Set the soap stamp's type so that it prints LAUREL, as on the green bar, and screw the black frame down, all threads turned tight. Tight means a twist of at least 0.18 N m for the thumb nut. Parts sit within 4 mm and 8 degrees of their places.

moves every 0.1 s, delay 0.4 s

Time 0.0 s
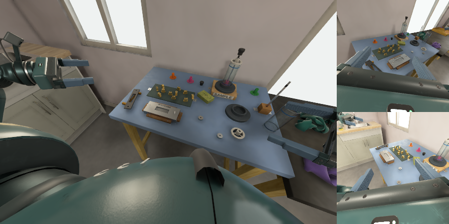C549 R569556294435530570569482571110e600599209 L430550344583523551551507414110e383582255 E515549

hold
B500501500
B501503500
B501506500
B502509500
B503513500
B504516500
B504518500
B505521500
B505524500
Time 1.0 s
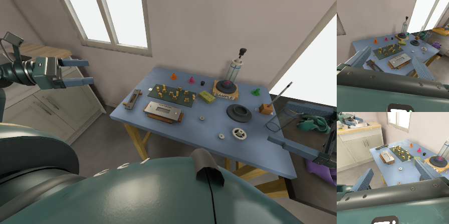C550 R570558293435530570569482571110e600601208 L431552342583523551551507414110e384583254 E515549

B506526500
B506528500
B507530500
B507532499
B508534499
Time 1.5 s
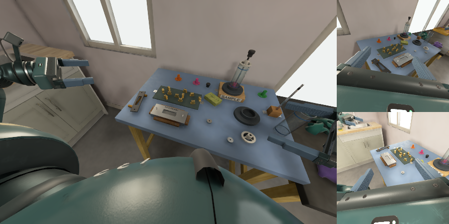C549 R568558295436530571569482570110e598600210 L429552345583523551551507414110e381583257 E515549

B508536500
B508538500
B508538500
B509539500
B509539500
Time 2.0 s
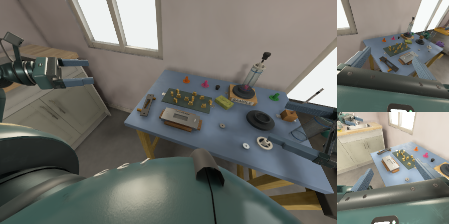C549 R568558297436530571569482570110e598600212 L429552347583523551551507414110e382583259 E515549

B509540500
B509540500
B509540500
B509539499
B509539499
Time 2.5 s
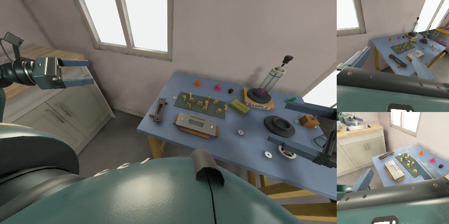C549 R567558294436530571569482570110e597601209 L428552345583523550550507414110e380584256 E515549

B509538500
B508537500
B508535500
B507534500
B507532500
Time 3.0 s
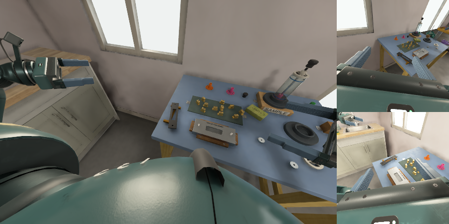C549 R567557295435530570569482571110e597600210 L428551345583523551551507414110e381582256 E515549

B507530500
B507528500
B506526500
B505523500
B504520500
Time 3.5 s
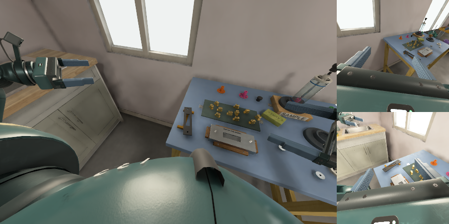C549 R568557294435530570568482571110e599600209 L428551343582523551551507415110e382583254 E515549

B504517500
B503515499
B503512500
B502509500
B501506500
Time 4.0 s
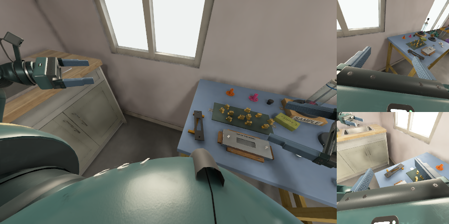C549 R568558294435530570568482571110e599601209 L429552343583523551551507414110e382583254 E515549

hold
hold
hold
hold
hold
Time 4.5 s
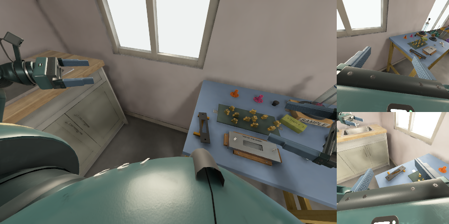C549 R566559291435530570568482571110e597602206 L427553340582523552552507415110e380584251 E515549

hold
E487498
E460495
E425491
E394487
E374485
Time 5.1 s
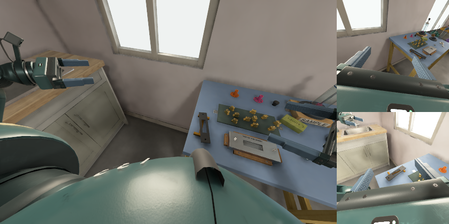C549 R566559291435530570568482571110e597602206 L427553340582523552552507415110e380584251 E515549

E370484
E382486
E410489
E446494
hold
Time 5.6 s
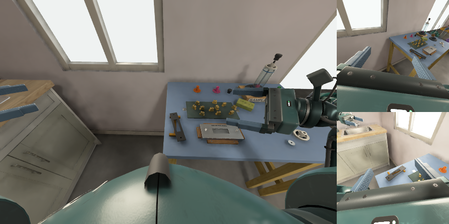C547 R545562314417530547543482588110e600605243 L397557318563523574575507434110e380588219 E492546

hold
hold
hold
hold
hold
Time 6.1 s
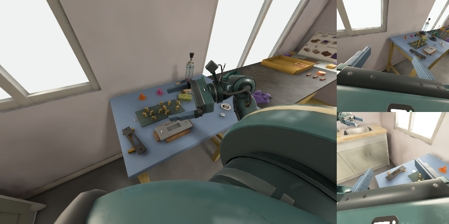C543 R500558319404530499494482598110e584600285 L370552250518523596598507480110e404583155 E466543

R495504507499502496460
R490509515498503491460
R486512521497504487460
R483514524496505485460
R482515526496506484460
R482516527496506484460e494473539
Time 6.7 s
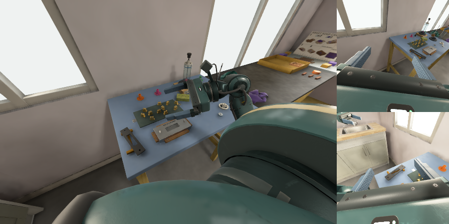C543 R497559321406534499493484598103e583599288 L370552247516523596598507482110e405583154 E466543

R483516527497506484460e487475537
R483515526497506483500e481478535
R483515526496506483500e474481532
R483515526496506484500e468486528
R483515526496506484500
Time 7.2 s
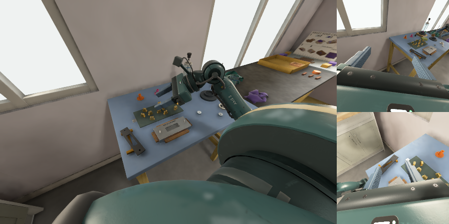C543 R488567335419559504499492600058e584586307 L370552247516523596598507482110e405583154 E466543

R483515526496506483500
R483514525497506483500
R484514525497506484500
R484514525497506484500
R483514525496505484500e465477515
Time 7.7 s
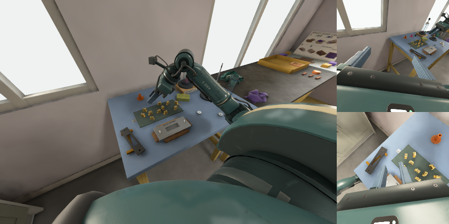C543 R480576349442581507508498600031e570577324 L370552247516523596598507482110e405583154 E466543

R483514524496505484500e469471514
R484513525497506484500e464471511
R484513525497506484500
R484512523497505485500
R487510519497504487500
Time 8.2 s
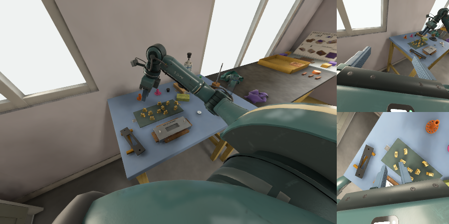C543 R471583363470595505519501598031e550568333 L370552247516523596598507482110e405583154 E466543

R490508514498507490500
R494505508499523495500
R498502503499540499500
R501500501500548501500
R500500499500549500500
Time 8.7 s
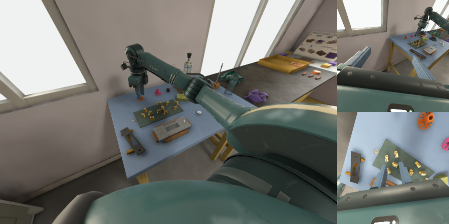C543 R464590375497600500529501596031e528555336 L370552247516523596598507482110e405583154 E466543

R499500500499549500500
R499500500499550500500e495507496
R500501500499550500500e499504498
R500501500500546500500
R500499500500529500500
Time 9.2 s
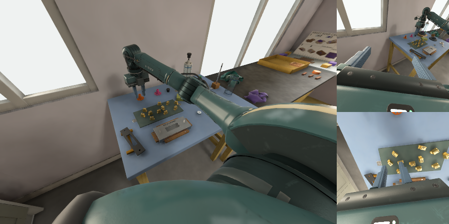C543 R463590376500600500587500550031e522554335 L370552247516523596598507482110e405583154 E466543

R500500499500511500500
R500500500
hold
hold
hold
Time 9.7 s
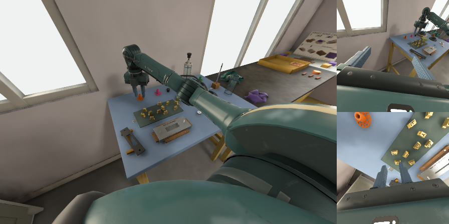C543 R463590376500600500598500480031e521555334 L370552247516523596598507482110e405583154 E466543

R501512500
R502525500
R504536500500501500500
R504540501
R504537500
R502528500
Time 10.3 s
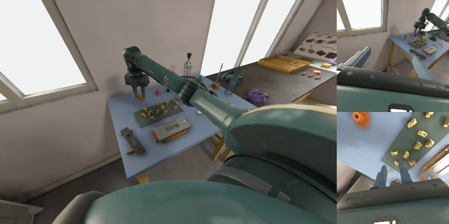C543 R463594376500600500598500480031e522556334 L370552247516523596598507482110e405583154 E466543

R501514500
R500504500
hold
hold
R500506500499501500500
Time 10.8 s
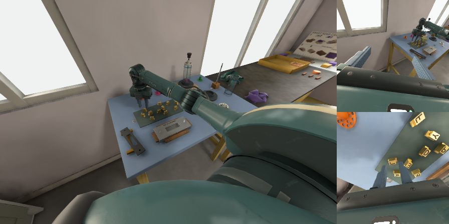C543 R465611376500600500598500479031e525565332 L370552247516523596598507482110e405583154 E466543

R500512499
R499515499
R499514499
R500508500
R501503500
hold
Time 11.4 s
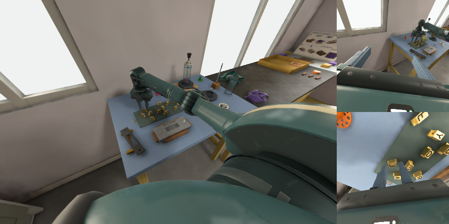C543 R465615376500600499598500479031e525566331 L370552247516523596598507482110e405583154 E466543

hold
R500500500500500500469
hold
hold
hold
hold
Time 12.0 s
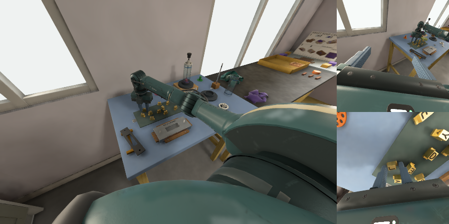C543 R465618375500600500598500479031e524567331 L370552247516523596598507482110e405583154 E466543

hold
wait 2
R500485500
R500471500
R500466500
R500471500500497500500
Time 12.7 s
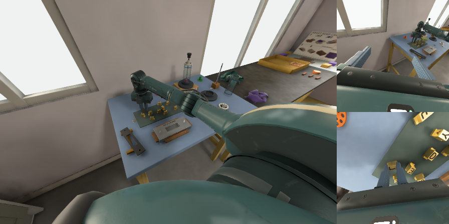C543 R465618375500600500598500479017e524567331 L370552247516523596598507482110e405583154 E466543

R500482500501480500500
R500494500501461500500
R500500500501452500500
R500500500500451500500
R500500500501451500500
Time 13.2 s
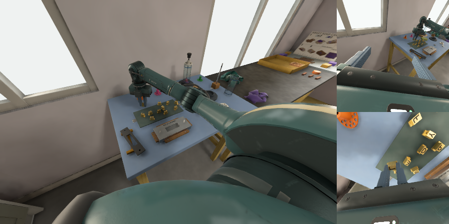C543 R465606376500600500598500480017e525563333 L370552247516523596598507482110e405583154 E466543

R500499500501451500500
R500500500501450500500e501498501
R501500499500453500500
R507500492500466500500
R515499485500480500500
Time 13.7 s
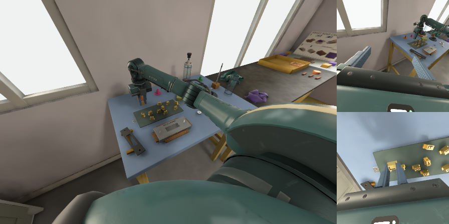C543 R465604376500600500581500558017e526559334 L370552247516523596598507482110e405583154 E466543

R523500478500485500500
R528500474500484500500
R529501473500483500500
R529500472500483500500
R529500472500482499500
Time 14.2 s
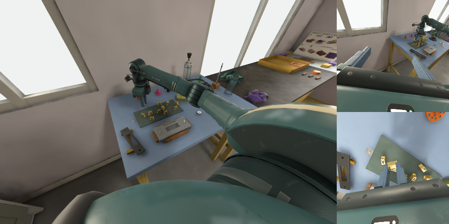C543 R468604372500600500525500597017e532560335 L370552247516523596598507482110e405583154 E466543

R529500472500482499500
R529501472499482499500
R529501472499483500500
R529503472500483500500
R528506473500483500500
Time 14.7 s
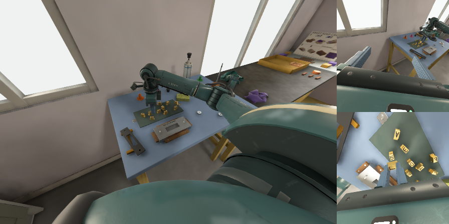C543 R483604358500600501493499600017e553563335 L370552247516523596598507482110e405583154 E466543

R523509477500486500500
R517509484499490499500
R509506491499494499500
R503502497500498500500
hold
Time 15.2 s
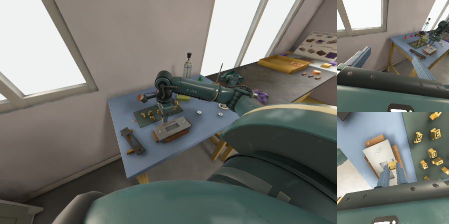C543 R498605343500600501461499592017e571562331 L370552247516523596598507482110e405583154 E466543

hold
R498502500
R496504500500499499500
R497506500
R499508500500500500500
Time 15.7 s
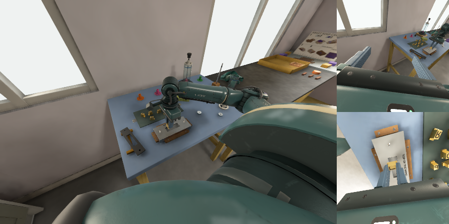C543 R503608338500600500452500588017e576562328 L370552247516523596598507482110e405583154 E466543

R500509500
R500508500
R500506500
R500506500
R500505500
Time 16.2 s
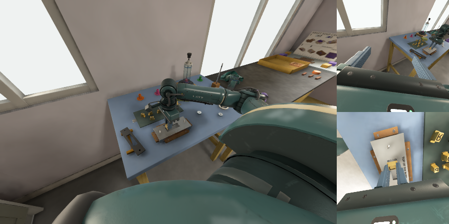C543 R502610338501600500452500588017e575563329 L370552247516523596598507482110e405583154 E466543

R500504500
R499503500
R499502499
R499501499
hold
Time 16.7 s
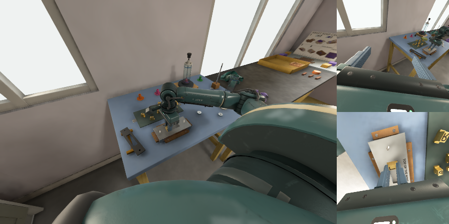C543 R502614338501600500452500588017e575564328 L370552247516523596598507482110e405583154 E466543

hold
R499501500500500500511
hold
hold
hold
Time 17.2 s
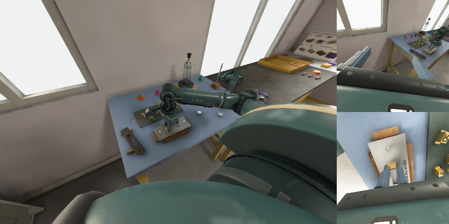C543 R501615338501600500452500588017e575565328 L370552247516523596598507482110e405583154 E466543

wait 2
R501491500500500500503
R501483500
R500481500
R500484500500503500500
R500490500500520500500
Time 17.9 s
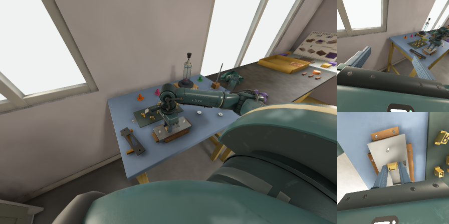C543 R501615338501600500452500588028e575565328 L370552247516523596598507482110e405583154 E466543

R500496500500539500500
R500500500500549500500
R500501500500550500500
R500500500500550501500
R499500501500547502500
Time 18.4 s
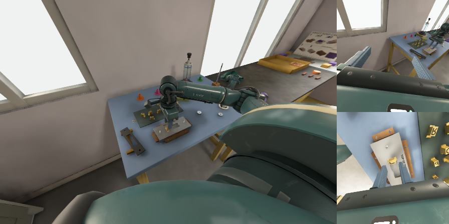C543 R501607338501600500470500596031e574562329 L370552247516523596598507482110e405583154 E466543

R495500506502532504500
R489500512505514506500
R484499518508506509500
R481499522510505511500
R480498524511506512500
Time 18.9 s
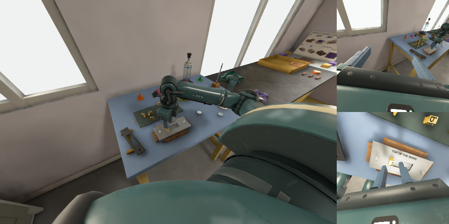C543 R501607338500600501555499584031e574565328 L370552247516523596598507482110e405583154 E466543

R479498524511506512500
R479498524511506512500
R479498524511506512500
R480499523511506512500
R480501523511506512500
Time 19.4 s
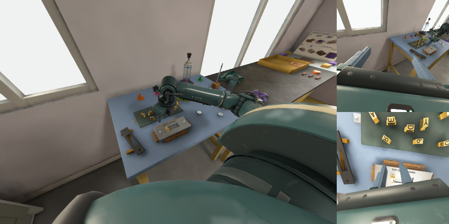C543 R492606349483597519566497575031e574567328 L370552247516523596598507482110e405583154 E466543

R480504524511506512500
R481507523511506512500
R484508519509505510500
R489508514506504507500
R494505507504502504500
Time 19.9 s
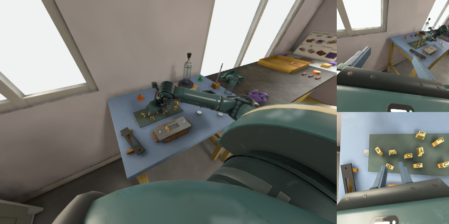C543 R481607362466585540574498567031e572570327 L370552247516523596598507482110e405583154 E466543

hold
R500500500
hold
hold
hold
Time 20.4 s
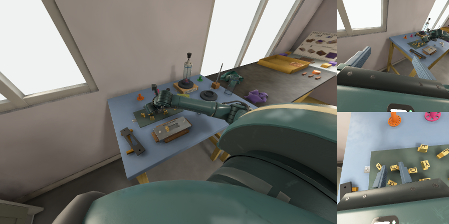C543 R475610369459574553579500562031e570576324 L370552247516523596598507482110e405583154 E466543

R501506500
R501511500
R501514500
R500513500
R500508500
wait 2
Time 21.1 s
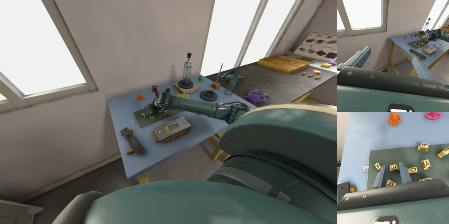C543 R475612369459574553579500562031e570577324 L370552247516523596598507482110e405583154 E466543

R500500500500499500468
hold
hold
hold
hold
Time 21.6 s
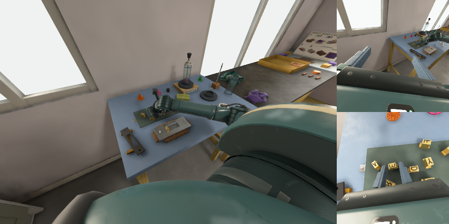C543 R475616369459574553578500562031e570578323 L370552247516523596598507482110e405583154 E466543

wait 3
R500487499
R501474498500499500500
R505472495500492500500
R509480490500486500500
R511488488500483501500
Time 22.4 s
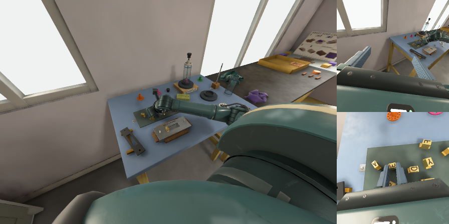C543 R475616369458574552578500563017e571578323 L370552247516523596598507482110e405583154 E466543

R511494487500482500500
R512498487500482500500
R512499486500482500500
R512500487500482500500
R512500487500482500500
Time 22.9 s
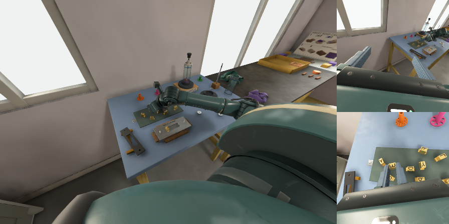C543 R478605366450574544566500575017e578570324 L370552247516523596598507482110e405583154 E466543

R512500487500482500500
R512500486500482500500
R513501486500482500500
R513501487500482500500
R513500487501482500500
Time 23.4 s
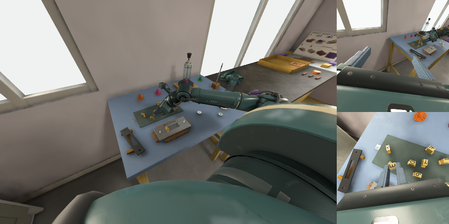C543 R485604359438574525538500592017e589561321 L370552247516523596598507482110e405583154 E466543

R513500486501482500500
R513500486500482500500
R514500487500482500500
R514501486500482500500
R514502486500482500500
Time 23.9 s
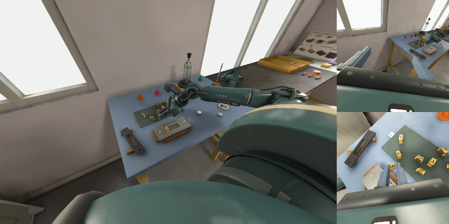C543 R492605351433574504506500600017e596555318 L370552247516523596598507482110e405583154 E466543

R514502487501482500500
R513502488501482500500
R512503490500486500500
R509503492500489500500
R505502495500494500500
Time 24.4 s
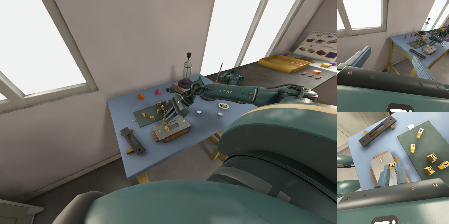C543 R499605344435574482473500596017e598553316 L370552247516523596598507482110e405583154 E466543

hold
hold
hold
R499504500
R498509500
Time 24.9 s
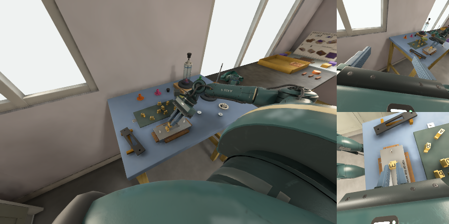C543 R504606339441574468452500588017e598553316 L370552247516523596598507482110e405583154 E466543

R498512500500501499500
R499511500
R500508500
R500506501
R500505501
R500505500
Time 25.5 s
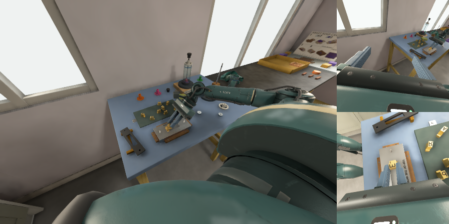C543 R504609339441574468452500588017e597555316 L370552247516523596598507482110e405583154 E466543

hold
R499502499
hold
hold
R499502499500500500511
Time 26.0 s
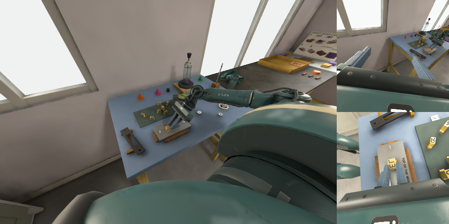C543 R504613339441575468452500588017e597556316 L370552247516523596598507482110e405583154 E466543

hold
hold
hold
hold
hold
R499489501500502500503
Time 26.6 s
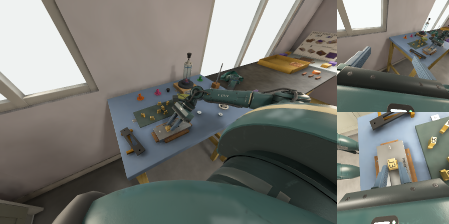C543 R503613339441574468453500588028e597557316 L370552247516523596598507482110e405583154 E466543

R498479502500504499500
R495481504500510499500
R491489505499515498500
R490494506498518498500
R490496507498518498500
R491498507498518498500
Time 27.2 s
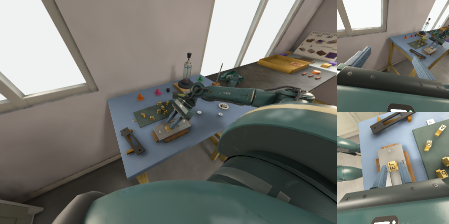C543 R503608339440575471457500590031e597555316 L370552247516523596598507482110e405583154 E466543

R491499507499518498500
R491500507499518498500
R491500506498518497500
R491500506498518497500
R491500507499518498500
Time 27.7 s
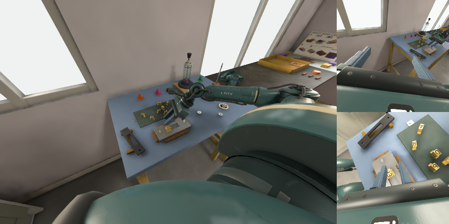C543 R498606343437577489488504599031e598552316 L370552247516523596598507482110e405583154 E466543

R492500507499518498500
R492500506498518498500
R492500507498519498500
R492500506498519498500
R492500506499518498500e486509508
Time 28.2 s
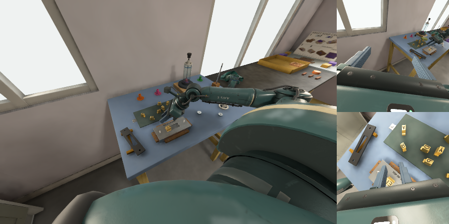C543 R493605346440580508521506598031e596554317 L370552247516523596598507482110e405583154 E466543

R492500507499518498500e484511508
R493500507498518498500e482512508
R493501506498518498500e481514507
R493501506499518498500
R493501505499518498500
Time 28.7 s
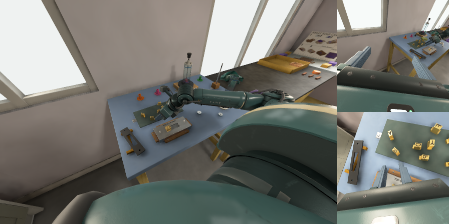C543 R488605350449582526553506585031e590560320 L370552247516523596598507482110e405583154 E466543

R493502505498518497500
R493502506498518497500
R493502505499518498500
R494503505499518498500
R494505505498518498500
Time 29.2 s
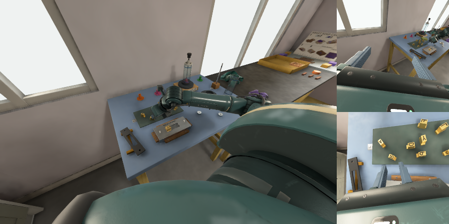C543 R485606353463585538578506563031e580567324 L370552247516523596598507482110e405583154 E466543

R493506504498518497500
R493506504499518497500
R493506504499517498500
R495506503499514498500e480500504
R496504502499511499500e486494506
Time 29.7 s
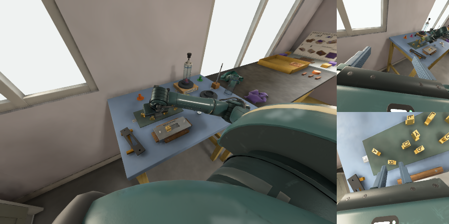C543 R481608356481587545594503533031e566574327 L370552247516523596598507482110e405583154 E466543

Re493495504
R499501500500502500500
hold
hold
R501506501
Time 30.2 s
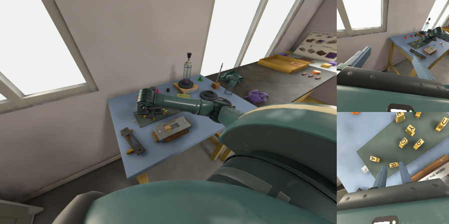C543 R478610358496588547600500507031e554575329 L370552247516523596598507482110e405583154 E466543

R501512501500499500500
R501514500
R500512500
R500508500
hold
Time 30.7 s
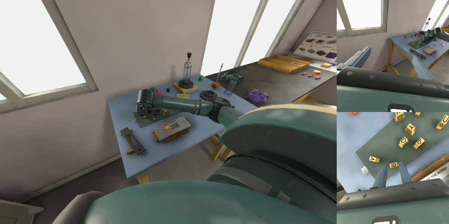C543 R478612358497588547600500507031e554575329 L370552247516523596598507482110e405583154 E466543

hold
hold
R500500500500499500469
hold
hold
hold
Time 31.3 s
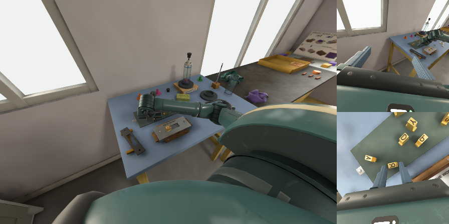C543 R478616358496588547600500507031e554577328 L370552247516523596598507482110e405583154 E466543

hold
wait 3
R500486500
R501473499500498500500
R504473498500491500500
R507483497500485500500
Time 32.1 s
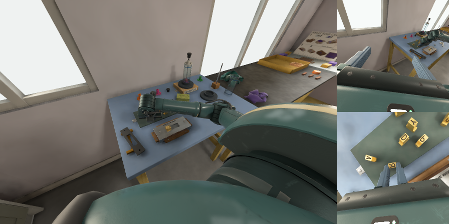C543 R478616358496588547600500508017e555577328 L370552247516523596598507482110e405583154 E466543

R508490496500483500500
R508494496500482500500
R508496496500482500500
R509498496501482500500
R508499495501482500500
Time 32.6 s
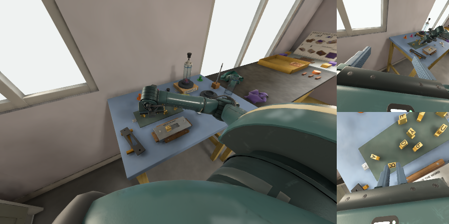C543 R480607357490588546598500520017e559572330 L370552247516523596598507482110e405583154 E466543

R508499495500482500500
R508500495500482500500
R508500495500481500500
R509500495500482500500
R509499495500482500500
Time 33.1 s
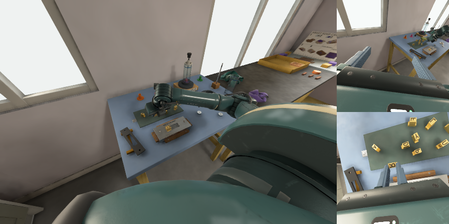C543 R484605354476588541586500551017e571568328 L370552247516523596598507482110e405583154 E466543

R509500494500482500500
R509500494500482500500
R509500494500482500500
R509500495501482500500
R509500495501482500500
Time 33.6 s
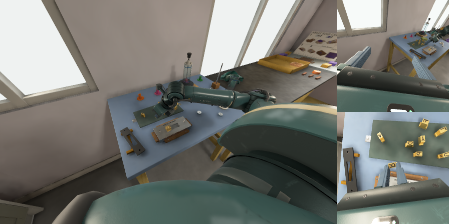C543 R489605352464588530564500577017e583562325 L370552247516523596598507482110e405583154 E466543

R509500494500481500500
R509500494500481500500
R509501494500482500500
R510501494500482500500
R510501494500482500500
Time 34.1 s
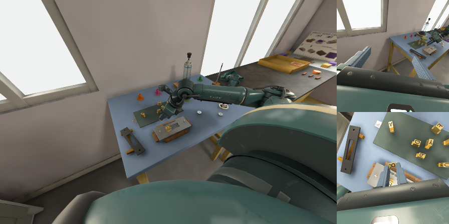C543 R494605349456588517535500594017e591556322 L370552247516523596598507482110e405583154 E466543

R510501494501482500500
R511501494501481500500
R511501494500481500500
R510502495500482500500
R510502495500482499500
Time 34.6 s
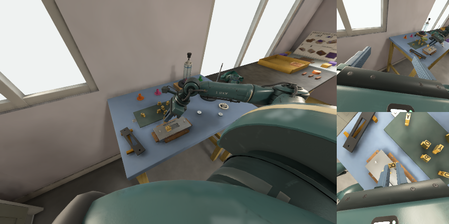C543 R499605345452588500502500600017e595553319 L370552247516523596598507482110e405583154 E466543

R511502495500482500500
R509502495500485500500
R507502496501489500500
R503500498501494500500
R501500500500498500500
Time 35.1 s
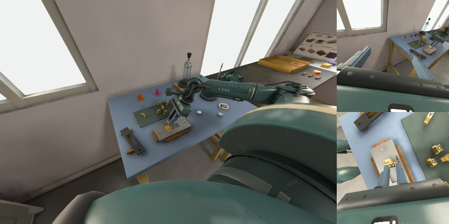C543 R504606342455588485468500595017e596552318 L370552247516523596598507482110e405583154 E466543

hold
R500500500
R500500500
R499504500
R498509500500500499500e498500502
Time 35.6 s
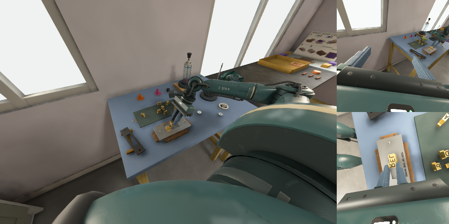C543 R507607341458588477452500588017e596552318 L370552247516523596598507482110e405583154 E466543

R498511500
R499510500
R500509499
R500507500
R500505500
R500504500
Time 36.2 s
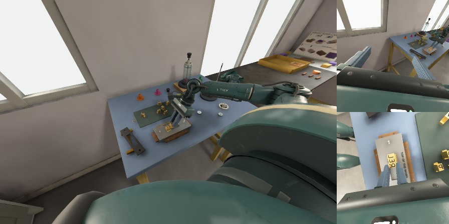C543 R507610341459588477452500588017e595552319 L370552247516523596598507482110e405583154 E466543

R500503500
R499502500
hold
hold
R499501500501500500511
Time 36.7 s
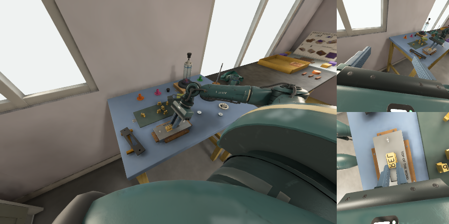C543 R507613341459588477452500588017e595553319 L370552247516523596598507482110e405583154 E466543

hold
hold
hold
hold
hold
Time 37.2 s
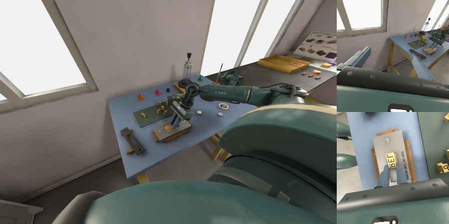C543 R507614341459588477452500588017e594554319 L370552247516523596598507482110e405583154 E466543

R501488502500502501503
R501477505500505502500
R502479512500510504500
R502488518500514505500
R502495521500517506500
R502497522500518507500
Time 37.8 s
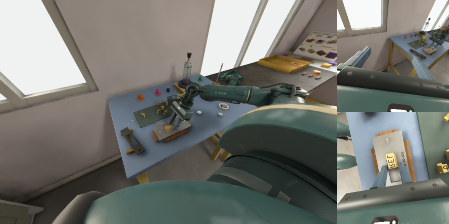C543 R506612341458588478453500588031e595553319 L370552247516523596598507482110e405583154 E466543

R502498522500517507500
R503499522500517507500
R503500522500517506500
R503500522501518506500
R503500522501518507500
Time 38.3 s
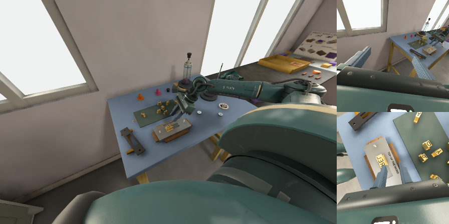C543 R507606350446584491477496597031e600548316 L370552247516523596598507482110e405583154 E466543

R503499522500517507500
R504500522500517506500
R504501522500517506500
R504502522501517506500
R504503522501518506500
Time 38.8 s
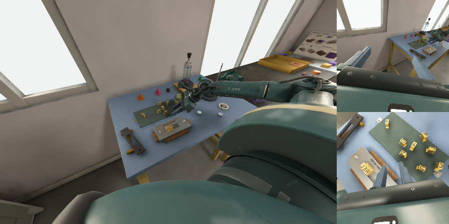C543 R509605362437577511510494599031e603545313 L370552247516523596598507482110e405583154 E466543

R505506522500518506500
R505508522500517507500
R504509518500514506500
R503507513500511504500
R502504507500506502500
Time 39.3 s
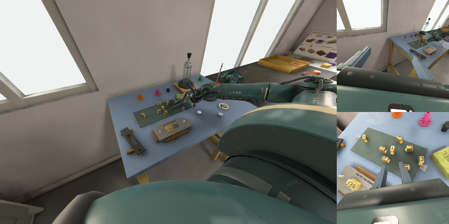C543 R511606374436569533542496591031e603545312 L370552247516523596598507482110e405583154 E466543

hold
hold
R500500500
R500501500
R501506500
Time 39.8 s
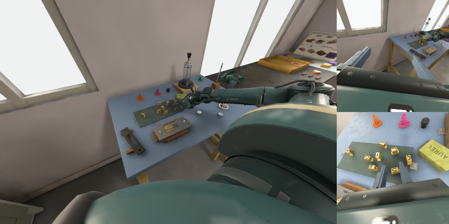C543 R513610382439563547561500579031e602547313 L370552247516523596598507482110e405583154 E466543

R502512500500499500500
R502514499
R501513500500499500500
R500508500
hold
hold
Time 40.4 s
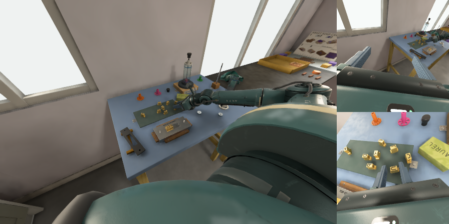C543 R514613382438563546560500580031e602548313 L370552247516523596598507482110e405583154 E466543

hold
R500499500500500500469
hold
hold
hold
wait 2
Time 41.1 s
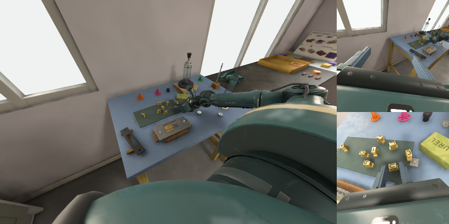C543 R514616382438563546560500580031e601550314 L370552247516523596598507482110e405583154 E466543

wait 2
R500487500
R500474498500498500500
R498473490500492500500
R497481482500486500500
R496489479500482500500
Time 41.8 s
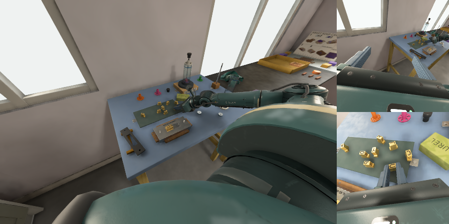C543 R514615381438563546560500580017e601550314 L370552247516523596598507482110e405583154 E466543

R496494478501482500500
R496497478501482500500
R496499478500482500500
R497500478500481500500
R497500478500481501500
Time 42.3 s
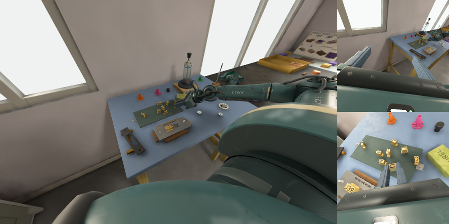C543 R513605374430564532542500591017e604543312 L370552247516523596598507482110e405583154 E466543

R497499478501482501500
R498500478501482500500
R498500478500482500500
R498500478500482500500
R498501478500482500500
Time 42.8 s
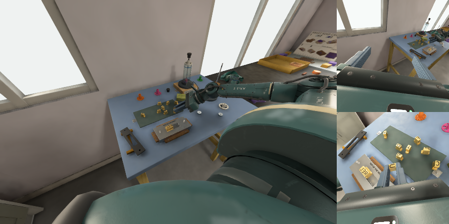C543 R511605363423563507510500600017e605543311 L370552247516523596598507482110e405583154 E466543

R499502478500482500500
R499503479500483500500
R500503480501484500500
R500502483500486500500
R500502487500489500500
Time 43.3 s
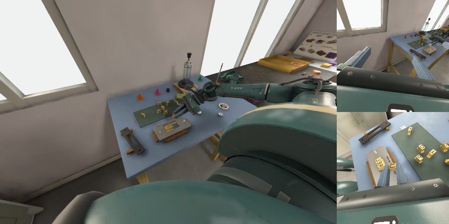C543 R510605351425563482476500597017e603545312 L370552247516523596598507482110e405583154 E466543

R499501493500494500500
hold
R500500500
hold
R500501500
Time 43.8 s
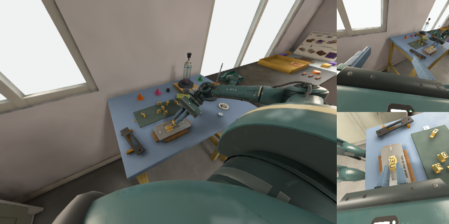C543 R510606342432563463453500588017e601549314 L370552247516523596598507482110e405583154 E466543

R499505500
R497509500500500499500
R498511500e497501503
R499510500e498500502
R500508501
R500507500
R500505500
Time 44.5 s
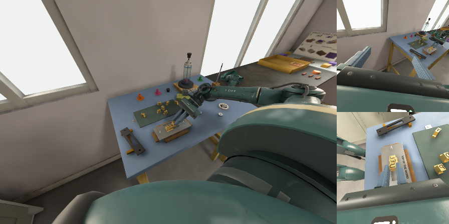C543 R509608342432563463452500588017e600551315 L370552247516523596598507482110e405583154 E466543

R500504500
R499503500
R499502499
hold
hold
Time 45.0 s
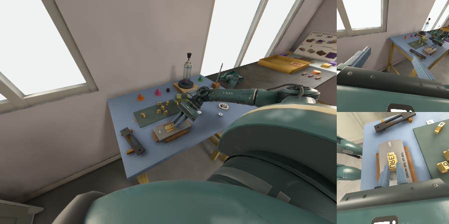C543 R509612341432564463452500588017e599552316 L370552247516523596598507482110e405583154 E466543

R499501499500500500511
hold
R500501500
hold
R500500500
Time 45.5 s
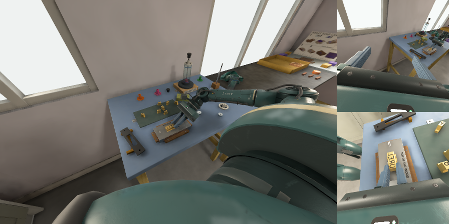C543 R509613342432564463452500588019e599552316 L370552247516523596598507482110e405583154 E466543

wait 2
R500485500501500499503
R497472501501501498500
R486473507503503493500
R474484512504505487500
R468492515505506484500
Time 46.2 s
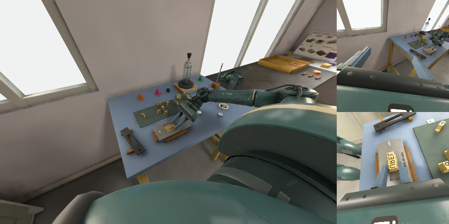C543 R508613341432564463452500588028e599553316 L370552247516523596598507482110e405583154 E466543

R467498516506507483500
R467501516506507483500
R467501517506508483500
R468501517506508483500
R469501516506507483500
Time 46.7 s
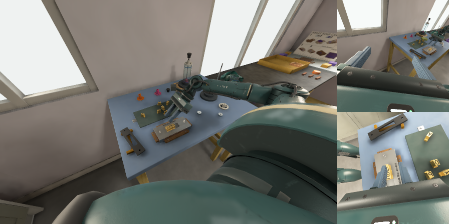C543 R499603346442576471458503591031e593554321 L370552247516523596598507482110e405583154 E466543

R469502515506507483500
R468503515506507483500
R468507515506507483500
R469512515506507483500
R474517512505505486500
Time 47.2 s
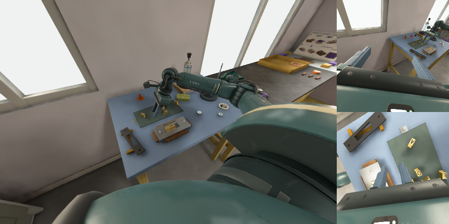C543 R482604355466593486471504596031e568558333 L370552247516523596598507482110e405583154 E466543

R481519509504507490500
R490513505501522494500
R497505502500538498500
R500500501500546500500
R501500500500548501500
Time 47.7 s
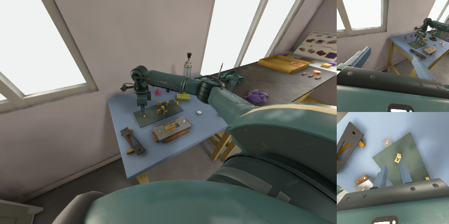C543 R465609363495600498484501599031e538556337 L370552247516523596598507482110e405583154 E466543

R500501499499549500500
R500501500499548500500
R499500500500548500500
R500499500500548500500
R500500500499548500500
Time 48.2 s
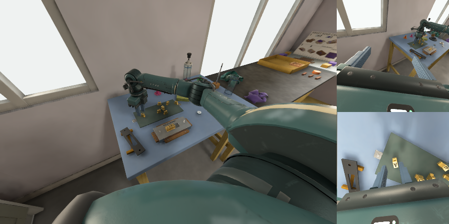C543 R463612364500600500547500588031e532558336 L370552247516523596598507482110e405583154 E466543

R500500500499548500500
R500500500499548500500
R500500500500545500500
R501500500500528500500
R500500500500510500500
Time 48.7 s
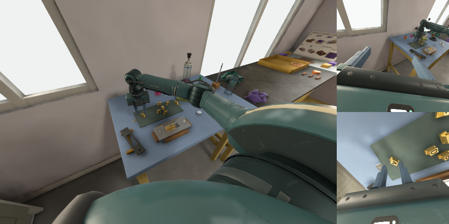C543 R463612364500600500598500519031e532560335 L370552247516523596598507482110e405583154 E466543

R500500500500502500500
hold
hold
R501506501
R501512501
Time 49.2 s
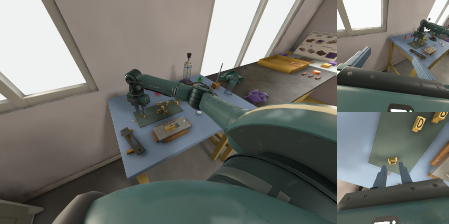C543 R463612364500600500591500459031e532562334 L370552247516523596598507482110e405583154 E466543

R501515501
R500513500
R500508500
hold
hold
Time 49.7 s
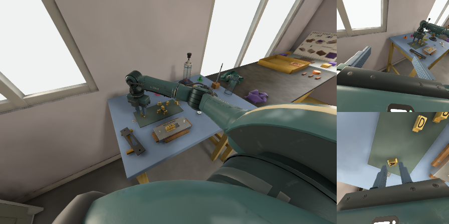C543 R463614364500600500591500459031e532563334 L370552247516523596598507482110e405583154 E466543

R500500500500500500469
hold
hold
hold
hold
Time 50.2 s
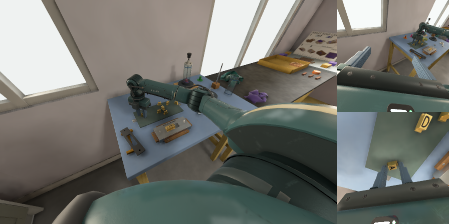C543 R463618364500600500591500459031e531564334 L370552247516523596598507482110e405583154 E466543

hold
R500485500
R501471500
R501466500
R501471500500496500500
R500482500500477500500
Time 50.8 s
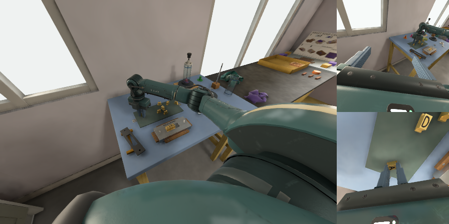C543 R463618364500600500591500459017e531564334 L370552247516523596598507482110e405583154 E466543

R499493500500456500500
R500500499500446500500
R500500500501444500500
R500500500501444500500
R500500500501444500500
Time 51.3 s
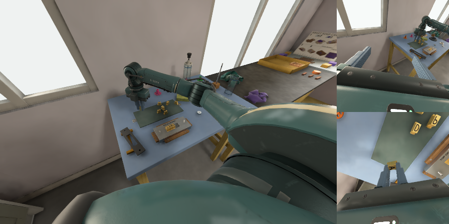C543 R464604364500600500596500472017e532558336 L370552247516523596598507482110e405583154 E466543

R500500500501444500500
R502500500501447500500
R510500496500462500500
R520500492500478500500
R530500488500484500500
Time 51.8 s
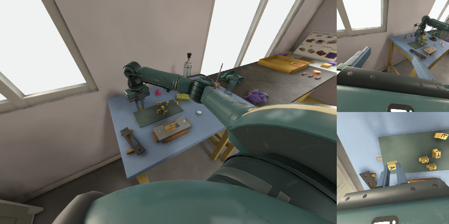C543 R463604364500600500574500567017e532555337 L370552247516523596598507482110e405583154 E466543

R535500486500484500500
R537500485500483500500
R538500486500482500500
R538500486500482500500
R538500485500483500500
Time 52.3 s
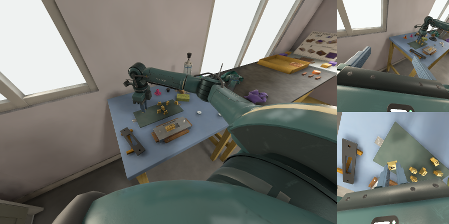C543 R471604361500600500520500598017e542554338 L370552247516523596598507482110e405583154 E466543

R538500485499483499500
R537501485499482499500
R537504486500482500500
R536507486500483500500
R530509488500486500500
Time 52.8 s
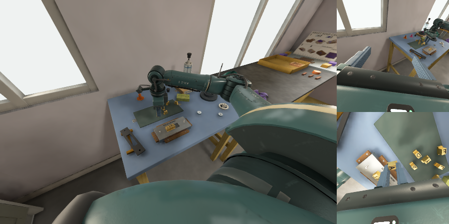C543 R491604353499600501487499599017e564553335 L370552247516523596598507482110e405583154 E466543

R522510491500490499500
R512506495500494499500
R504502498
hold
hold
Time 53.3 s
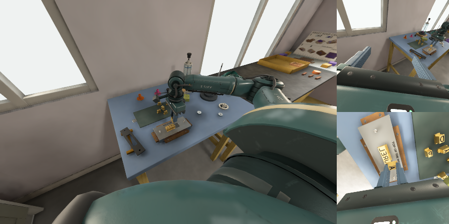C543 R510606345499600500457500590017e583551328 L370552247516523596598507482110e405583154 E466543

R499504500500500500500
R497508499500499500500
R498510499
R499510500
R500509500
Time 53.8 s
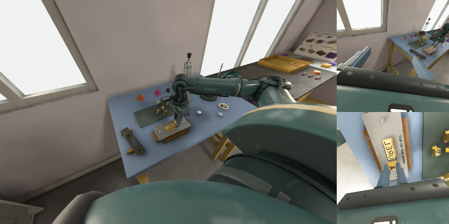C543 R513608344500600500453500588017e586550327 L370552247516523596598507482110e405583154 E466543

R500507500
R500505500
R500504500
R499503499
hold
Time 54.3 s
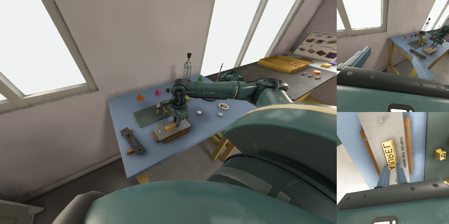C543 R513613344500600500452500588017e585552327 L370552247516523596598507482110e405583154 E466543

hold
hold
R499501500500500500511
hold
hold
hold
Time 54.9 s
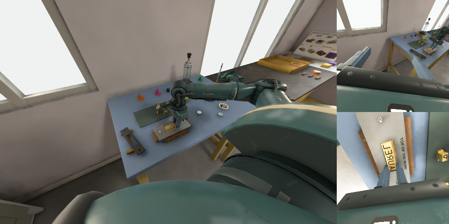C543 R512615344500600500452500588017e585552327 L370552247516523596598507482110e405583154 E466543

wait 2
R500486501500501500503
R500473504500502500500
R497474514500508500500
R494483525500515500500
R492492531499518500500
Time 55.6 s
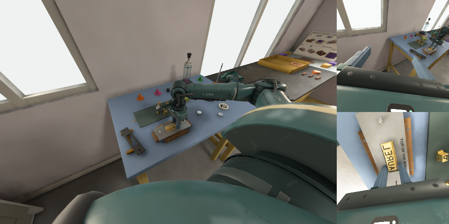C543 R512615344500600500452500588028e584553327 L370552247516523596598507482110e405583154 E466543

R491497532500518500500
R491499532500518500500
R492500531500518500500
R492501531500518500500
R492500531501518500500
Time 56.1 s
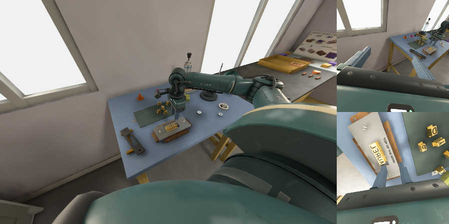C543 R510605353500600499469501595031e581551329 L370552247516523596598507482110e405583154 E466543

R492499532501519500500
R492500532500518500500
R491501531500518501500
R491502531501518501500
R492507531501518500500
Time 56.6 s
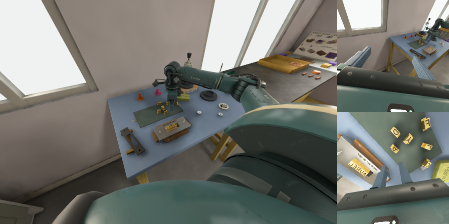C543 R506605370500600499502501600031e571553334 L370552247516523596598507482110e405583154 E466543

R492511530500517500500
R493515525500515500500
R495515519501511500500
R498510511501506500500
hold
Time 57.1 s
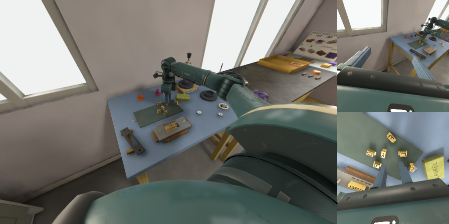C543 R502606387500600500536500593031e557553337 L370552247516523596598507482110e405583154 E466543

hold
hold
R501506500
R503512500
R503515500
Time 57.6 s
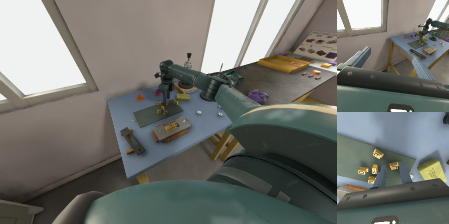C543 R500612395500600500551500586031e548554338 L370552247516523596598507482110e405583154 E466543

R501513500
R499508500
hold
hold
hold
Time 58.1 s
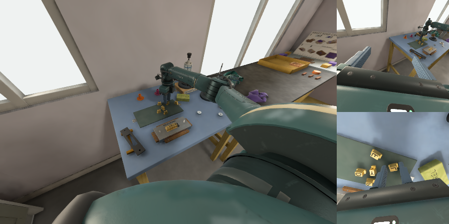C543 R501616395500600500551500586031e548556337 L370552247516523596598507482110e405583154 E466543

R501500500500500500468
hold
hold
hold
hold
hold
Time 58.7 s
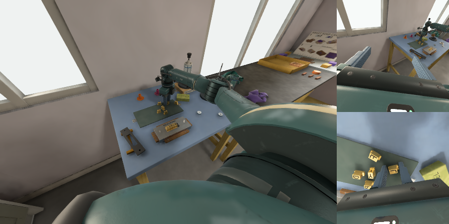C543 R501618395500600500551500586027e548556337 L370552247516523596598507482110e405583154 E466543

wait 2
R500486500
R500472500
R500466500
R500471499500503500500
R500482500499518500500
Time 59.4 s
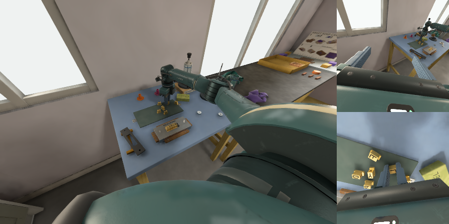C543 R501618395500600500551500586017e548556337 L370552247516523596598507482110e405583154 E466543

R500494500499534500500
R499500500499542500500
R500501500499543500500
R500500500500544500500
R500500500500544500500
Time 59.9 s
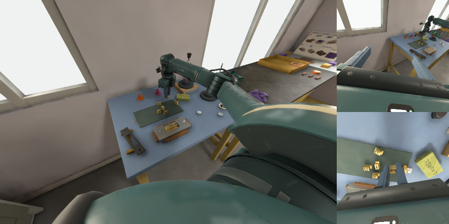C543 R501604395500600500566500575017e549551338 L370552247516523596598507482110e405583154 E466543

R500500500499544500500
R501500498499541500500
R503500490499530500500
R507500481500519500500
R511499471500515500500
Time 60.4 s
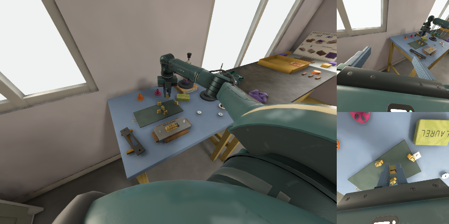C543 R500604395500600500600500505017e549552338 L370552247516523596598507482110e405583154 E466543

R513500465499516500500
R513500463499517500500
R513500462499517500500
R512500462499518500500
R512500462499518500500
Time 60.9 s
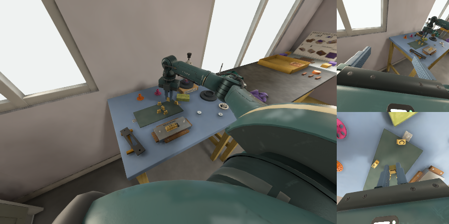C543 R504604385500600501592500460017e558554336 L370552247516523596598507482110e405583154 E466543

R513500462499518500500
R513501462499517500500
R512503463499517500500
R512506464499517500500
R510509470499515500500
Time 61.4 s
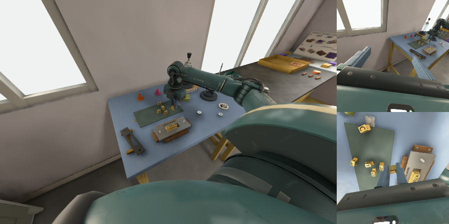C543 R510604365500600501574500432017e575556331 L370552247516523596598507482110e405583154 E466543

R508509478499511500500
R504506488
hold
hold
R500500500500501500500
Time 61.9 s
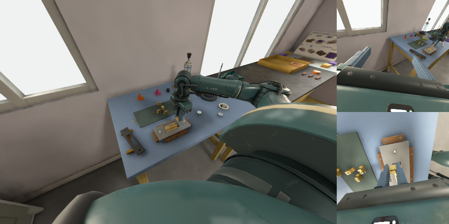C543 R516607347500600500551500414017e587554325 L370552247516523596598507482110e405583154 E466543

hold
hold
R497501500
R494503499
R495506499
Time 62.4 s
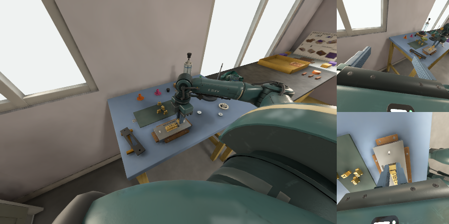C543 R517608345500600500548500412017e588554324 L370552247516523596598507482110e405583154 E466543

R498508500
R500509500
R500508500
R500506500
R500506500
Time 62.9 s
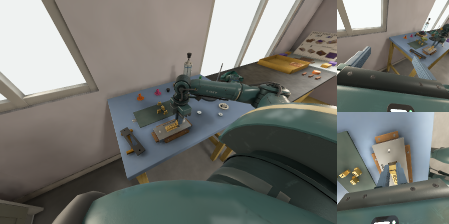C543 R515610345500600500548500412017e587555325 L370552247516523596598507482110e405583154 E466543

R500505500
R500505500
hold
R500501500
hold
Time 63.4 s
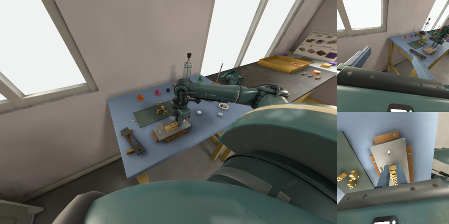C543 R515614345500600500548500412017e587557324 L370552247516523596598507482110e405583154 E466543

hold
R500500500500500500511
hold
hold
hold
hold
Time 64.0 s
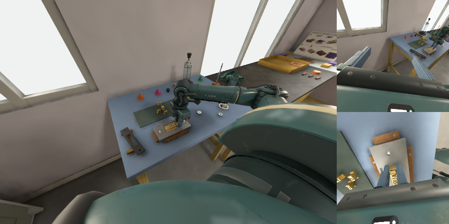C543 R515615345500600500548500412018e587557324 L370552247516523596598507482110e405583154 E466543

hold
R500488500500500500528
R500476500
R500472500
R500476500500497499500
R501486500500481499500
R500495500501463500500
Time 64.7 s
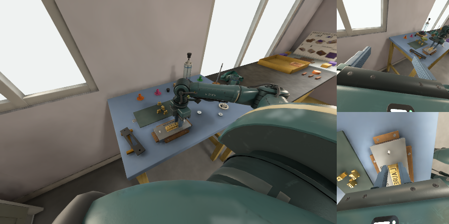C543 R515612345500600500548500412033e587556324 L370552247516523596598507482110e405583154 E466543

R500499500501455500500
R500500500500454500500
R500500500500453499500
R498500500501456500500
R490500496503469501500
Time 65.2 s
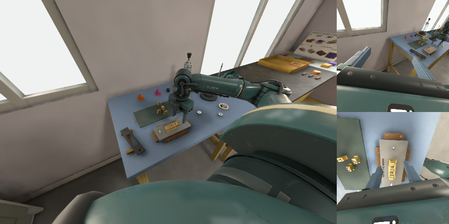C543 R515603345500600500576500435056e587554325 L370552247516523596598507482110e405583154 E466543

R480500492505482501500
R470500490507487502500e481506510
R464499488508487503500
R461498487509487504500
R461499486509486504500
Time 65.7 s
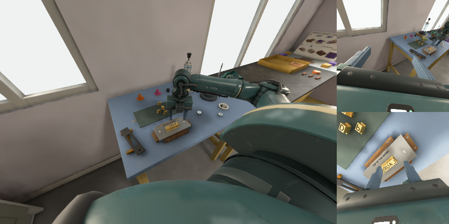C543 R512603344499600503600501500056e586554326 L370552247516523596598507482110e405583154 E466543

R461499486509486504500
R460499486509486503500
R460499486509486503500
R460499486509486504500
R461499486509486504500
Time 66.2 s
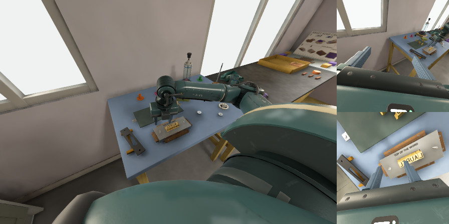C543 R492603337491598517597504526056e573559331 L370552247516523596598507482110e405583154 E466543

R461501485509486504500
R461508486509486504500
R463516487508487503500
R470520489506489503500
R480519492504493502500
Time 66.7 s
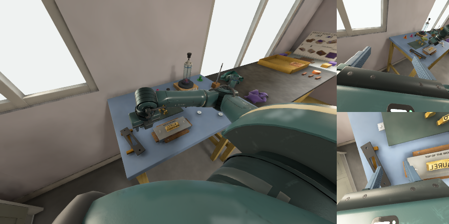C543 R471602330479593529586503551056e555564334 L370552247516523596598507482110e405583154 E466543

R491512496502496501500
hold
R500500500
R500500500
R500501500
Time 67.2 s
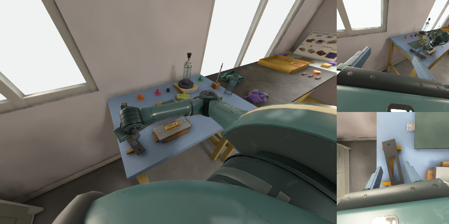C543 R456611324469589535575500566056e542569333 L370552247516523596598507482110e405583154 E466543

R500506501
R501511501
R501514501500501500500
R501513501
R500508501
hold
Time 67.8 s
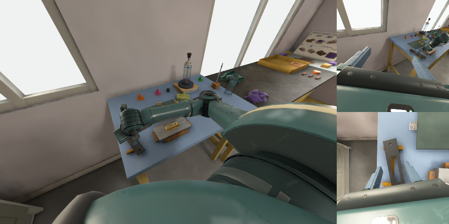C543 R455612324469588535574500567056e542570332 L370552247516523596598507482110e405583154 E466543

hold
hold
R500500500500500500460
R500500500500500500460
R500500500500500500460
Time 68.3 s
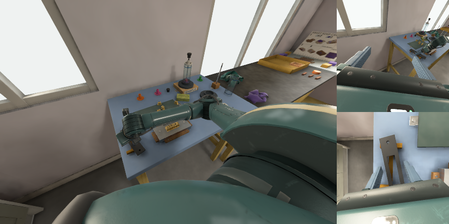C543 R456617325469588535575500567056e543572331 L370552247516523596598507482110e405583154 E466543

R500500500500500500460
R500500500500500500490
R500500500500500500490
R500500500500500500490
hold
hold
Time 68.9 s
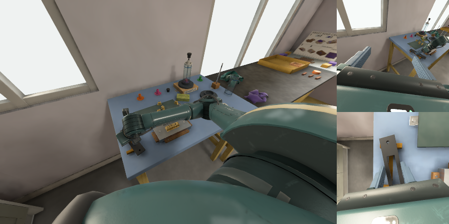C543 R456617325469588535575500567040e543572331 L370552247516523596598507482110e405583154 E466543

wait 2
R500485500
R502471500500498500500e500485507
R510469503500492500500e514480509
R519477506500485500500
R523487508500482500500
R523494508501481500500
R522499507501481500500
R523500507500482500500
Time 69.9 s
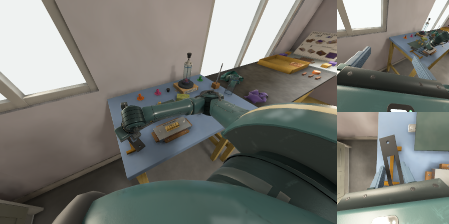C543 R457608325467588533571500570040e545567334 L370552247516523596598507482110e405583154 E466543

R524500508500482500500
R524500508500481500500
R524500507500481500500
R524500507500481500500
R523500508500481500500
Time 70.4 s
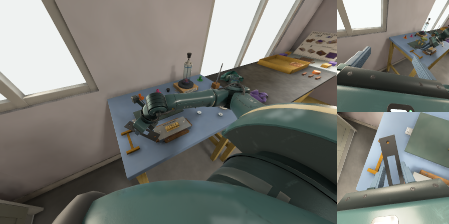C543 R470605329458588521544500590040e566560333 L370552247516523596598507482110e405583154 E466543

R524500508501481500500
R524500507501481499500
R525500507500481499500
R525501508500481500500
R525503508500481500500
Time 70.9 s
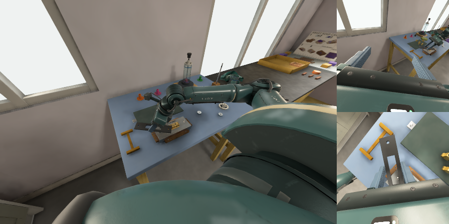C543 R482605333453588504510501599040e583553328 L370552247516523596598507482110e405583154 E466543

R525504507501481500500
R524505507501481500500
R520506506500484500500
R515507505500488500500
R509504502
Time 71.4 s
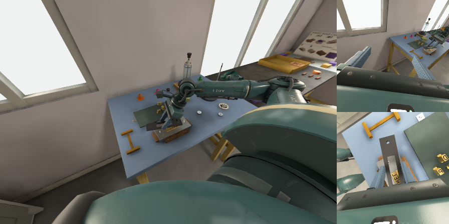C543 R496605337454588488476501597040e592548322 L370552247516523596598507482110e405583154 E466543

R503501500500498499500
R500500500
hold
hold
R499501500
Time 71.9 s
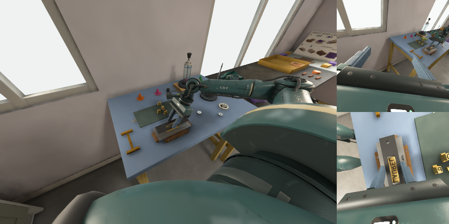C543 R505608340458588478453500588040e595547320 L370552247516523596598507482110e405583154 E466543

R499503500500500499500
R499505500
R500505500
R500504500
R500504500
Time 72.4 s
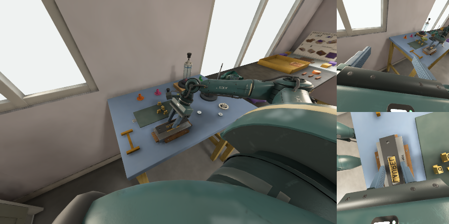C543 R505608340459588477452501588040e594548321 L370552247516523596598507482110e405583154 E466543

R500506500
R500508500
R500508500
R500506500
R500503500
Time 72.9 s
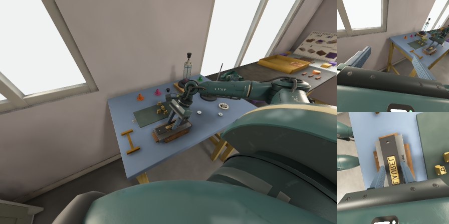C543 R505611340460589477452501588040e594548321 L370552247516523596598507482110e405583154 E466543

hold
hold
R500501500500500500511
hold
hold
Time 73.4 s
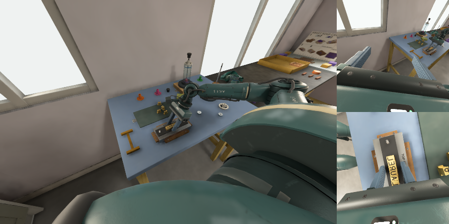C543 R505614340460589477452501588040e593549321 L370552247516523596598507482110e405583154 E466543

hold
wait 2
R500487500500500499489
R502473501
R511465504502496499500
R524467508503492498500
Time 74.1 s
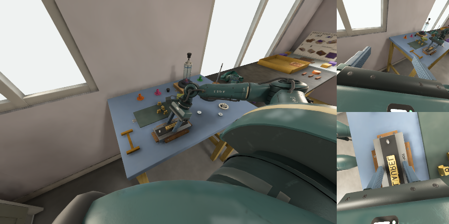C543 R505614340460588477452501588051e593550321 L370552247516523596598507482110e405583154 E466543

R536478513505489496500
R543492516507486495500
R546500517507485495500
R547502517507484495500
R547502518508484495500
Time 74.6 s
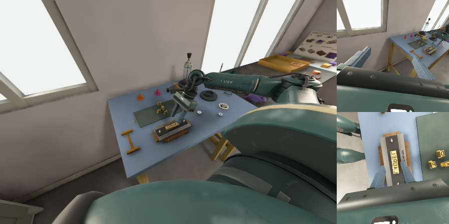C543 R512600342464590477446499584040e596545319 L370552247516523596598507482110e405583154 E466543

R546501518508485495500
R546501518508485495500
R546501518508485495500
R547501518507485494500
R547502519507485494500
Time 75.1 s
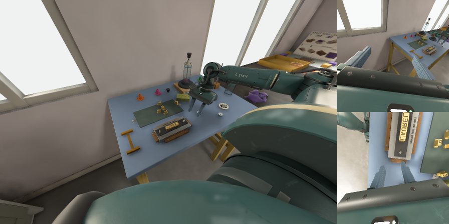C543 R537599351478596482424495565040e604540312 L370552247516523596598507482110e405583154 E466543

R546504519508484495500
R544508518508485495500e507497491
R540520516507487495500
R533531515505489496500
R524533510504492497500
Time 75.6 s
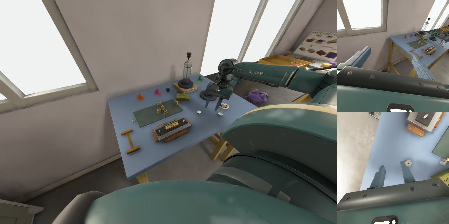C543 R562600361492599490409496540040e609535306 L370552247516523596598507482110e405583154 E466543

R514527506503495498500
R507515503502497499500
R502505501
hold
hold
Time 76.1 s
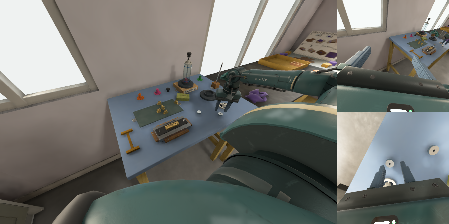C543 R580612368500600499402500521040e610534303 L370551247516523596598507482110e405583153 E466543

R501505498
R502510497500499500500
R502513498
R501512500
R500507500
hold
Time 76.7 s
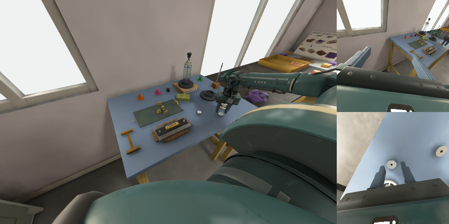C543 R582615368500600500402500519040e610534304 L370551247516523596598507482110e405583154 E466543

hold
hold
R500500500500500500460
hold
hold
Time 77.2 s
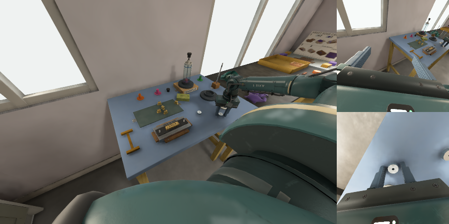C543 R582620367500600500402500518040e610535304 L370551247516523596598507482110e405583154 E466543

hold
hold
hold
hold
hold
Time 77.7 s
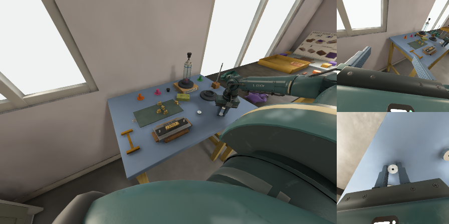C543 R582620367500600500402500518024e610535304 L370551247516523596598507482110e405583154 E466543

R500486500
R498472499
R489463496500496500500
R478464493500491500500
R467476490500486500500
R460490487500483500500
R457499486500482500500
R456500486500482500500
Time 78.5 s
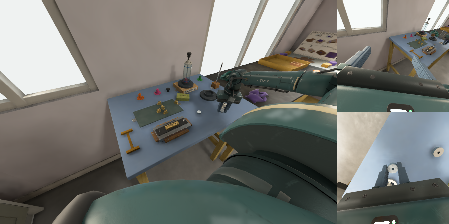C543 R580610367500600500401500516024e611533302 L370551247516523596598507482110e405583154 E466543

R456500486500482500500
R456500486500482500500
R456500486500482500500
R456500486500482500500e482512522
R456502486500482500500e479511522
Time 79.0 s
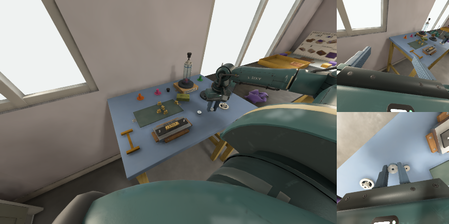C543 R559604360500600501401500486024e609535306 L370551247516523596598507482110e405583154 E466543

R458504487500483500500
R465509489499485500500
R473511492500489501500
R486508495500494501500
hold
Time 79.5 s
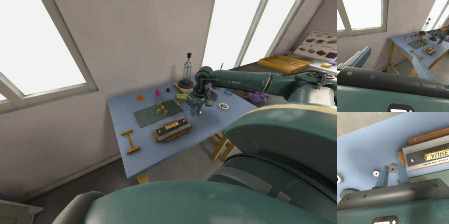C543 R535605353500600500411500454024e600542316 L370552247516523596598507482110e405583154 E466543

R500500500
hold
hold
R500502500
R500504500
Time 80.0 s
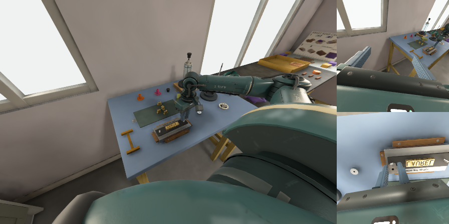C543 R524608349499600500421500439024e593546322 L370552247516523596598507482110e405583154 E466543

R499505500
R500505500
R500505499
R500505500
R500505500
R500505500
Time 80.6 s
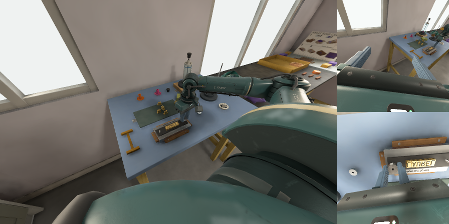C543 R523610350499600500420499439024e593547322 L370552247516523596598507482110e405583154 E466543

hold
R500502500
hold
hold
R500502500500522500500
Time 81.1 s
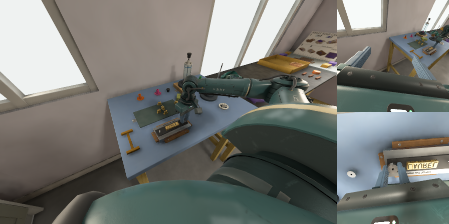C543 R523612350499600500420499439024e593547322 L370552247516523596598507482110e405583154 E466543

R500502500500543500500
R500502500499552500500
R500502500499553500500
R500502500499554500500
R500502500499554500500
R500502500499553501500
R500502500498553501500
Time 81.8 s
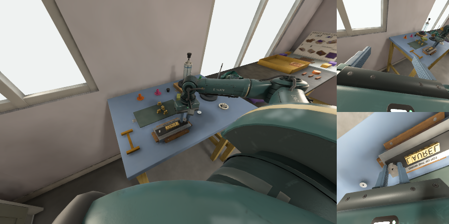C543 R523612350500600500401500484024e592548322 L370552247516523596598507482110e405583154 E466543

R500502500498553501500e501497500
R500502500499554501500
R500502500499554501500
R500501500499553501500
R500501500499553501500
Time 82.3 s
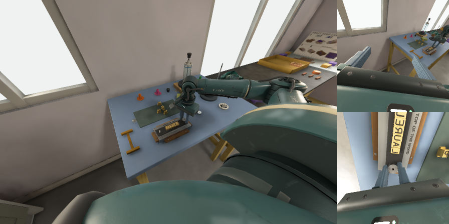C543 R523612350500600500431500573024e592549322 L370552247516523596598507482110e405583154 E466543

R500501500499554501500
R500501500499553501500
R500501500499553501500
R500501500499553501500
R500501500499553501500
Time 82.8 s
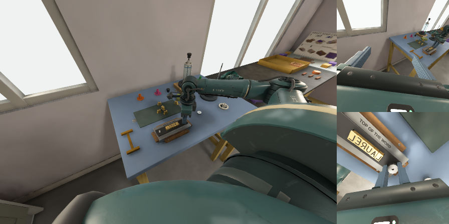C543 R523612350500600501522499598024e592549322 L370552247516523596598507482110e405583154 E466543

R500501500499553502500
R500501500499553502500
R500501500499553502500e502498499
R500501500499552502500
R500501500499553502500
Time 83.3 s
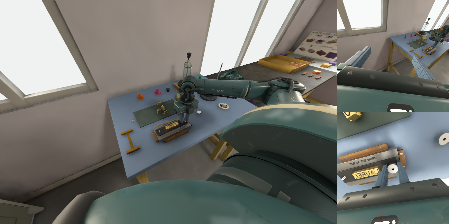C543 R524613350501600501593498536024e592550322 L370552247516523596598507482110e405583154 E466543

R500501500499553502500
R500501500499553502500
R500500500500553501500
R500500500500553501500
R500500500500549501500
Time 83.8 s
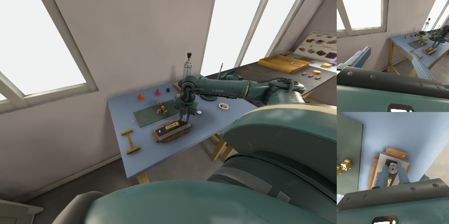C543 R524612350501600500582499443024e592550322 L370552247516523596598507482110e405583154 E466543

R500500500500531501500
hold
hold
hold
R500500500500477501510e499496501
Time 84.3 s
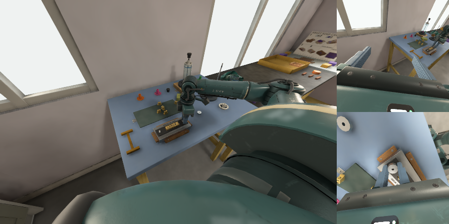C543 R524613350501600500501500400024e592551322 L370552247516523596598507482110e405583154 E466543

R500500500500454501506
R500500501501444500500
R500500500501444500500
R499500500501444500500
R500500500501443500500
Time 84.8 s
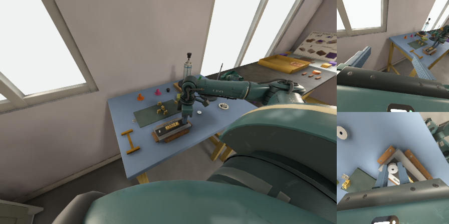C543 R524613350500600500503500400029e592551322 L370552247516523596598507482110e405583154 E466543

R500500500501443500500
R500500500500444500500
R500500500500444500500
R500500500501443500500
R500500500501444500500e500495501
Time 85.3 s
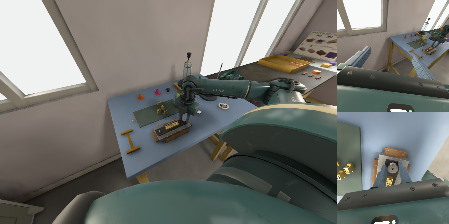C543 R523612350500600500588500452030e592550322 L370552247516523596598507482110e405583154 E466543

R500500500501444500500
R500500500501444500500
R500501500501443500500
R500500500501444500500
R500500500501444499500
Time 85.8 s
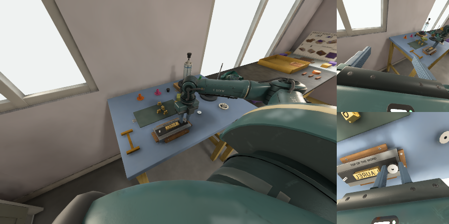C543 R524613350500600500586500551030e592549322 L370552247516523596598507482110e405583154 E466543

R500500500501443499500
R500500500500443500500
R500500500500444500500
R500499500501444500500
R500499500501444500500
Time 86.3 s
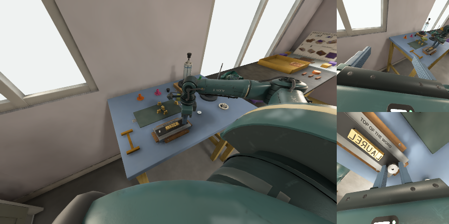C543 R524613350500600500499500600030e592549322 L370552247516523596598507482110e405583154 E466543

R500500500501444500500
R500500500500444499500
R500500500500443499500e499495502
R500500500501443500500
R500500500501444500500
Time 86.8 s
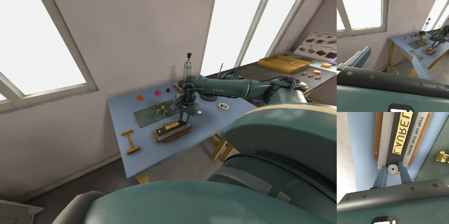C543 R523612350500600500413500550030e593549322 L370552247516523596598507482110e405583154 E466543

R500501500501444500500
R500500500500447500500
R500500500500467500500
R500500500500488500500
hold
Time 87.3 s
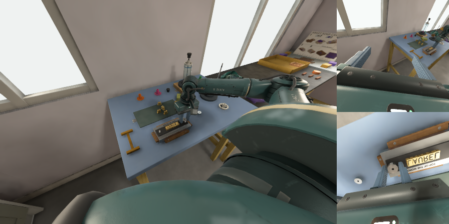C543 R524612350500600500413500450030e592547322 L370552247516523596598507482110e405583154 E466543

hold
R500500500500523500470
R500500500500546500500
R500500500499556500500
R500500500499557500500
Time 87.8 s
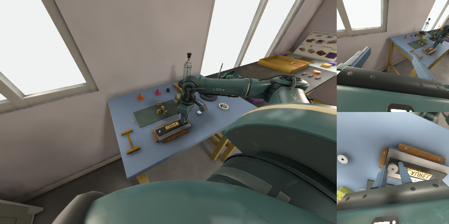C543 R523613350500600500448499414030e592547322 L370552247516523596598507482110e405583154 E466543

R500500500499557500500
R500500500499556500500
R500500500499556500500
R500500500499556501500
R500500500499557501500
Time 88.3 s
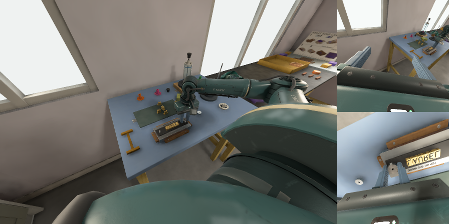C543 R523613350500600500404500472025e592548322 L370552247516523596598507482110e405583154 E466543

R500500500499557501500e500498500
R500500500499556500500
R500500500499556500500
R500500500499557501500
R500500500499557501500
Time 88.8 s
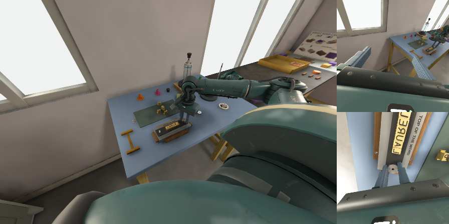C543 R524613350500600500427500569025e592549322 L370552247516523596598507482110e405583154 E466543

R500500500499556501500
R500500500498556501500
R500500500498556501500
R500500500498557501500e499498501
R500500500499557501500
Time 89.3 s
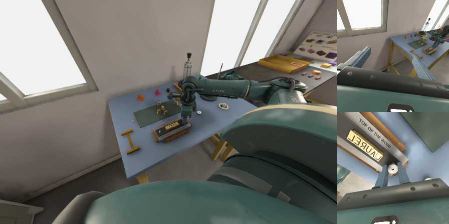C543 R524613350500600501523499597025e592549322 L370552247516523596598507482110e405583154 E466543

R500500500499556501500
R500500500499556502500
R500500500499556502500
R500500500500557501500
R500500500500557501500
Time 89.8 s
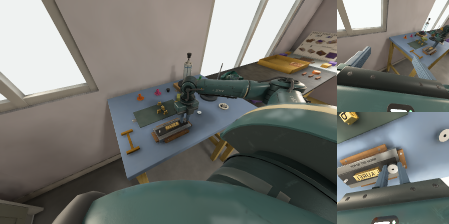C543 R524613350501600500596499529025e592549322 L370552247516523596598507482110e405583154 E466543

R500500500500556501500
R500500500500556501500
R500500500500556501500
R500500500500553501500e501497500
R500500500500533501500
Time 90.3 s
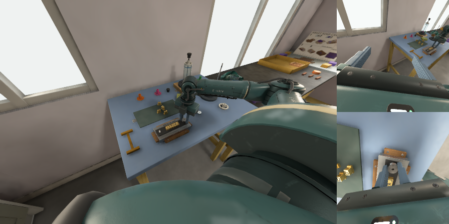C543 R524613350501600500574499432024e592550322 L370552247516523596598507482110e405583154 E466543

R500500500500512501500
hold
hold
R500500500500477500510
R500500500500454500506
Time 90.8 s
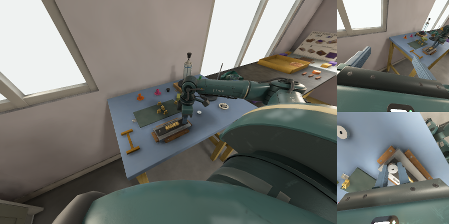C543 R524613350500600500493500400024e592550322 L370552247516523596598507482110e405583154 E466543

R499500500500444500500
R499500500501444500500
R500500500501444500500
R501500500501443500500
R500500500501443500500
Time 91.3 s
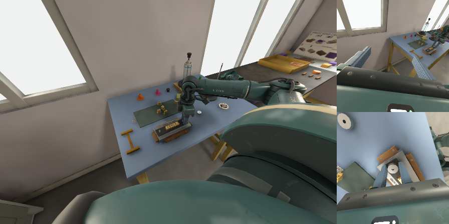C543 R524613350500600500523500403030e592550322 L370551247516523596598507482110e405583154 E466543

R500500500501444500500
R500500500501444500500
R500500500501444500500
R500500500501443499500e500496501
R500500500501443499500
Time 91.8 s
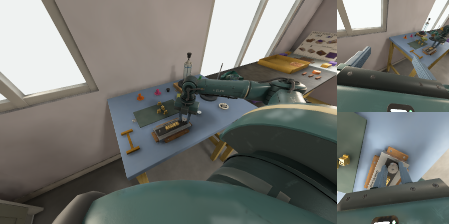C543 R524613350500600500596500471030e592550322 L370551247516523596598507482110e405583154 E466543

R500499500500444500500
R500500500500444500500
R500500500501444500500
R500500500501444500500
R500500500501443500500
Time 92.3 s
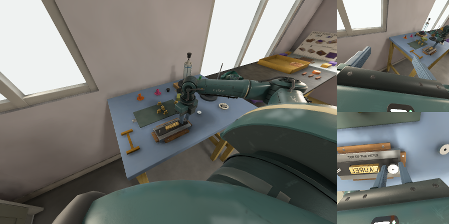C543 R523613350500600500573500568030e592549322 L370552247516523596598507482110e405583154 E466543

R500500500501443500500
R500500500501444499500
R500500500501444499500
R500500500500444500500
R500500500500443500500e500495501
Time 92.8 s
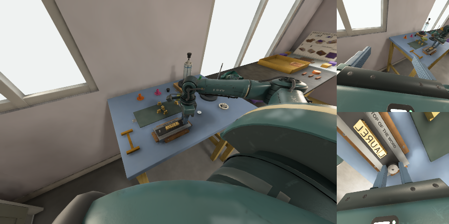C543 R523613350500600500478500598030e593549322 L370552247516523596598507482110e405583154 E466543

R500500500501443500500
R500500500501444500500
R500500500501444499500
R500500501501444499500
R500500500500443500500
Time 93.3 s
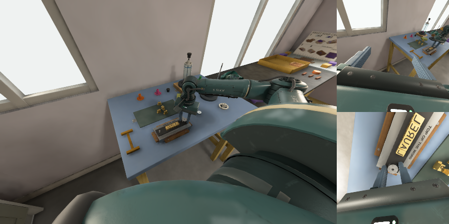C543 R524613350500600500405500531030e592548322 L370552247516523596598507482110e405583154 E466543

R500500500500447500500
R500500500501467500500
R500500500501488500500
hold
hold
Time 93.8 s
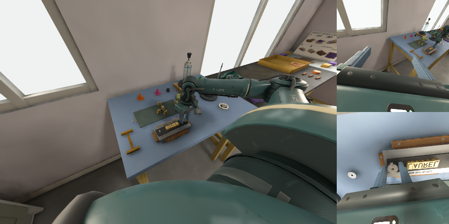C543 R523613350500600500426500433030e592548322 L370552247516523596598507482110e405583154 E466543

R500500500499523500469
R500500500499546500500
R500500500499556500500
R500500500499557500500
R500500500499556500500
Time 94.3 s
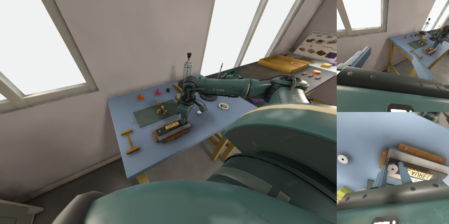C543 R523613350500600500448500414030e592548322 L370552247516523596598507482110e405583154 E466543

R500500500499556501500e500498500
R499500500499556501500
R499500500499557501500
R499500500499557501500
R499500500499556501500
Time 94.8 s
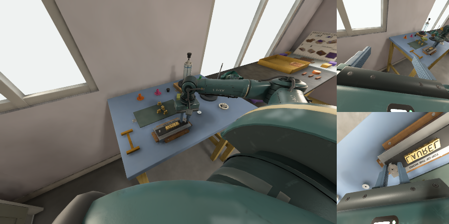C543 R524613350500600500400500492025e592549322 L370552247516523596598507482110e405583154 E466543

R499500500499556501500
R499500500499556502500
R499500500499557502500
R500500500499557501500
R500500500499556501500e500498500
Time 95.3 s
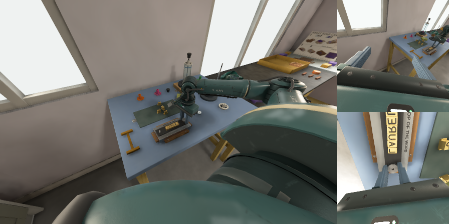C543 R524613350501600500443500582025e592549322 L370552247516523596598507482110e405583154 E466543

R500500500499556501500
R500500500499557501500
R500500500499557501500
R500500500499556501500
R500500500499556502500
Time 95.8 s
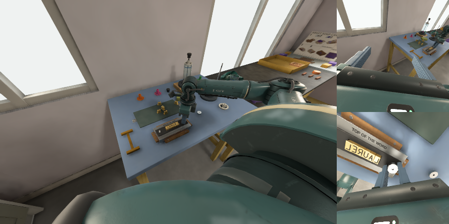C543 R524613350500600500542499591025e592549322 L370552247516523596598507482110e405583154 E466543

R500500500499557502500
R500500500499557502500
R500500500499556502500e501496500
R500500500499556502500
R500500500499557502500
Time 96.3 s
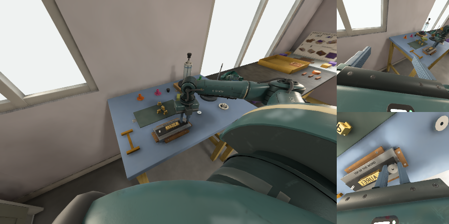C543 R524613350501600501600499510025e592550322 L370552247516523596598507482110e405583154 E466543

R500500500500557501500
R500500500500556501500
R500500500500552501500
R500500500500534501500
hold
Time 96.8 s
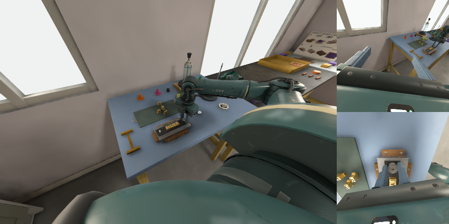C543 R524613350500600500558499419025e592550322 L370552247516523596598507482110e405583154 E466543

hold
hold
R500500500500478500510
R500500500500456500506
R500500500501448500500
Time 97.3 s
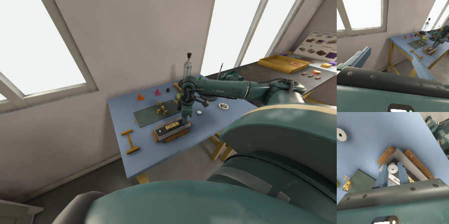C543 R524613350500600500491500400025e592551322 L370552247516523596598507482110e405583154 E466543

R500500500501447500500
R500500500501447500500
R499500500500447500500
R500500500500447500500
R500500500501447500500
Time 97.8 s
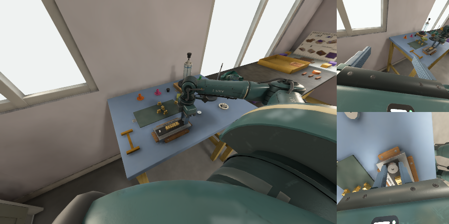C543 R524613350500600500540500408031e592550322 L370552247516523596598507482110e405583154 E466543

R500500500501447500500e500495501
R500500500501447500500
R500500500501447500500
R500500499500447500500
R500500500500447500500
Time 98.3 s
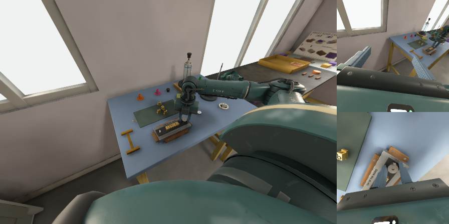C543 R524613350500600500598500482031e592550322 L370552247516523596598507482110e405583154 E466543

R500500501501447500500
R500500500501447500500
R500500500501447499500
R500500500501447500500
R500500500501447500500
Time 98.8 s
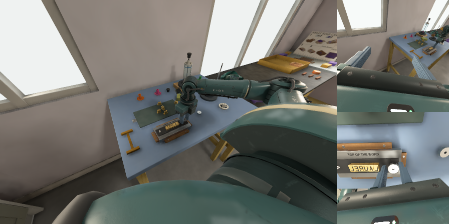C543 R523613350500600500570501572031e592549322 L370552247516523596598507482110e405583154 E466543

R501500500500447500500
R500500500500447499500
R500500500501447500500
R500500500501447500500e499496501
R500500500501447500500
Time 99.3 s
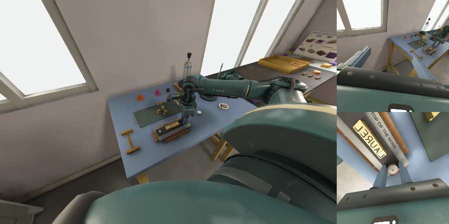C543 R523613350500600500479500598031e592549322 L370552247516523596598507482110e405583154 E466543

R499500500501447500500
R500500500500447500500
R500500500500447499500
R500499500501447500500
R500500500501450500500
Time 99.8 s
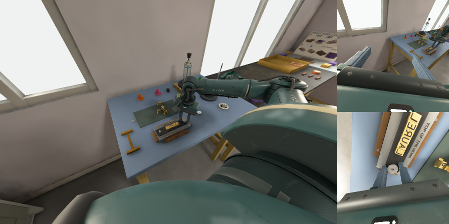C543 R523613350500600500407500537031e592548322 L370552247516523596598507482110e405583154 E466543

R500500500500469500500
R500500500500488500500
hold
hold
R500500500500501500469
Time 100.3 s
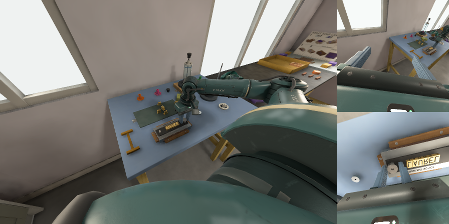C543 R524613350500600500416500445031e592548322 L370552247516523596598507482110e405583154 E466543

hold
hold
hold
hold
hold
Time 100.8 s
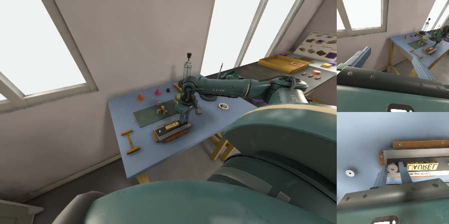C543 R523613350500600500423500437029e592548322 L370552247516523596598507482110e405583154 E466543

R500500500500523500500
R500500500499546500500
R500500500499555500500
R500500500499555500500
R500500500499556501500e500499500
R500500500499556501500
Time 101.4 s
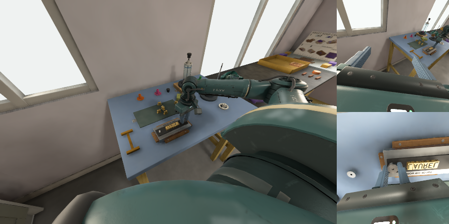C543 R524613350500600500415500447024e592548322 L370552247516523596598507482110e405583154 E466543

R499500500499556501500
R499500500499556501500
R499500500499556501500
R499500500499556501500
R500500500499555501500e500498500
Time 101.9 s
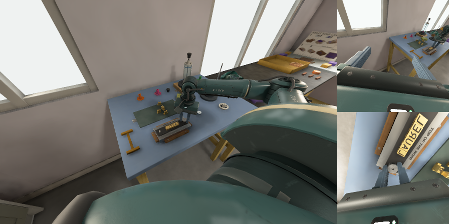C543 R524613350500600500411500545024e592549322 L370552247516523596598507482110e405583154 E466543

R500500500499555501500
R500500500499556501500
R500500500499557501500
R500500500498556501500
R500500500498556501500
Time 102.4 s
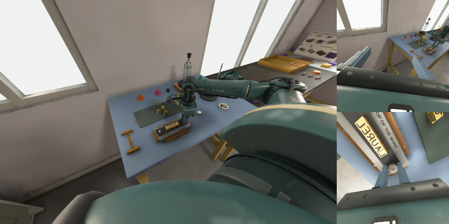C543 R524613350500600500492500600024e592549322 L370552247516523596598507482110e405583154 E466543

R500500500498556501500
R500500500499556501500
R500500500499556501500e501498500
R500500500499556501500
R500501500499556501500
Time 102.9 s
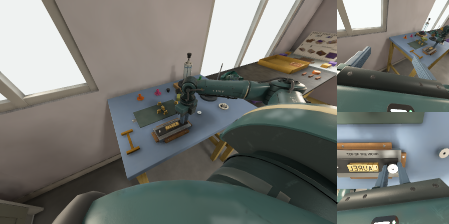C543 R524613350501600501582499558024e592550322 L370552247516523596598507482110e405583154 E466543

R500501500499556501500
R500501500500556501500
R500501500500552501500
R500501500500534501500
R500501501500514501500
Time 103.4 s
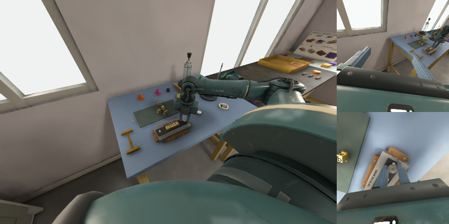C543 R524613350501600500591499459024e592550322 L370552247516523596598507482110e405583154 E466543

hold
hold
R499501501500503501511
hold
R500500501500501500500
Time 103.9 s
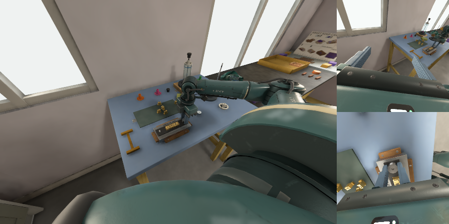C543 R524613349500600500545500411024e592550322 L370552247516523596598507482110e405583154 E466543

hold
hold
hold
R502490502500499500505
R506481505500496500500
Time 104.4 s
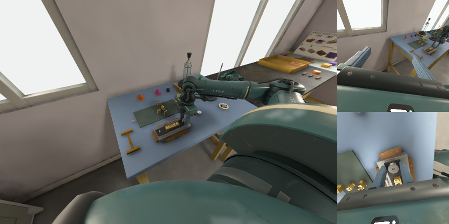C543 R524613350500600500543500410035e592550322 L370552247516523596598507482110e405583154 E466543

R515483512500491500500
R522491519500486500500
R525497523500483500500
R526499523500483500500
R526501522500483500500
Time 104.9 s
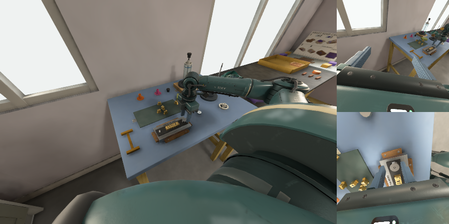C543 R525608351500600500547500412040e593549321 L370552247516523596598507482110e405583154 E466543

R526503522501483500500
R526509522501484500500
R524514522501484500500
R520517518500487500500
R514517513500487500500
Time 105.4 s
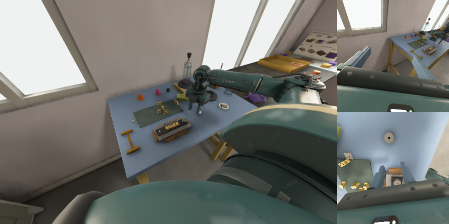C543 R539607363500600499571500430040e598545318 L370552247516523596598507482110e405583154 E466543

R507511507501474500500
R502503502501459500500
R501500500501452499500
R500500500501451499500
R500500500501451500500
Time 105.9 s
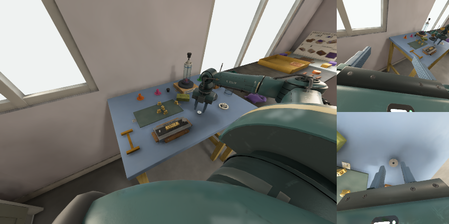C543 R550614372500600499588500453040e599546317 L370552247516523596598507482110e405583154 E466543

R500499500501450500500e500495501
R500500500501450500500
R500500500501451500500
R500501499500451500500
R500500500500450500500
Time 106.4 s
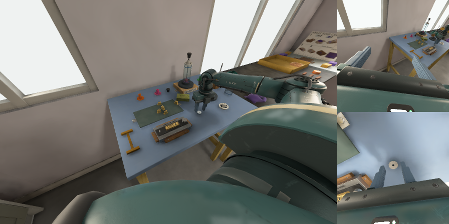C543 R550615372500600500592500538040e598546317 L370552247516523596598507482110e405583154 E466543

R500500500501450500500
R500500500501454500500
R500499500500471500500
R500500500500489500500
hold
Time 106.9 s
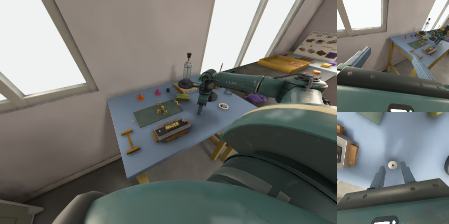C543 R550615372500600500526500597040e598545317 L370552247516523596598507482110e405583154 E466543

R500500500
R500501500
R500505500500500500500
R500511499500499500500
R501514499
R501513499500499500500
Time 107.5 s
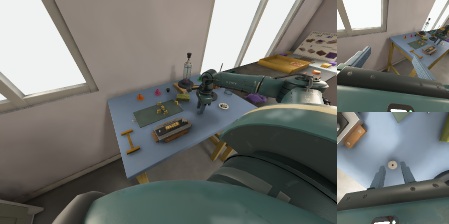C543 R550615372500600500491500600040e599545317 L370552247516523596598507482110e405583154 E466543

R501508499
R500503500
hold
hold
R500500500500500500460
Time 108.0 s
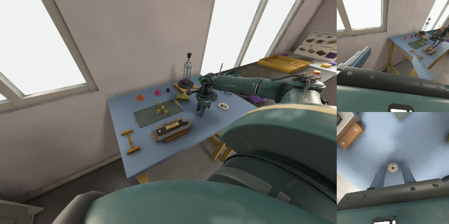C543 R550620372500600500489500599040e598546317 L370552247516523596598507482110e405583154 E466543

hold
hold
hold
hold
hold
hold
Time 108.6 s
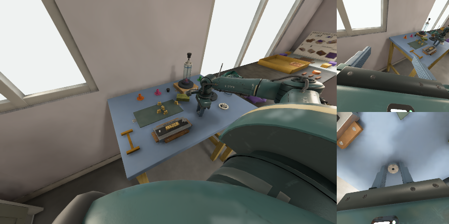C543 R550621372500600500489500599030e598547317 L370552247516523596598507482110e405583154 E466543

hold
R500484500
R499469499500499500500
R492458494500496500500
R483459488500492500500
R473472481500487499500
R466488476500483499500
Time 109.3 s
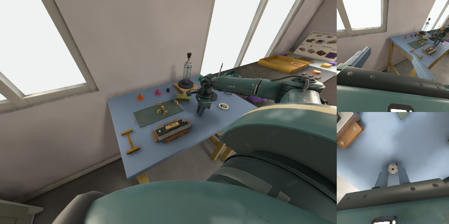C543 R550618372500600500489500599024e598546317 L370552247516523596598507482110e405583154 E466543

R462497474500481500500
R461500473500481500500
R461501473500481500500
R462500473500481500500
R461500473500480500500e480508514
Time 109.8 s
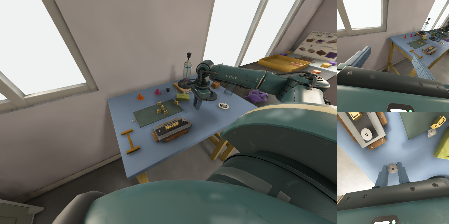C543 R539602365500600500471500596024e598544318 L370552247516523596598507482110e405583154 E466543

R461500473500481500500
R461500473499481500500
R462501473499481500500
R462504473500481501500
R463507474500482501500
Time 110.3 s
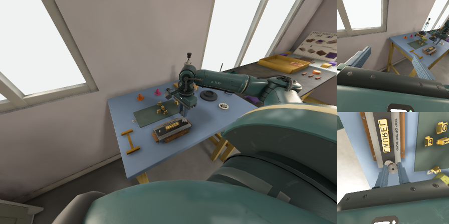C543 R518602350500600501439500579024e588549325 L370552247516523596598507482110e405583154 E466543

R469513479500485500500
R477516485500489500500
R488511492
R496504497500498501500
hold
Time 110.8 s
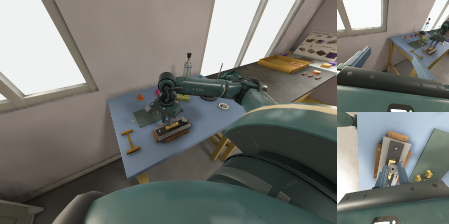C543 R498604336500600500415500553024e572556332 L370552247516523596598507482110e405583154 E466543

R501500500500500500500
hold
hold
R499502501
R498504502
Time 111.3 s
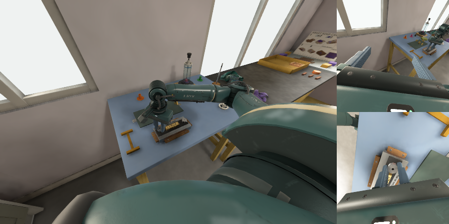C543 R491609332499600500410499544024e566559333 L370552247516523596598507482110e405583154 E466543

R498505502
R499505501
R500505500
R500506500
R500506500
R500505500
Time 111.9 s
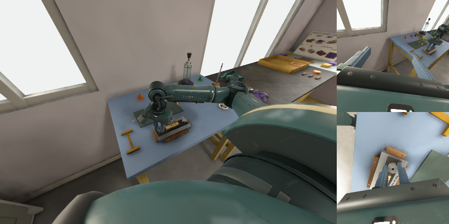C543 R491610332500600500410500544024e565560333 L370552247516523596598507482110e405583154 E466543

hold
hold
hold
R500502500500522500500
R500502500500544500500
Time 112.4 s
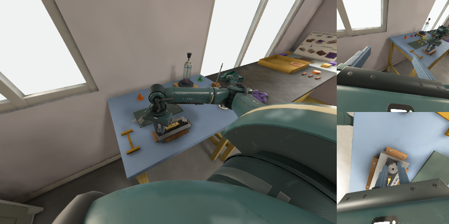C543 R491613332500600500410500544024e565561333 L370552247516523596598507482110e405583154 E466543

R500502500500554500500
R500502500499554500500
R500502500499554501500
R500502500499554501500
R500501500499555501500
R500501500499555500500
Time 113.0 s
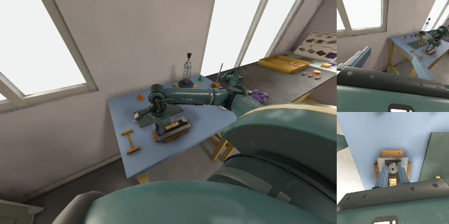C543 R491613332500600500443500582024e565562333 L370552247516523596598507482110e405583154 E466543

R500501500499554501500e500504498
R500501500499554501500
R500501500498554501500
R500501500498554501500
R500501500498554501500
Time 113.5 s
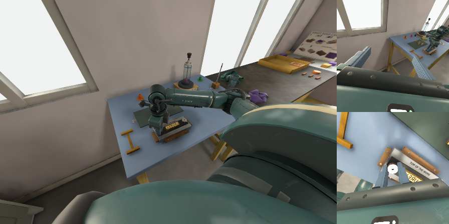C543 R491613332500600501538499593024e565566331 L370552247516523596598507482110e405583154 E466543

R500501500499553501500
R500501501499553502500
R500501501499554502500
R500500501499554502500e502501499
R500500500499554501500e503498501
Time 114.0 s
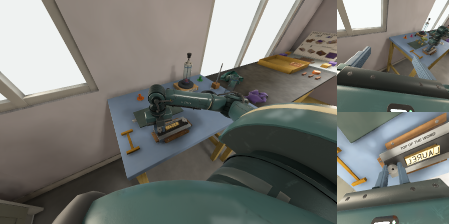C543 R491613332501600501598499519024e564569330 L370552247516523596598507482110e405583154 E466543

R500500500499554501500
R500500500499550501500
R500500500500532501500
R500500500500512501500
hold
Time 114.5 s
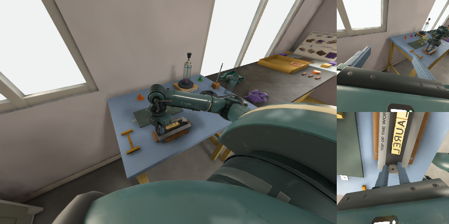C543 R491613332501600500570499428024e564571329 L370552247516523596598507482110e405583154 E466543

hold
R500500500500477501510
R500500500500454501506
R500500500501444501500
R500500500501443500500
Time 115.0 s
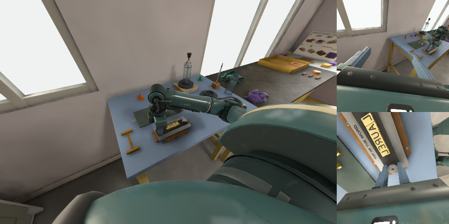C543 R491613332501600500528500404024e563573328 L370552247516523596598507482110e405583154 E466543

R500500500501443500500
R500500500501444500500
R500500500501444500500
R499500500500444500500
R500499500500444500500
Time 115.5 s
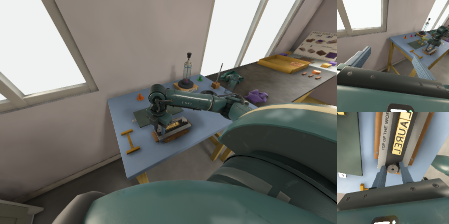C543 R491613332500600500586500449034e564570330 L370552247516523596598507482110e405583154 E466543

R500500500501443500500
R500500500501443500500
R500500500501444500500
R500500500501444500500
R500500500501443500500
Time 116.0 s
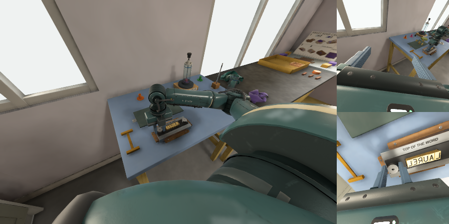C543 R491613332500600500588500548030e565566331 L370552247516523596598507482110e405583154 E466543

R500500500501444500500
R500500500500444500500
R500500499500443499500
R500499500501444500500
R500500500501444500500
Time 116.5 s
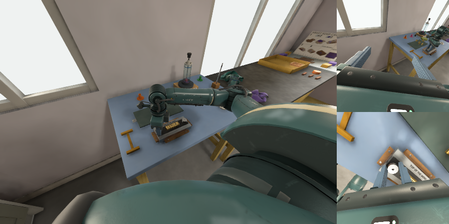C543 R491613332500600500502500600030e565562332 L370552247516523596598507482110e405583154 E466543

R500500501501444500500
R500500500501443500500e500492502
R500500500500443500500
R500500500500444499500
R500500500501444500500
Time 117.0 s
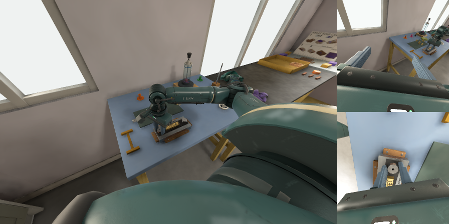C543 R491612332500600500415500553030e566559333 L370552247516523596598507482110e405583154 E466543

R500499500501444500500
R500500500501444500500
R500500500501443500500
R500500500501447500500
R500500499500467499500
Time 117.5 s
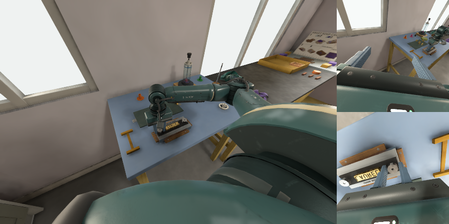C543 R491613332500600500412500453030e566556334 L370552247516523596598507482110e405583154 E466543

R500500499500488499500
R500500500500498500500
hold
R500500500500504500470
R499500500500522500500
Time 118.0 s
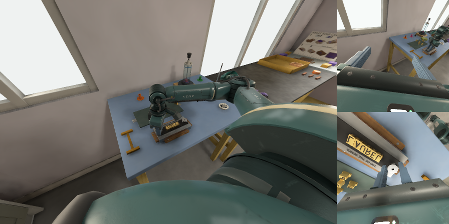C543 R491613332500600500482500402030e565554335 L370552247516523596598507482110e405583154 E466543

R499500500499541500500
R500500500499551500500
R500500500499553500500
R500500500499553501500e501502499
R500500500499553501500
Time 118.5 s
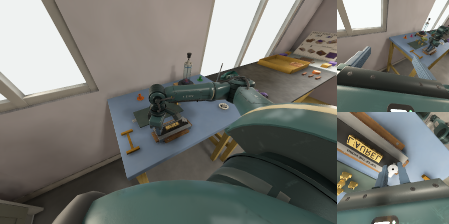C543 R491613332500600500471500404025e565555335 L370552247516523596598507482110e405583154 E466543

R500500500499554501500
R500500500499554501500
R500500500499553501500
R500500500499553501500
R500500500499553501500
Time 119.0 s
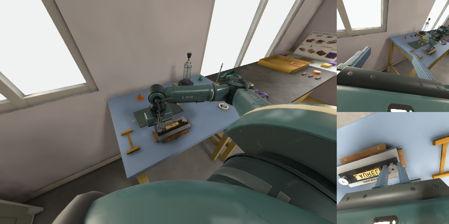C543 R491613332501600500405501469024e565557334 L370552247516523596598507482110e405583154 E466543

R500500500500553501500
R500500500500553501500
R500500500500553501500
R500500500500553501500
R500500500499553501500e502502499
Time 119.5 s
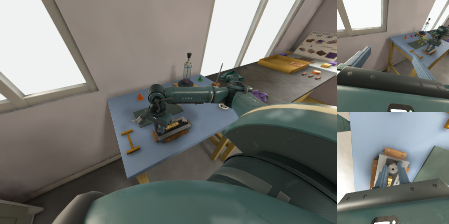C543 R491613332501600500421501562024e565560333 L370552247516523596598507482110e405583154 E466543

R500500500499553501500
R500500500499553501500
R500500500499553501500
R500500500499554501500
R500500500499554501500
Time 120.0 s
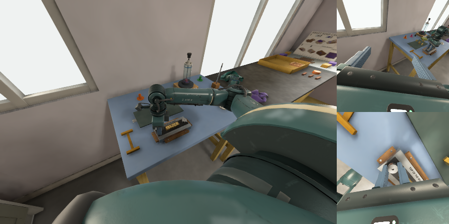C543 R491613332500600500508500600024e565562333 L370552247516523596598507482110e405583154 E466543

R500500500499553501500
R500500500499553501500
R500500500499553502500
R500500500499553502500
R500500500499553502500
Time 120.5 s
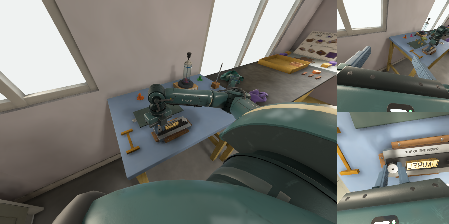C543 R491613332501600501587499549024e565565332 L370552247516523596598507482110e405583154 E466543

R500500500499553501500
R500500500500553501500
R500500500500554501500
R500500500500550501500
R500500500500531501500
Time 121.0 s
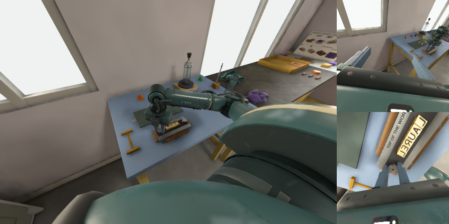C543 R491613332501600500589499455024e564569330 L370552247516523596598507482110e405583154 E466543

R500500500500511501500
R500500500500502501500
hold
R500500500500496501510
R500500500500477500506
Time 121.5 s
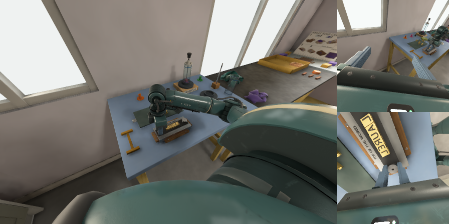C543 R491613332501600500525500403024e563574328 L370552247516523596598507482110e405583154 E466543

R500500500500456500500
R500500500501446500500
R500500500501444501500
R500500500501443500500
R500500500501443500500
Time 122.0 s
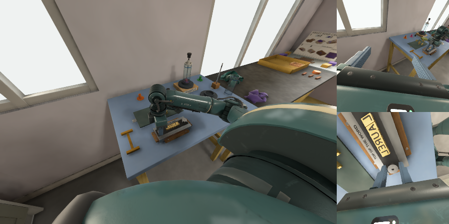C543 R491613332500600500536500407030e564573328 L370552247516523596598507482110e405583154 E466543

R499500500501444500500
R499500500500444500500
R500499500500444500500
R501500500501444500500
R500500500501443500500
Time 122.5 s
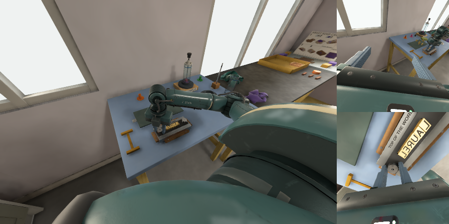C543 R491613332500600500598500482030e565568330 L370552247516523596598507482110e405583154 E466543

R500500500501443500500
R500500500501444500500
R500500500501444500500
R500500500501443500500
R500500500501443500500
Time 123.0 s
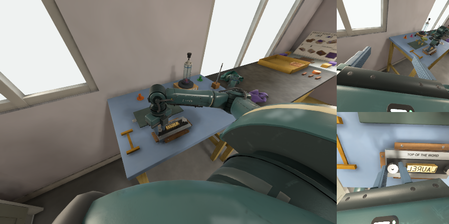C543 R491613332500600500565500576030e565565332 L370552247516523596598507482110e405583154 E466543

R500500500500444500500
R500499500500444500500e499490503
R500500500501444499500
R500500500501444500500
R500500500501444500500
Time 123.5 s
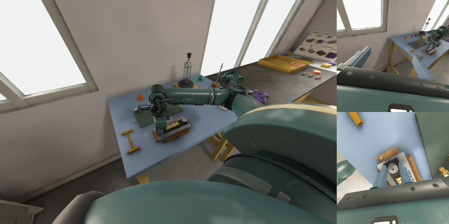C543 R491613332500600500467500594030e566561333 L370552247516523596598507482110e405583154 E466543

R500500500501444500500
R499500500500443500500
R500500500500443499500
R500500500501444500500
R500500500501444500500
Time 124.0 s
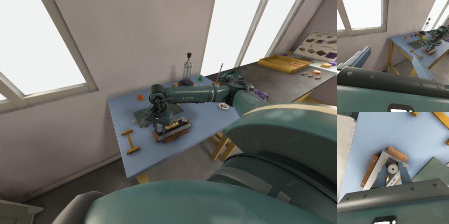C543 R491613332500600500402500520030e566558334 L370552247516523596598507482110e405583154 E466543

R500500500501444500500
R500500500501447500500
R500500500500466500500
hold
hold
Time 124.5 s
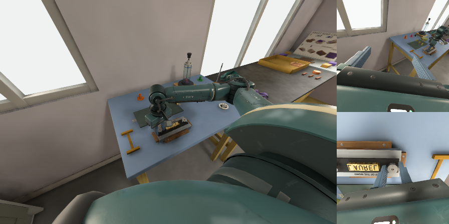C543 R491613332500600500433500425030e566555335 L370552247516523596598507482110e405583154 E466543

hold
R500500500500523500470
R500500500500546500500
R500500499499556500500
R500500499499556500500
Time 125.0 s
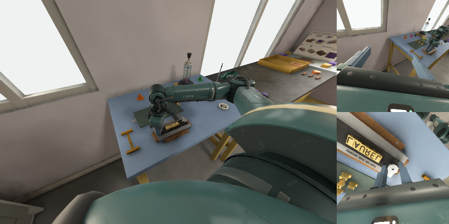C543 R491613332500600500478500403030e566554335 L370552247516523596598507482110e405583154 E466543

R500500499499556500500e500501500
R500500499499556500500
R500500500499557501500
R500500500498557501500
R500500500498557501500
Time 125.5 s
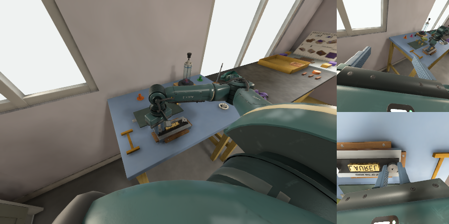C543 R491613332500600501418500443025e566556334 L370552247516523596598507482110e405583154 E466543

R500500500499556501500
R500500500499556501500
R499500500499557501500
R499500500499557501500
R499500500499556501500
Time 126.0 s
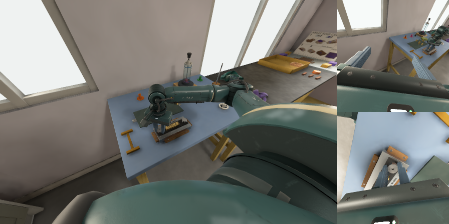C543 R491613332501600500409501543025e565558334 L370551247516523596598507482110e405583154 E466543

R500500500499556501500
R500500500499557501500
R500500500499557501500
R500500500499556501500
R500500500499556501500
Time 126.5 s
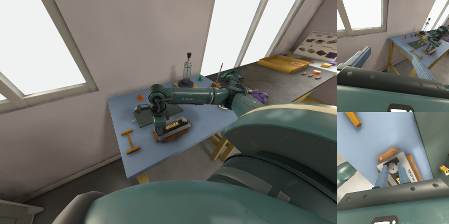C543 R491613332500600500491500600025e565561333 L370552247516523596598507482110e405583154 E466543

R500500500498557501500
R500500500498557501500
R500500500499557502500
R500500500499556502500
R499500500499556502500
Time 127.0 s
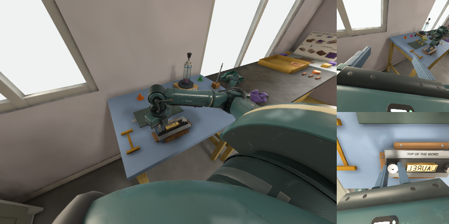C543 R491613332501600501581499558025e565565332 L370552247516523596598507482110e405583154 E466543

R500500500499557501500e501505497
R500500500500557501500
R500500500500556501500
R500500500500552501500
R500500500500533501500
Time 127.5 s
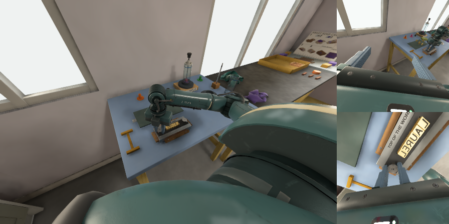C543 R491613332501600500591499459025e564570330 L370552247516523596598507482110e405583154 E466543

R500500500500513501500
hold
hold
R500500500500476501510
R500500500500453500506
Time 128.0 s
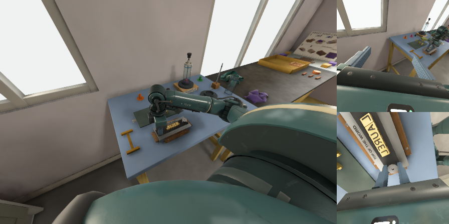C543 R491613332501600500524500403025e564573328 L370552247516523596598507482110e405583154 E466543

R500500500501445500500
R500500500501444500500
R500500500501443500500
R500500500500444500500
R500500500500444500500
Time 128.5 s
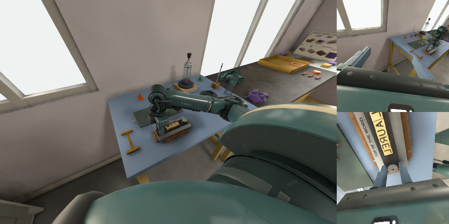C543 R491613332500600500553500415031e564572329 L370552247516523596598507482110e405583154 E466543

R500500500501443500500
R500500500501443500500
R500500500500444500500
R499500500500444500500
R500500500501444500500
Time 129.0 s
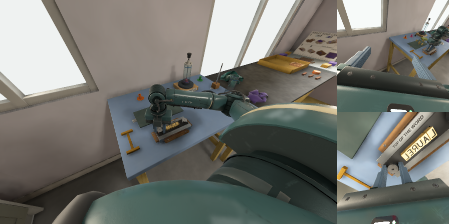C543 R491613332500600500600500502031e565567331 L370552247516523596598507482110e405583154 E466543

R500500500501444500500
R500500500501444500500
R500500500500444500500
R500500500500443500500
R500500500501443500500
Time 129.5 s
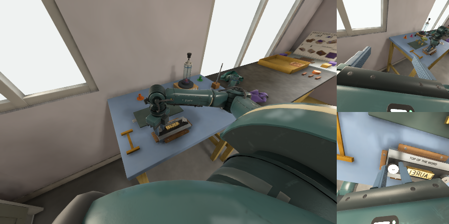C543 R491613332500600500549500587031e565564332 L370552247516523596598507482110e405583154 E466543

R500499500501444500500
R500500500500444500500
R500500500500443500500
R500500500501443500500
R500500500501444500500
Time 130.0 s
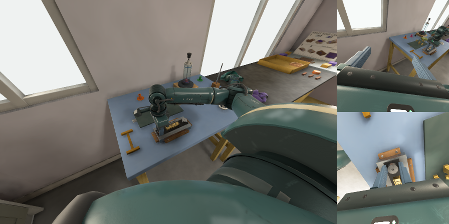C543 R491613332500600500449500586031e565561333 L370552247516523596598507482110e405583154 E466543

R500500500501444500500
R500500500501444500500e499492502
R500500500501443500500
R500500500501443499500
R500500500501444499500
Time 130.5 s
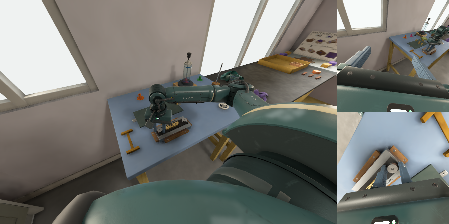C543 R491613332500600500400500500031e566558334 L370552247516523596598507482110e405583154 E466543

R500500500500448500500
R500500500500467500500
R500499500500488500500
hold
R500500500500500500500
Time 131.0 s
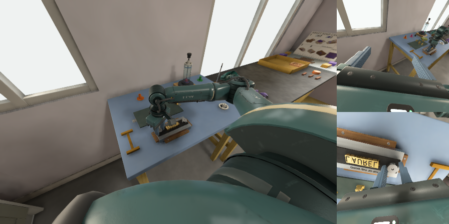C543 R491613332500600500450500413031e565555335 L370552247516523596598507482110e405583154 E466543

hold
R500500500500504500469
R500500500500523500500
R500500500500544500500
R500500500499554500500
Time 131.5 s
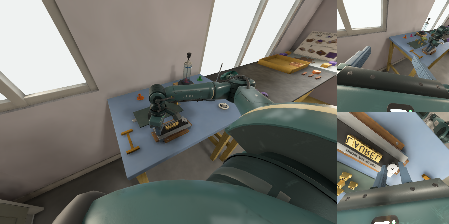C543 R491613332500600500477500403031e566554335 L370552247516523596598507482110e405583154 E466543

R500500500499556500500
R500500499499556500500
R500500499499557501500
R499500499499557501500
R499500500499556501500e501501500
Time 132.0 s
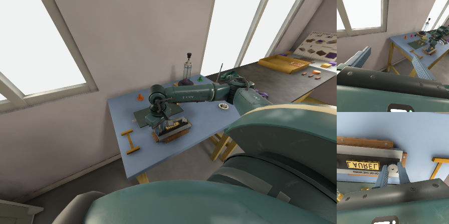C543 R491613332500600500424500435025e566556334 L370552247516523596598507482110e405583154 E466543

R499500500499556501500
R500500500499556502500
R500500500499556502500
R500500500499557502500
R499500500500557501500
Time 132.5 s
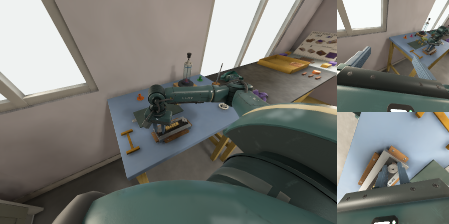C543 R491613332501600501406501533025e565558334 L370552247516523596598507482110e405583154 E466543

R499500500500556501500
R500500500499556501500
R500500500499557501500
R500500500499557501500
R500500500499556501500
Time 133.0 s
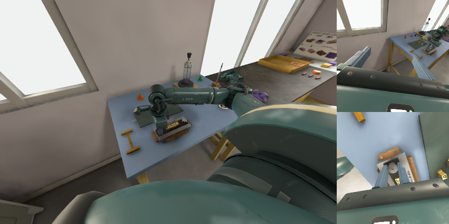C543 R491613332500600500481500598025e565560333 L370551247516523596598507482110e405583154 E466543

R500500500499556501500
R500500500498556501500
R500500500498556501500
R500500500499557501500
R500500500499557501500
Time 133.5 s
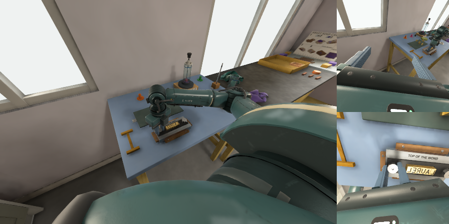C543 R491613332501600501575499566025e565564332 L370552247516523596598507482110e405583154 E466543

R500500500499556502500
R500500501499556502500
R500500501500557501500
R500500501500557501500
R500500500500552501500e500506497
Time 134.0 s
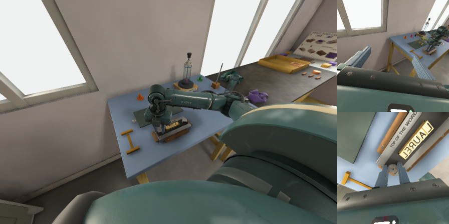C543 R491613332501600500595499469025e564568330 L370552247516523596598507482110e405583154 E466543

R500500500500533501500
hold
hold
R500500500500501500500
hold
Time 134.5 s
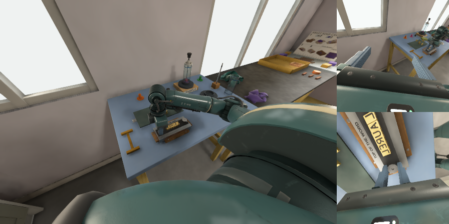C543 R491613332500600500528500404025e564573328 L370552247516523596598507482110e405583154 E466543

hold
R500500500500500500510
R500500500500500500506
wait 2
R500500500500497500500
R500500500500481500500
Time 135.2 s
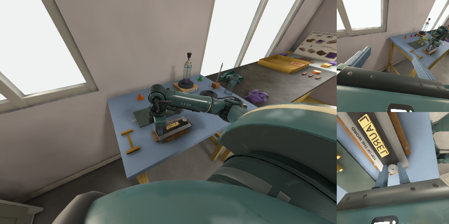C543 R491613332500600500523500403025e564573328 L370551247516523596598507482110e405583154 E466543

R500500500501463500500
R500500500501454500500
R500500500500452500500
R500500500500452500500
R500500500501452500500
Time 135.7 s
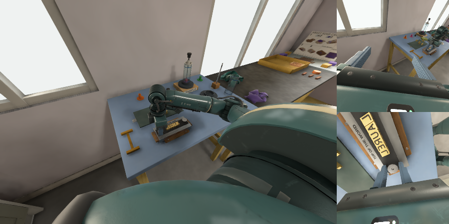C543 R491613332500600500534500406031e564572328 L370551247516523596598507482110e405583154 E466543

R500500500501452500500
R500500500500452500500
R500500500500452500500
R500500500501455500500
R500500500501472500500
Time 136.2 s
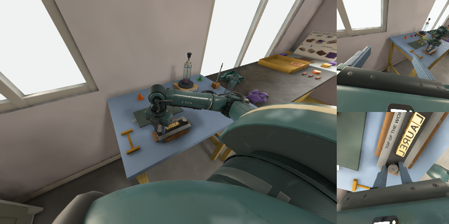C543 R491613332500600500594500466031e565568330 L370551247516523596598507482110e405583154 E466543

R500500500500490500500
hold
hold
R500500500500500500469
hold
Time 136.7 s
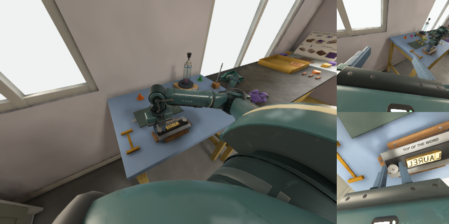C543 R491613332500600500591500541031e565566331 L370551247516523596598507482110e405583154 E466543

hold
hold
hold
hold
R500500500500520500500
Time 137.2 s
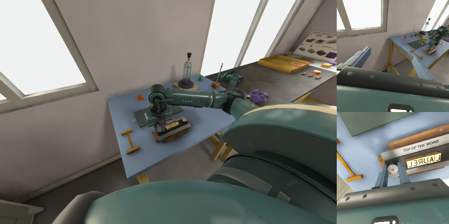C543 R491613332500600500591500542025e565566331 L370551247516523596598507482110e405583154 E466543

R500500500500539500500
R500500500499547500500
R500500500499545500500
R500500500500530500500
R500500500500513501500
hold
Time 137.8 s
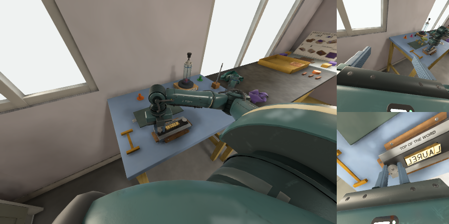C543 R491613332500600500599500517024e565567331 L370551247516523596598507482110e405583154 E466543

hold
R500500500500503500511
hold
hold
hold
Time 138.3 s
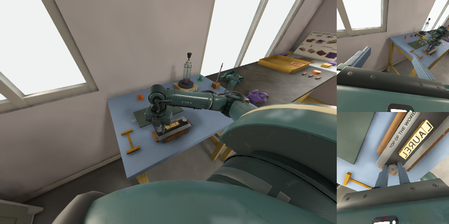C543 R491613332500600500597500477024e565568330 L370551247516523596598507482110e405583154 E466543

hold
hold
R500485500500500501507
R502470498500499500500e500485506
R509462489500493500500e506474508
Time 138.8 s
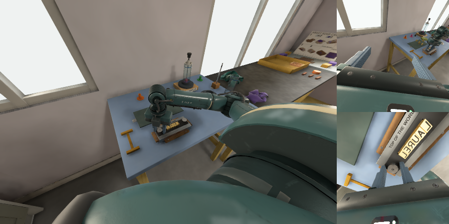C543 R491613332500600500597500474035e565569330 L370551247516523596598507482110e405583154 E466543

R517464478500486500500e514470506
R522471472500482500500e518471503
R523478471500482499500
R520484475500484499500
R515489481500488500500
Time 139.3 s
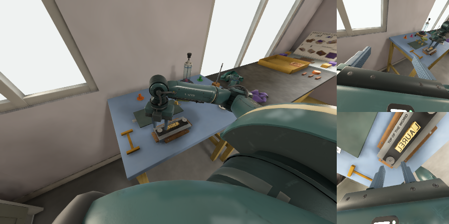C543 R493601329500600500598500481042e566563332 L370552247516523596598507482110e405583154 E466543

R508494490500493500500
hold
hold
hold
R511497505499500500540
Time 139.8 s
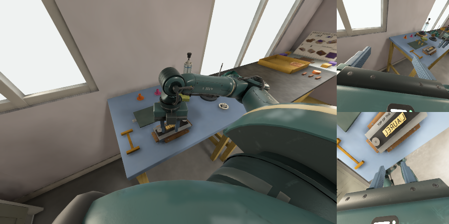C543 R503591317499600501600501508042e574553332 L370551247516523596598507482110e405583154 E466543

R523494510500500500540
R530491513500500500540
R532491514500500500540
R533491515500500500540
R533491515500500500535
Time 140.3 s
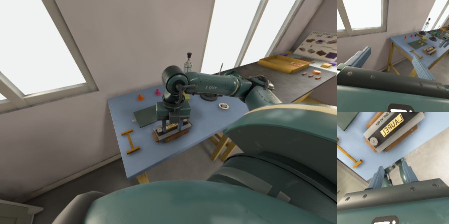C543 R506590318500600500600500509052e576552331 L370552247516523596598507482110e405583154 E466543

R530491514
R524493512
R514496506500500499500
R505498502
hold
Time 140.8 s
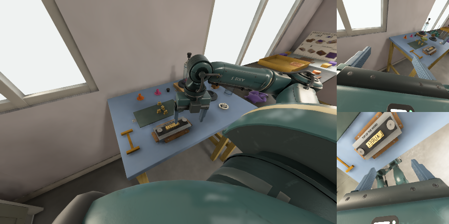C543 R523585325499600500600501509097e596543320 L370551247516523596598507482110e405583154 E466543

hold
hold
hold
hold
hold
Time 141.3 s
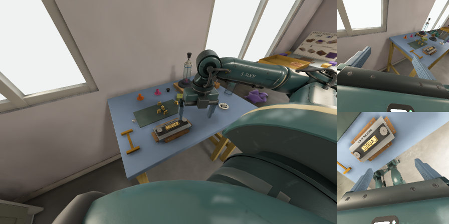C543 R529583328500600500600500509110e601540315 L370552247516523596598507482110e405583154 E466543

hold
hold
hold
hold
hold
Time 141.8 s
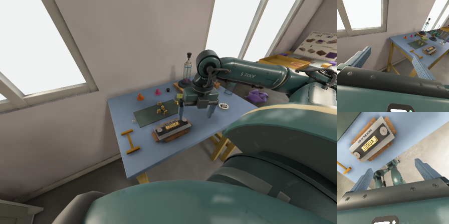C543 R529583328500600500600500509110e601540315 L370552247516523596598507482110e405583154 E466543

done
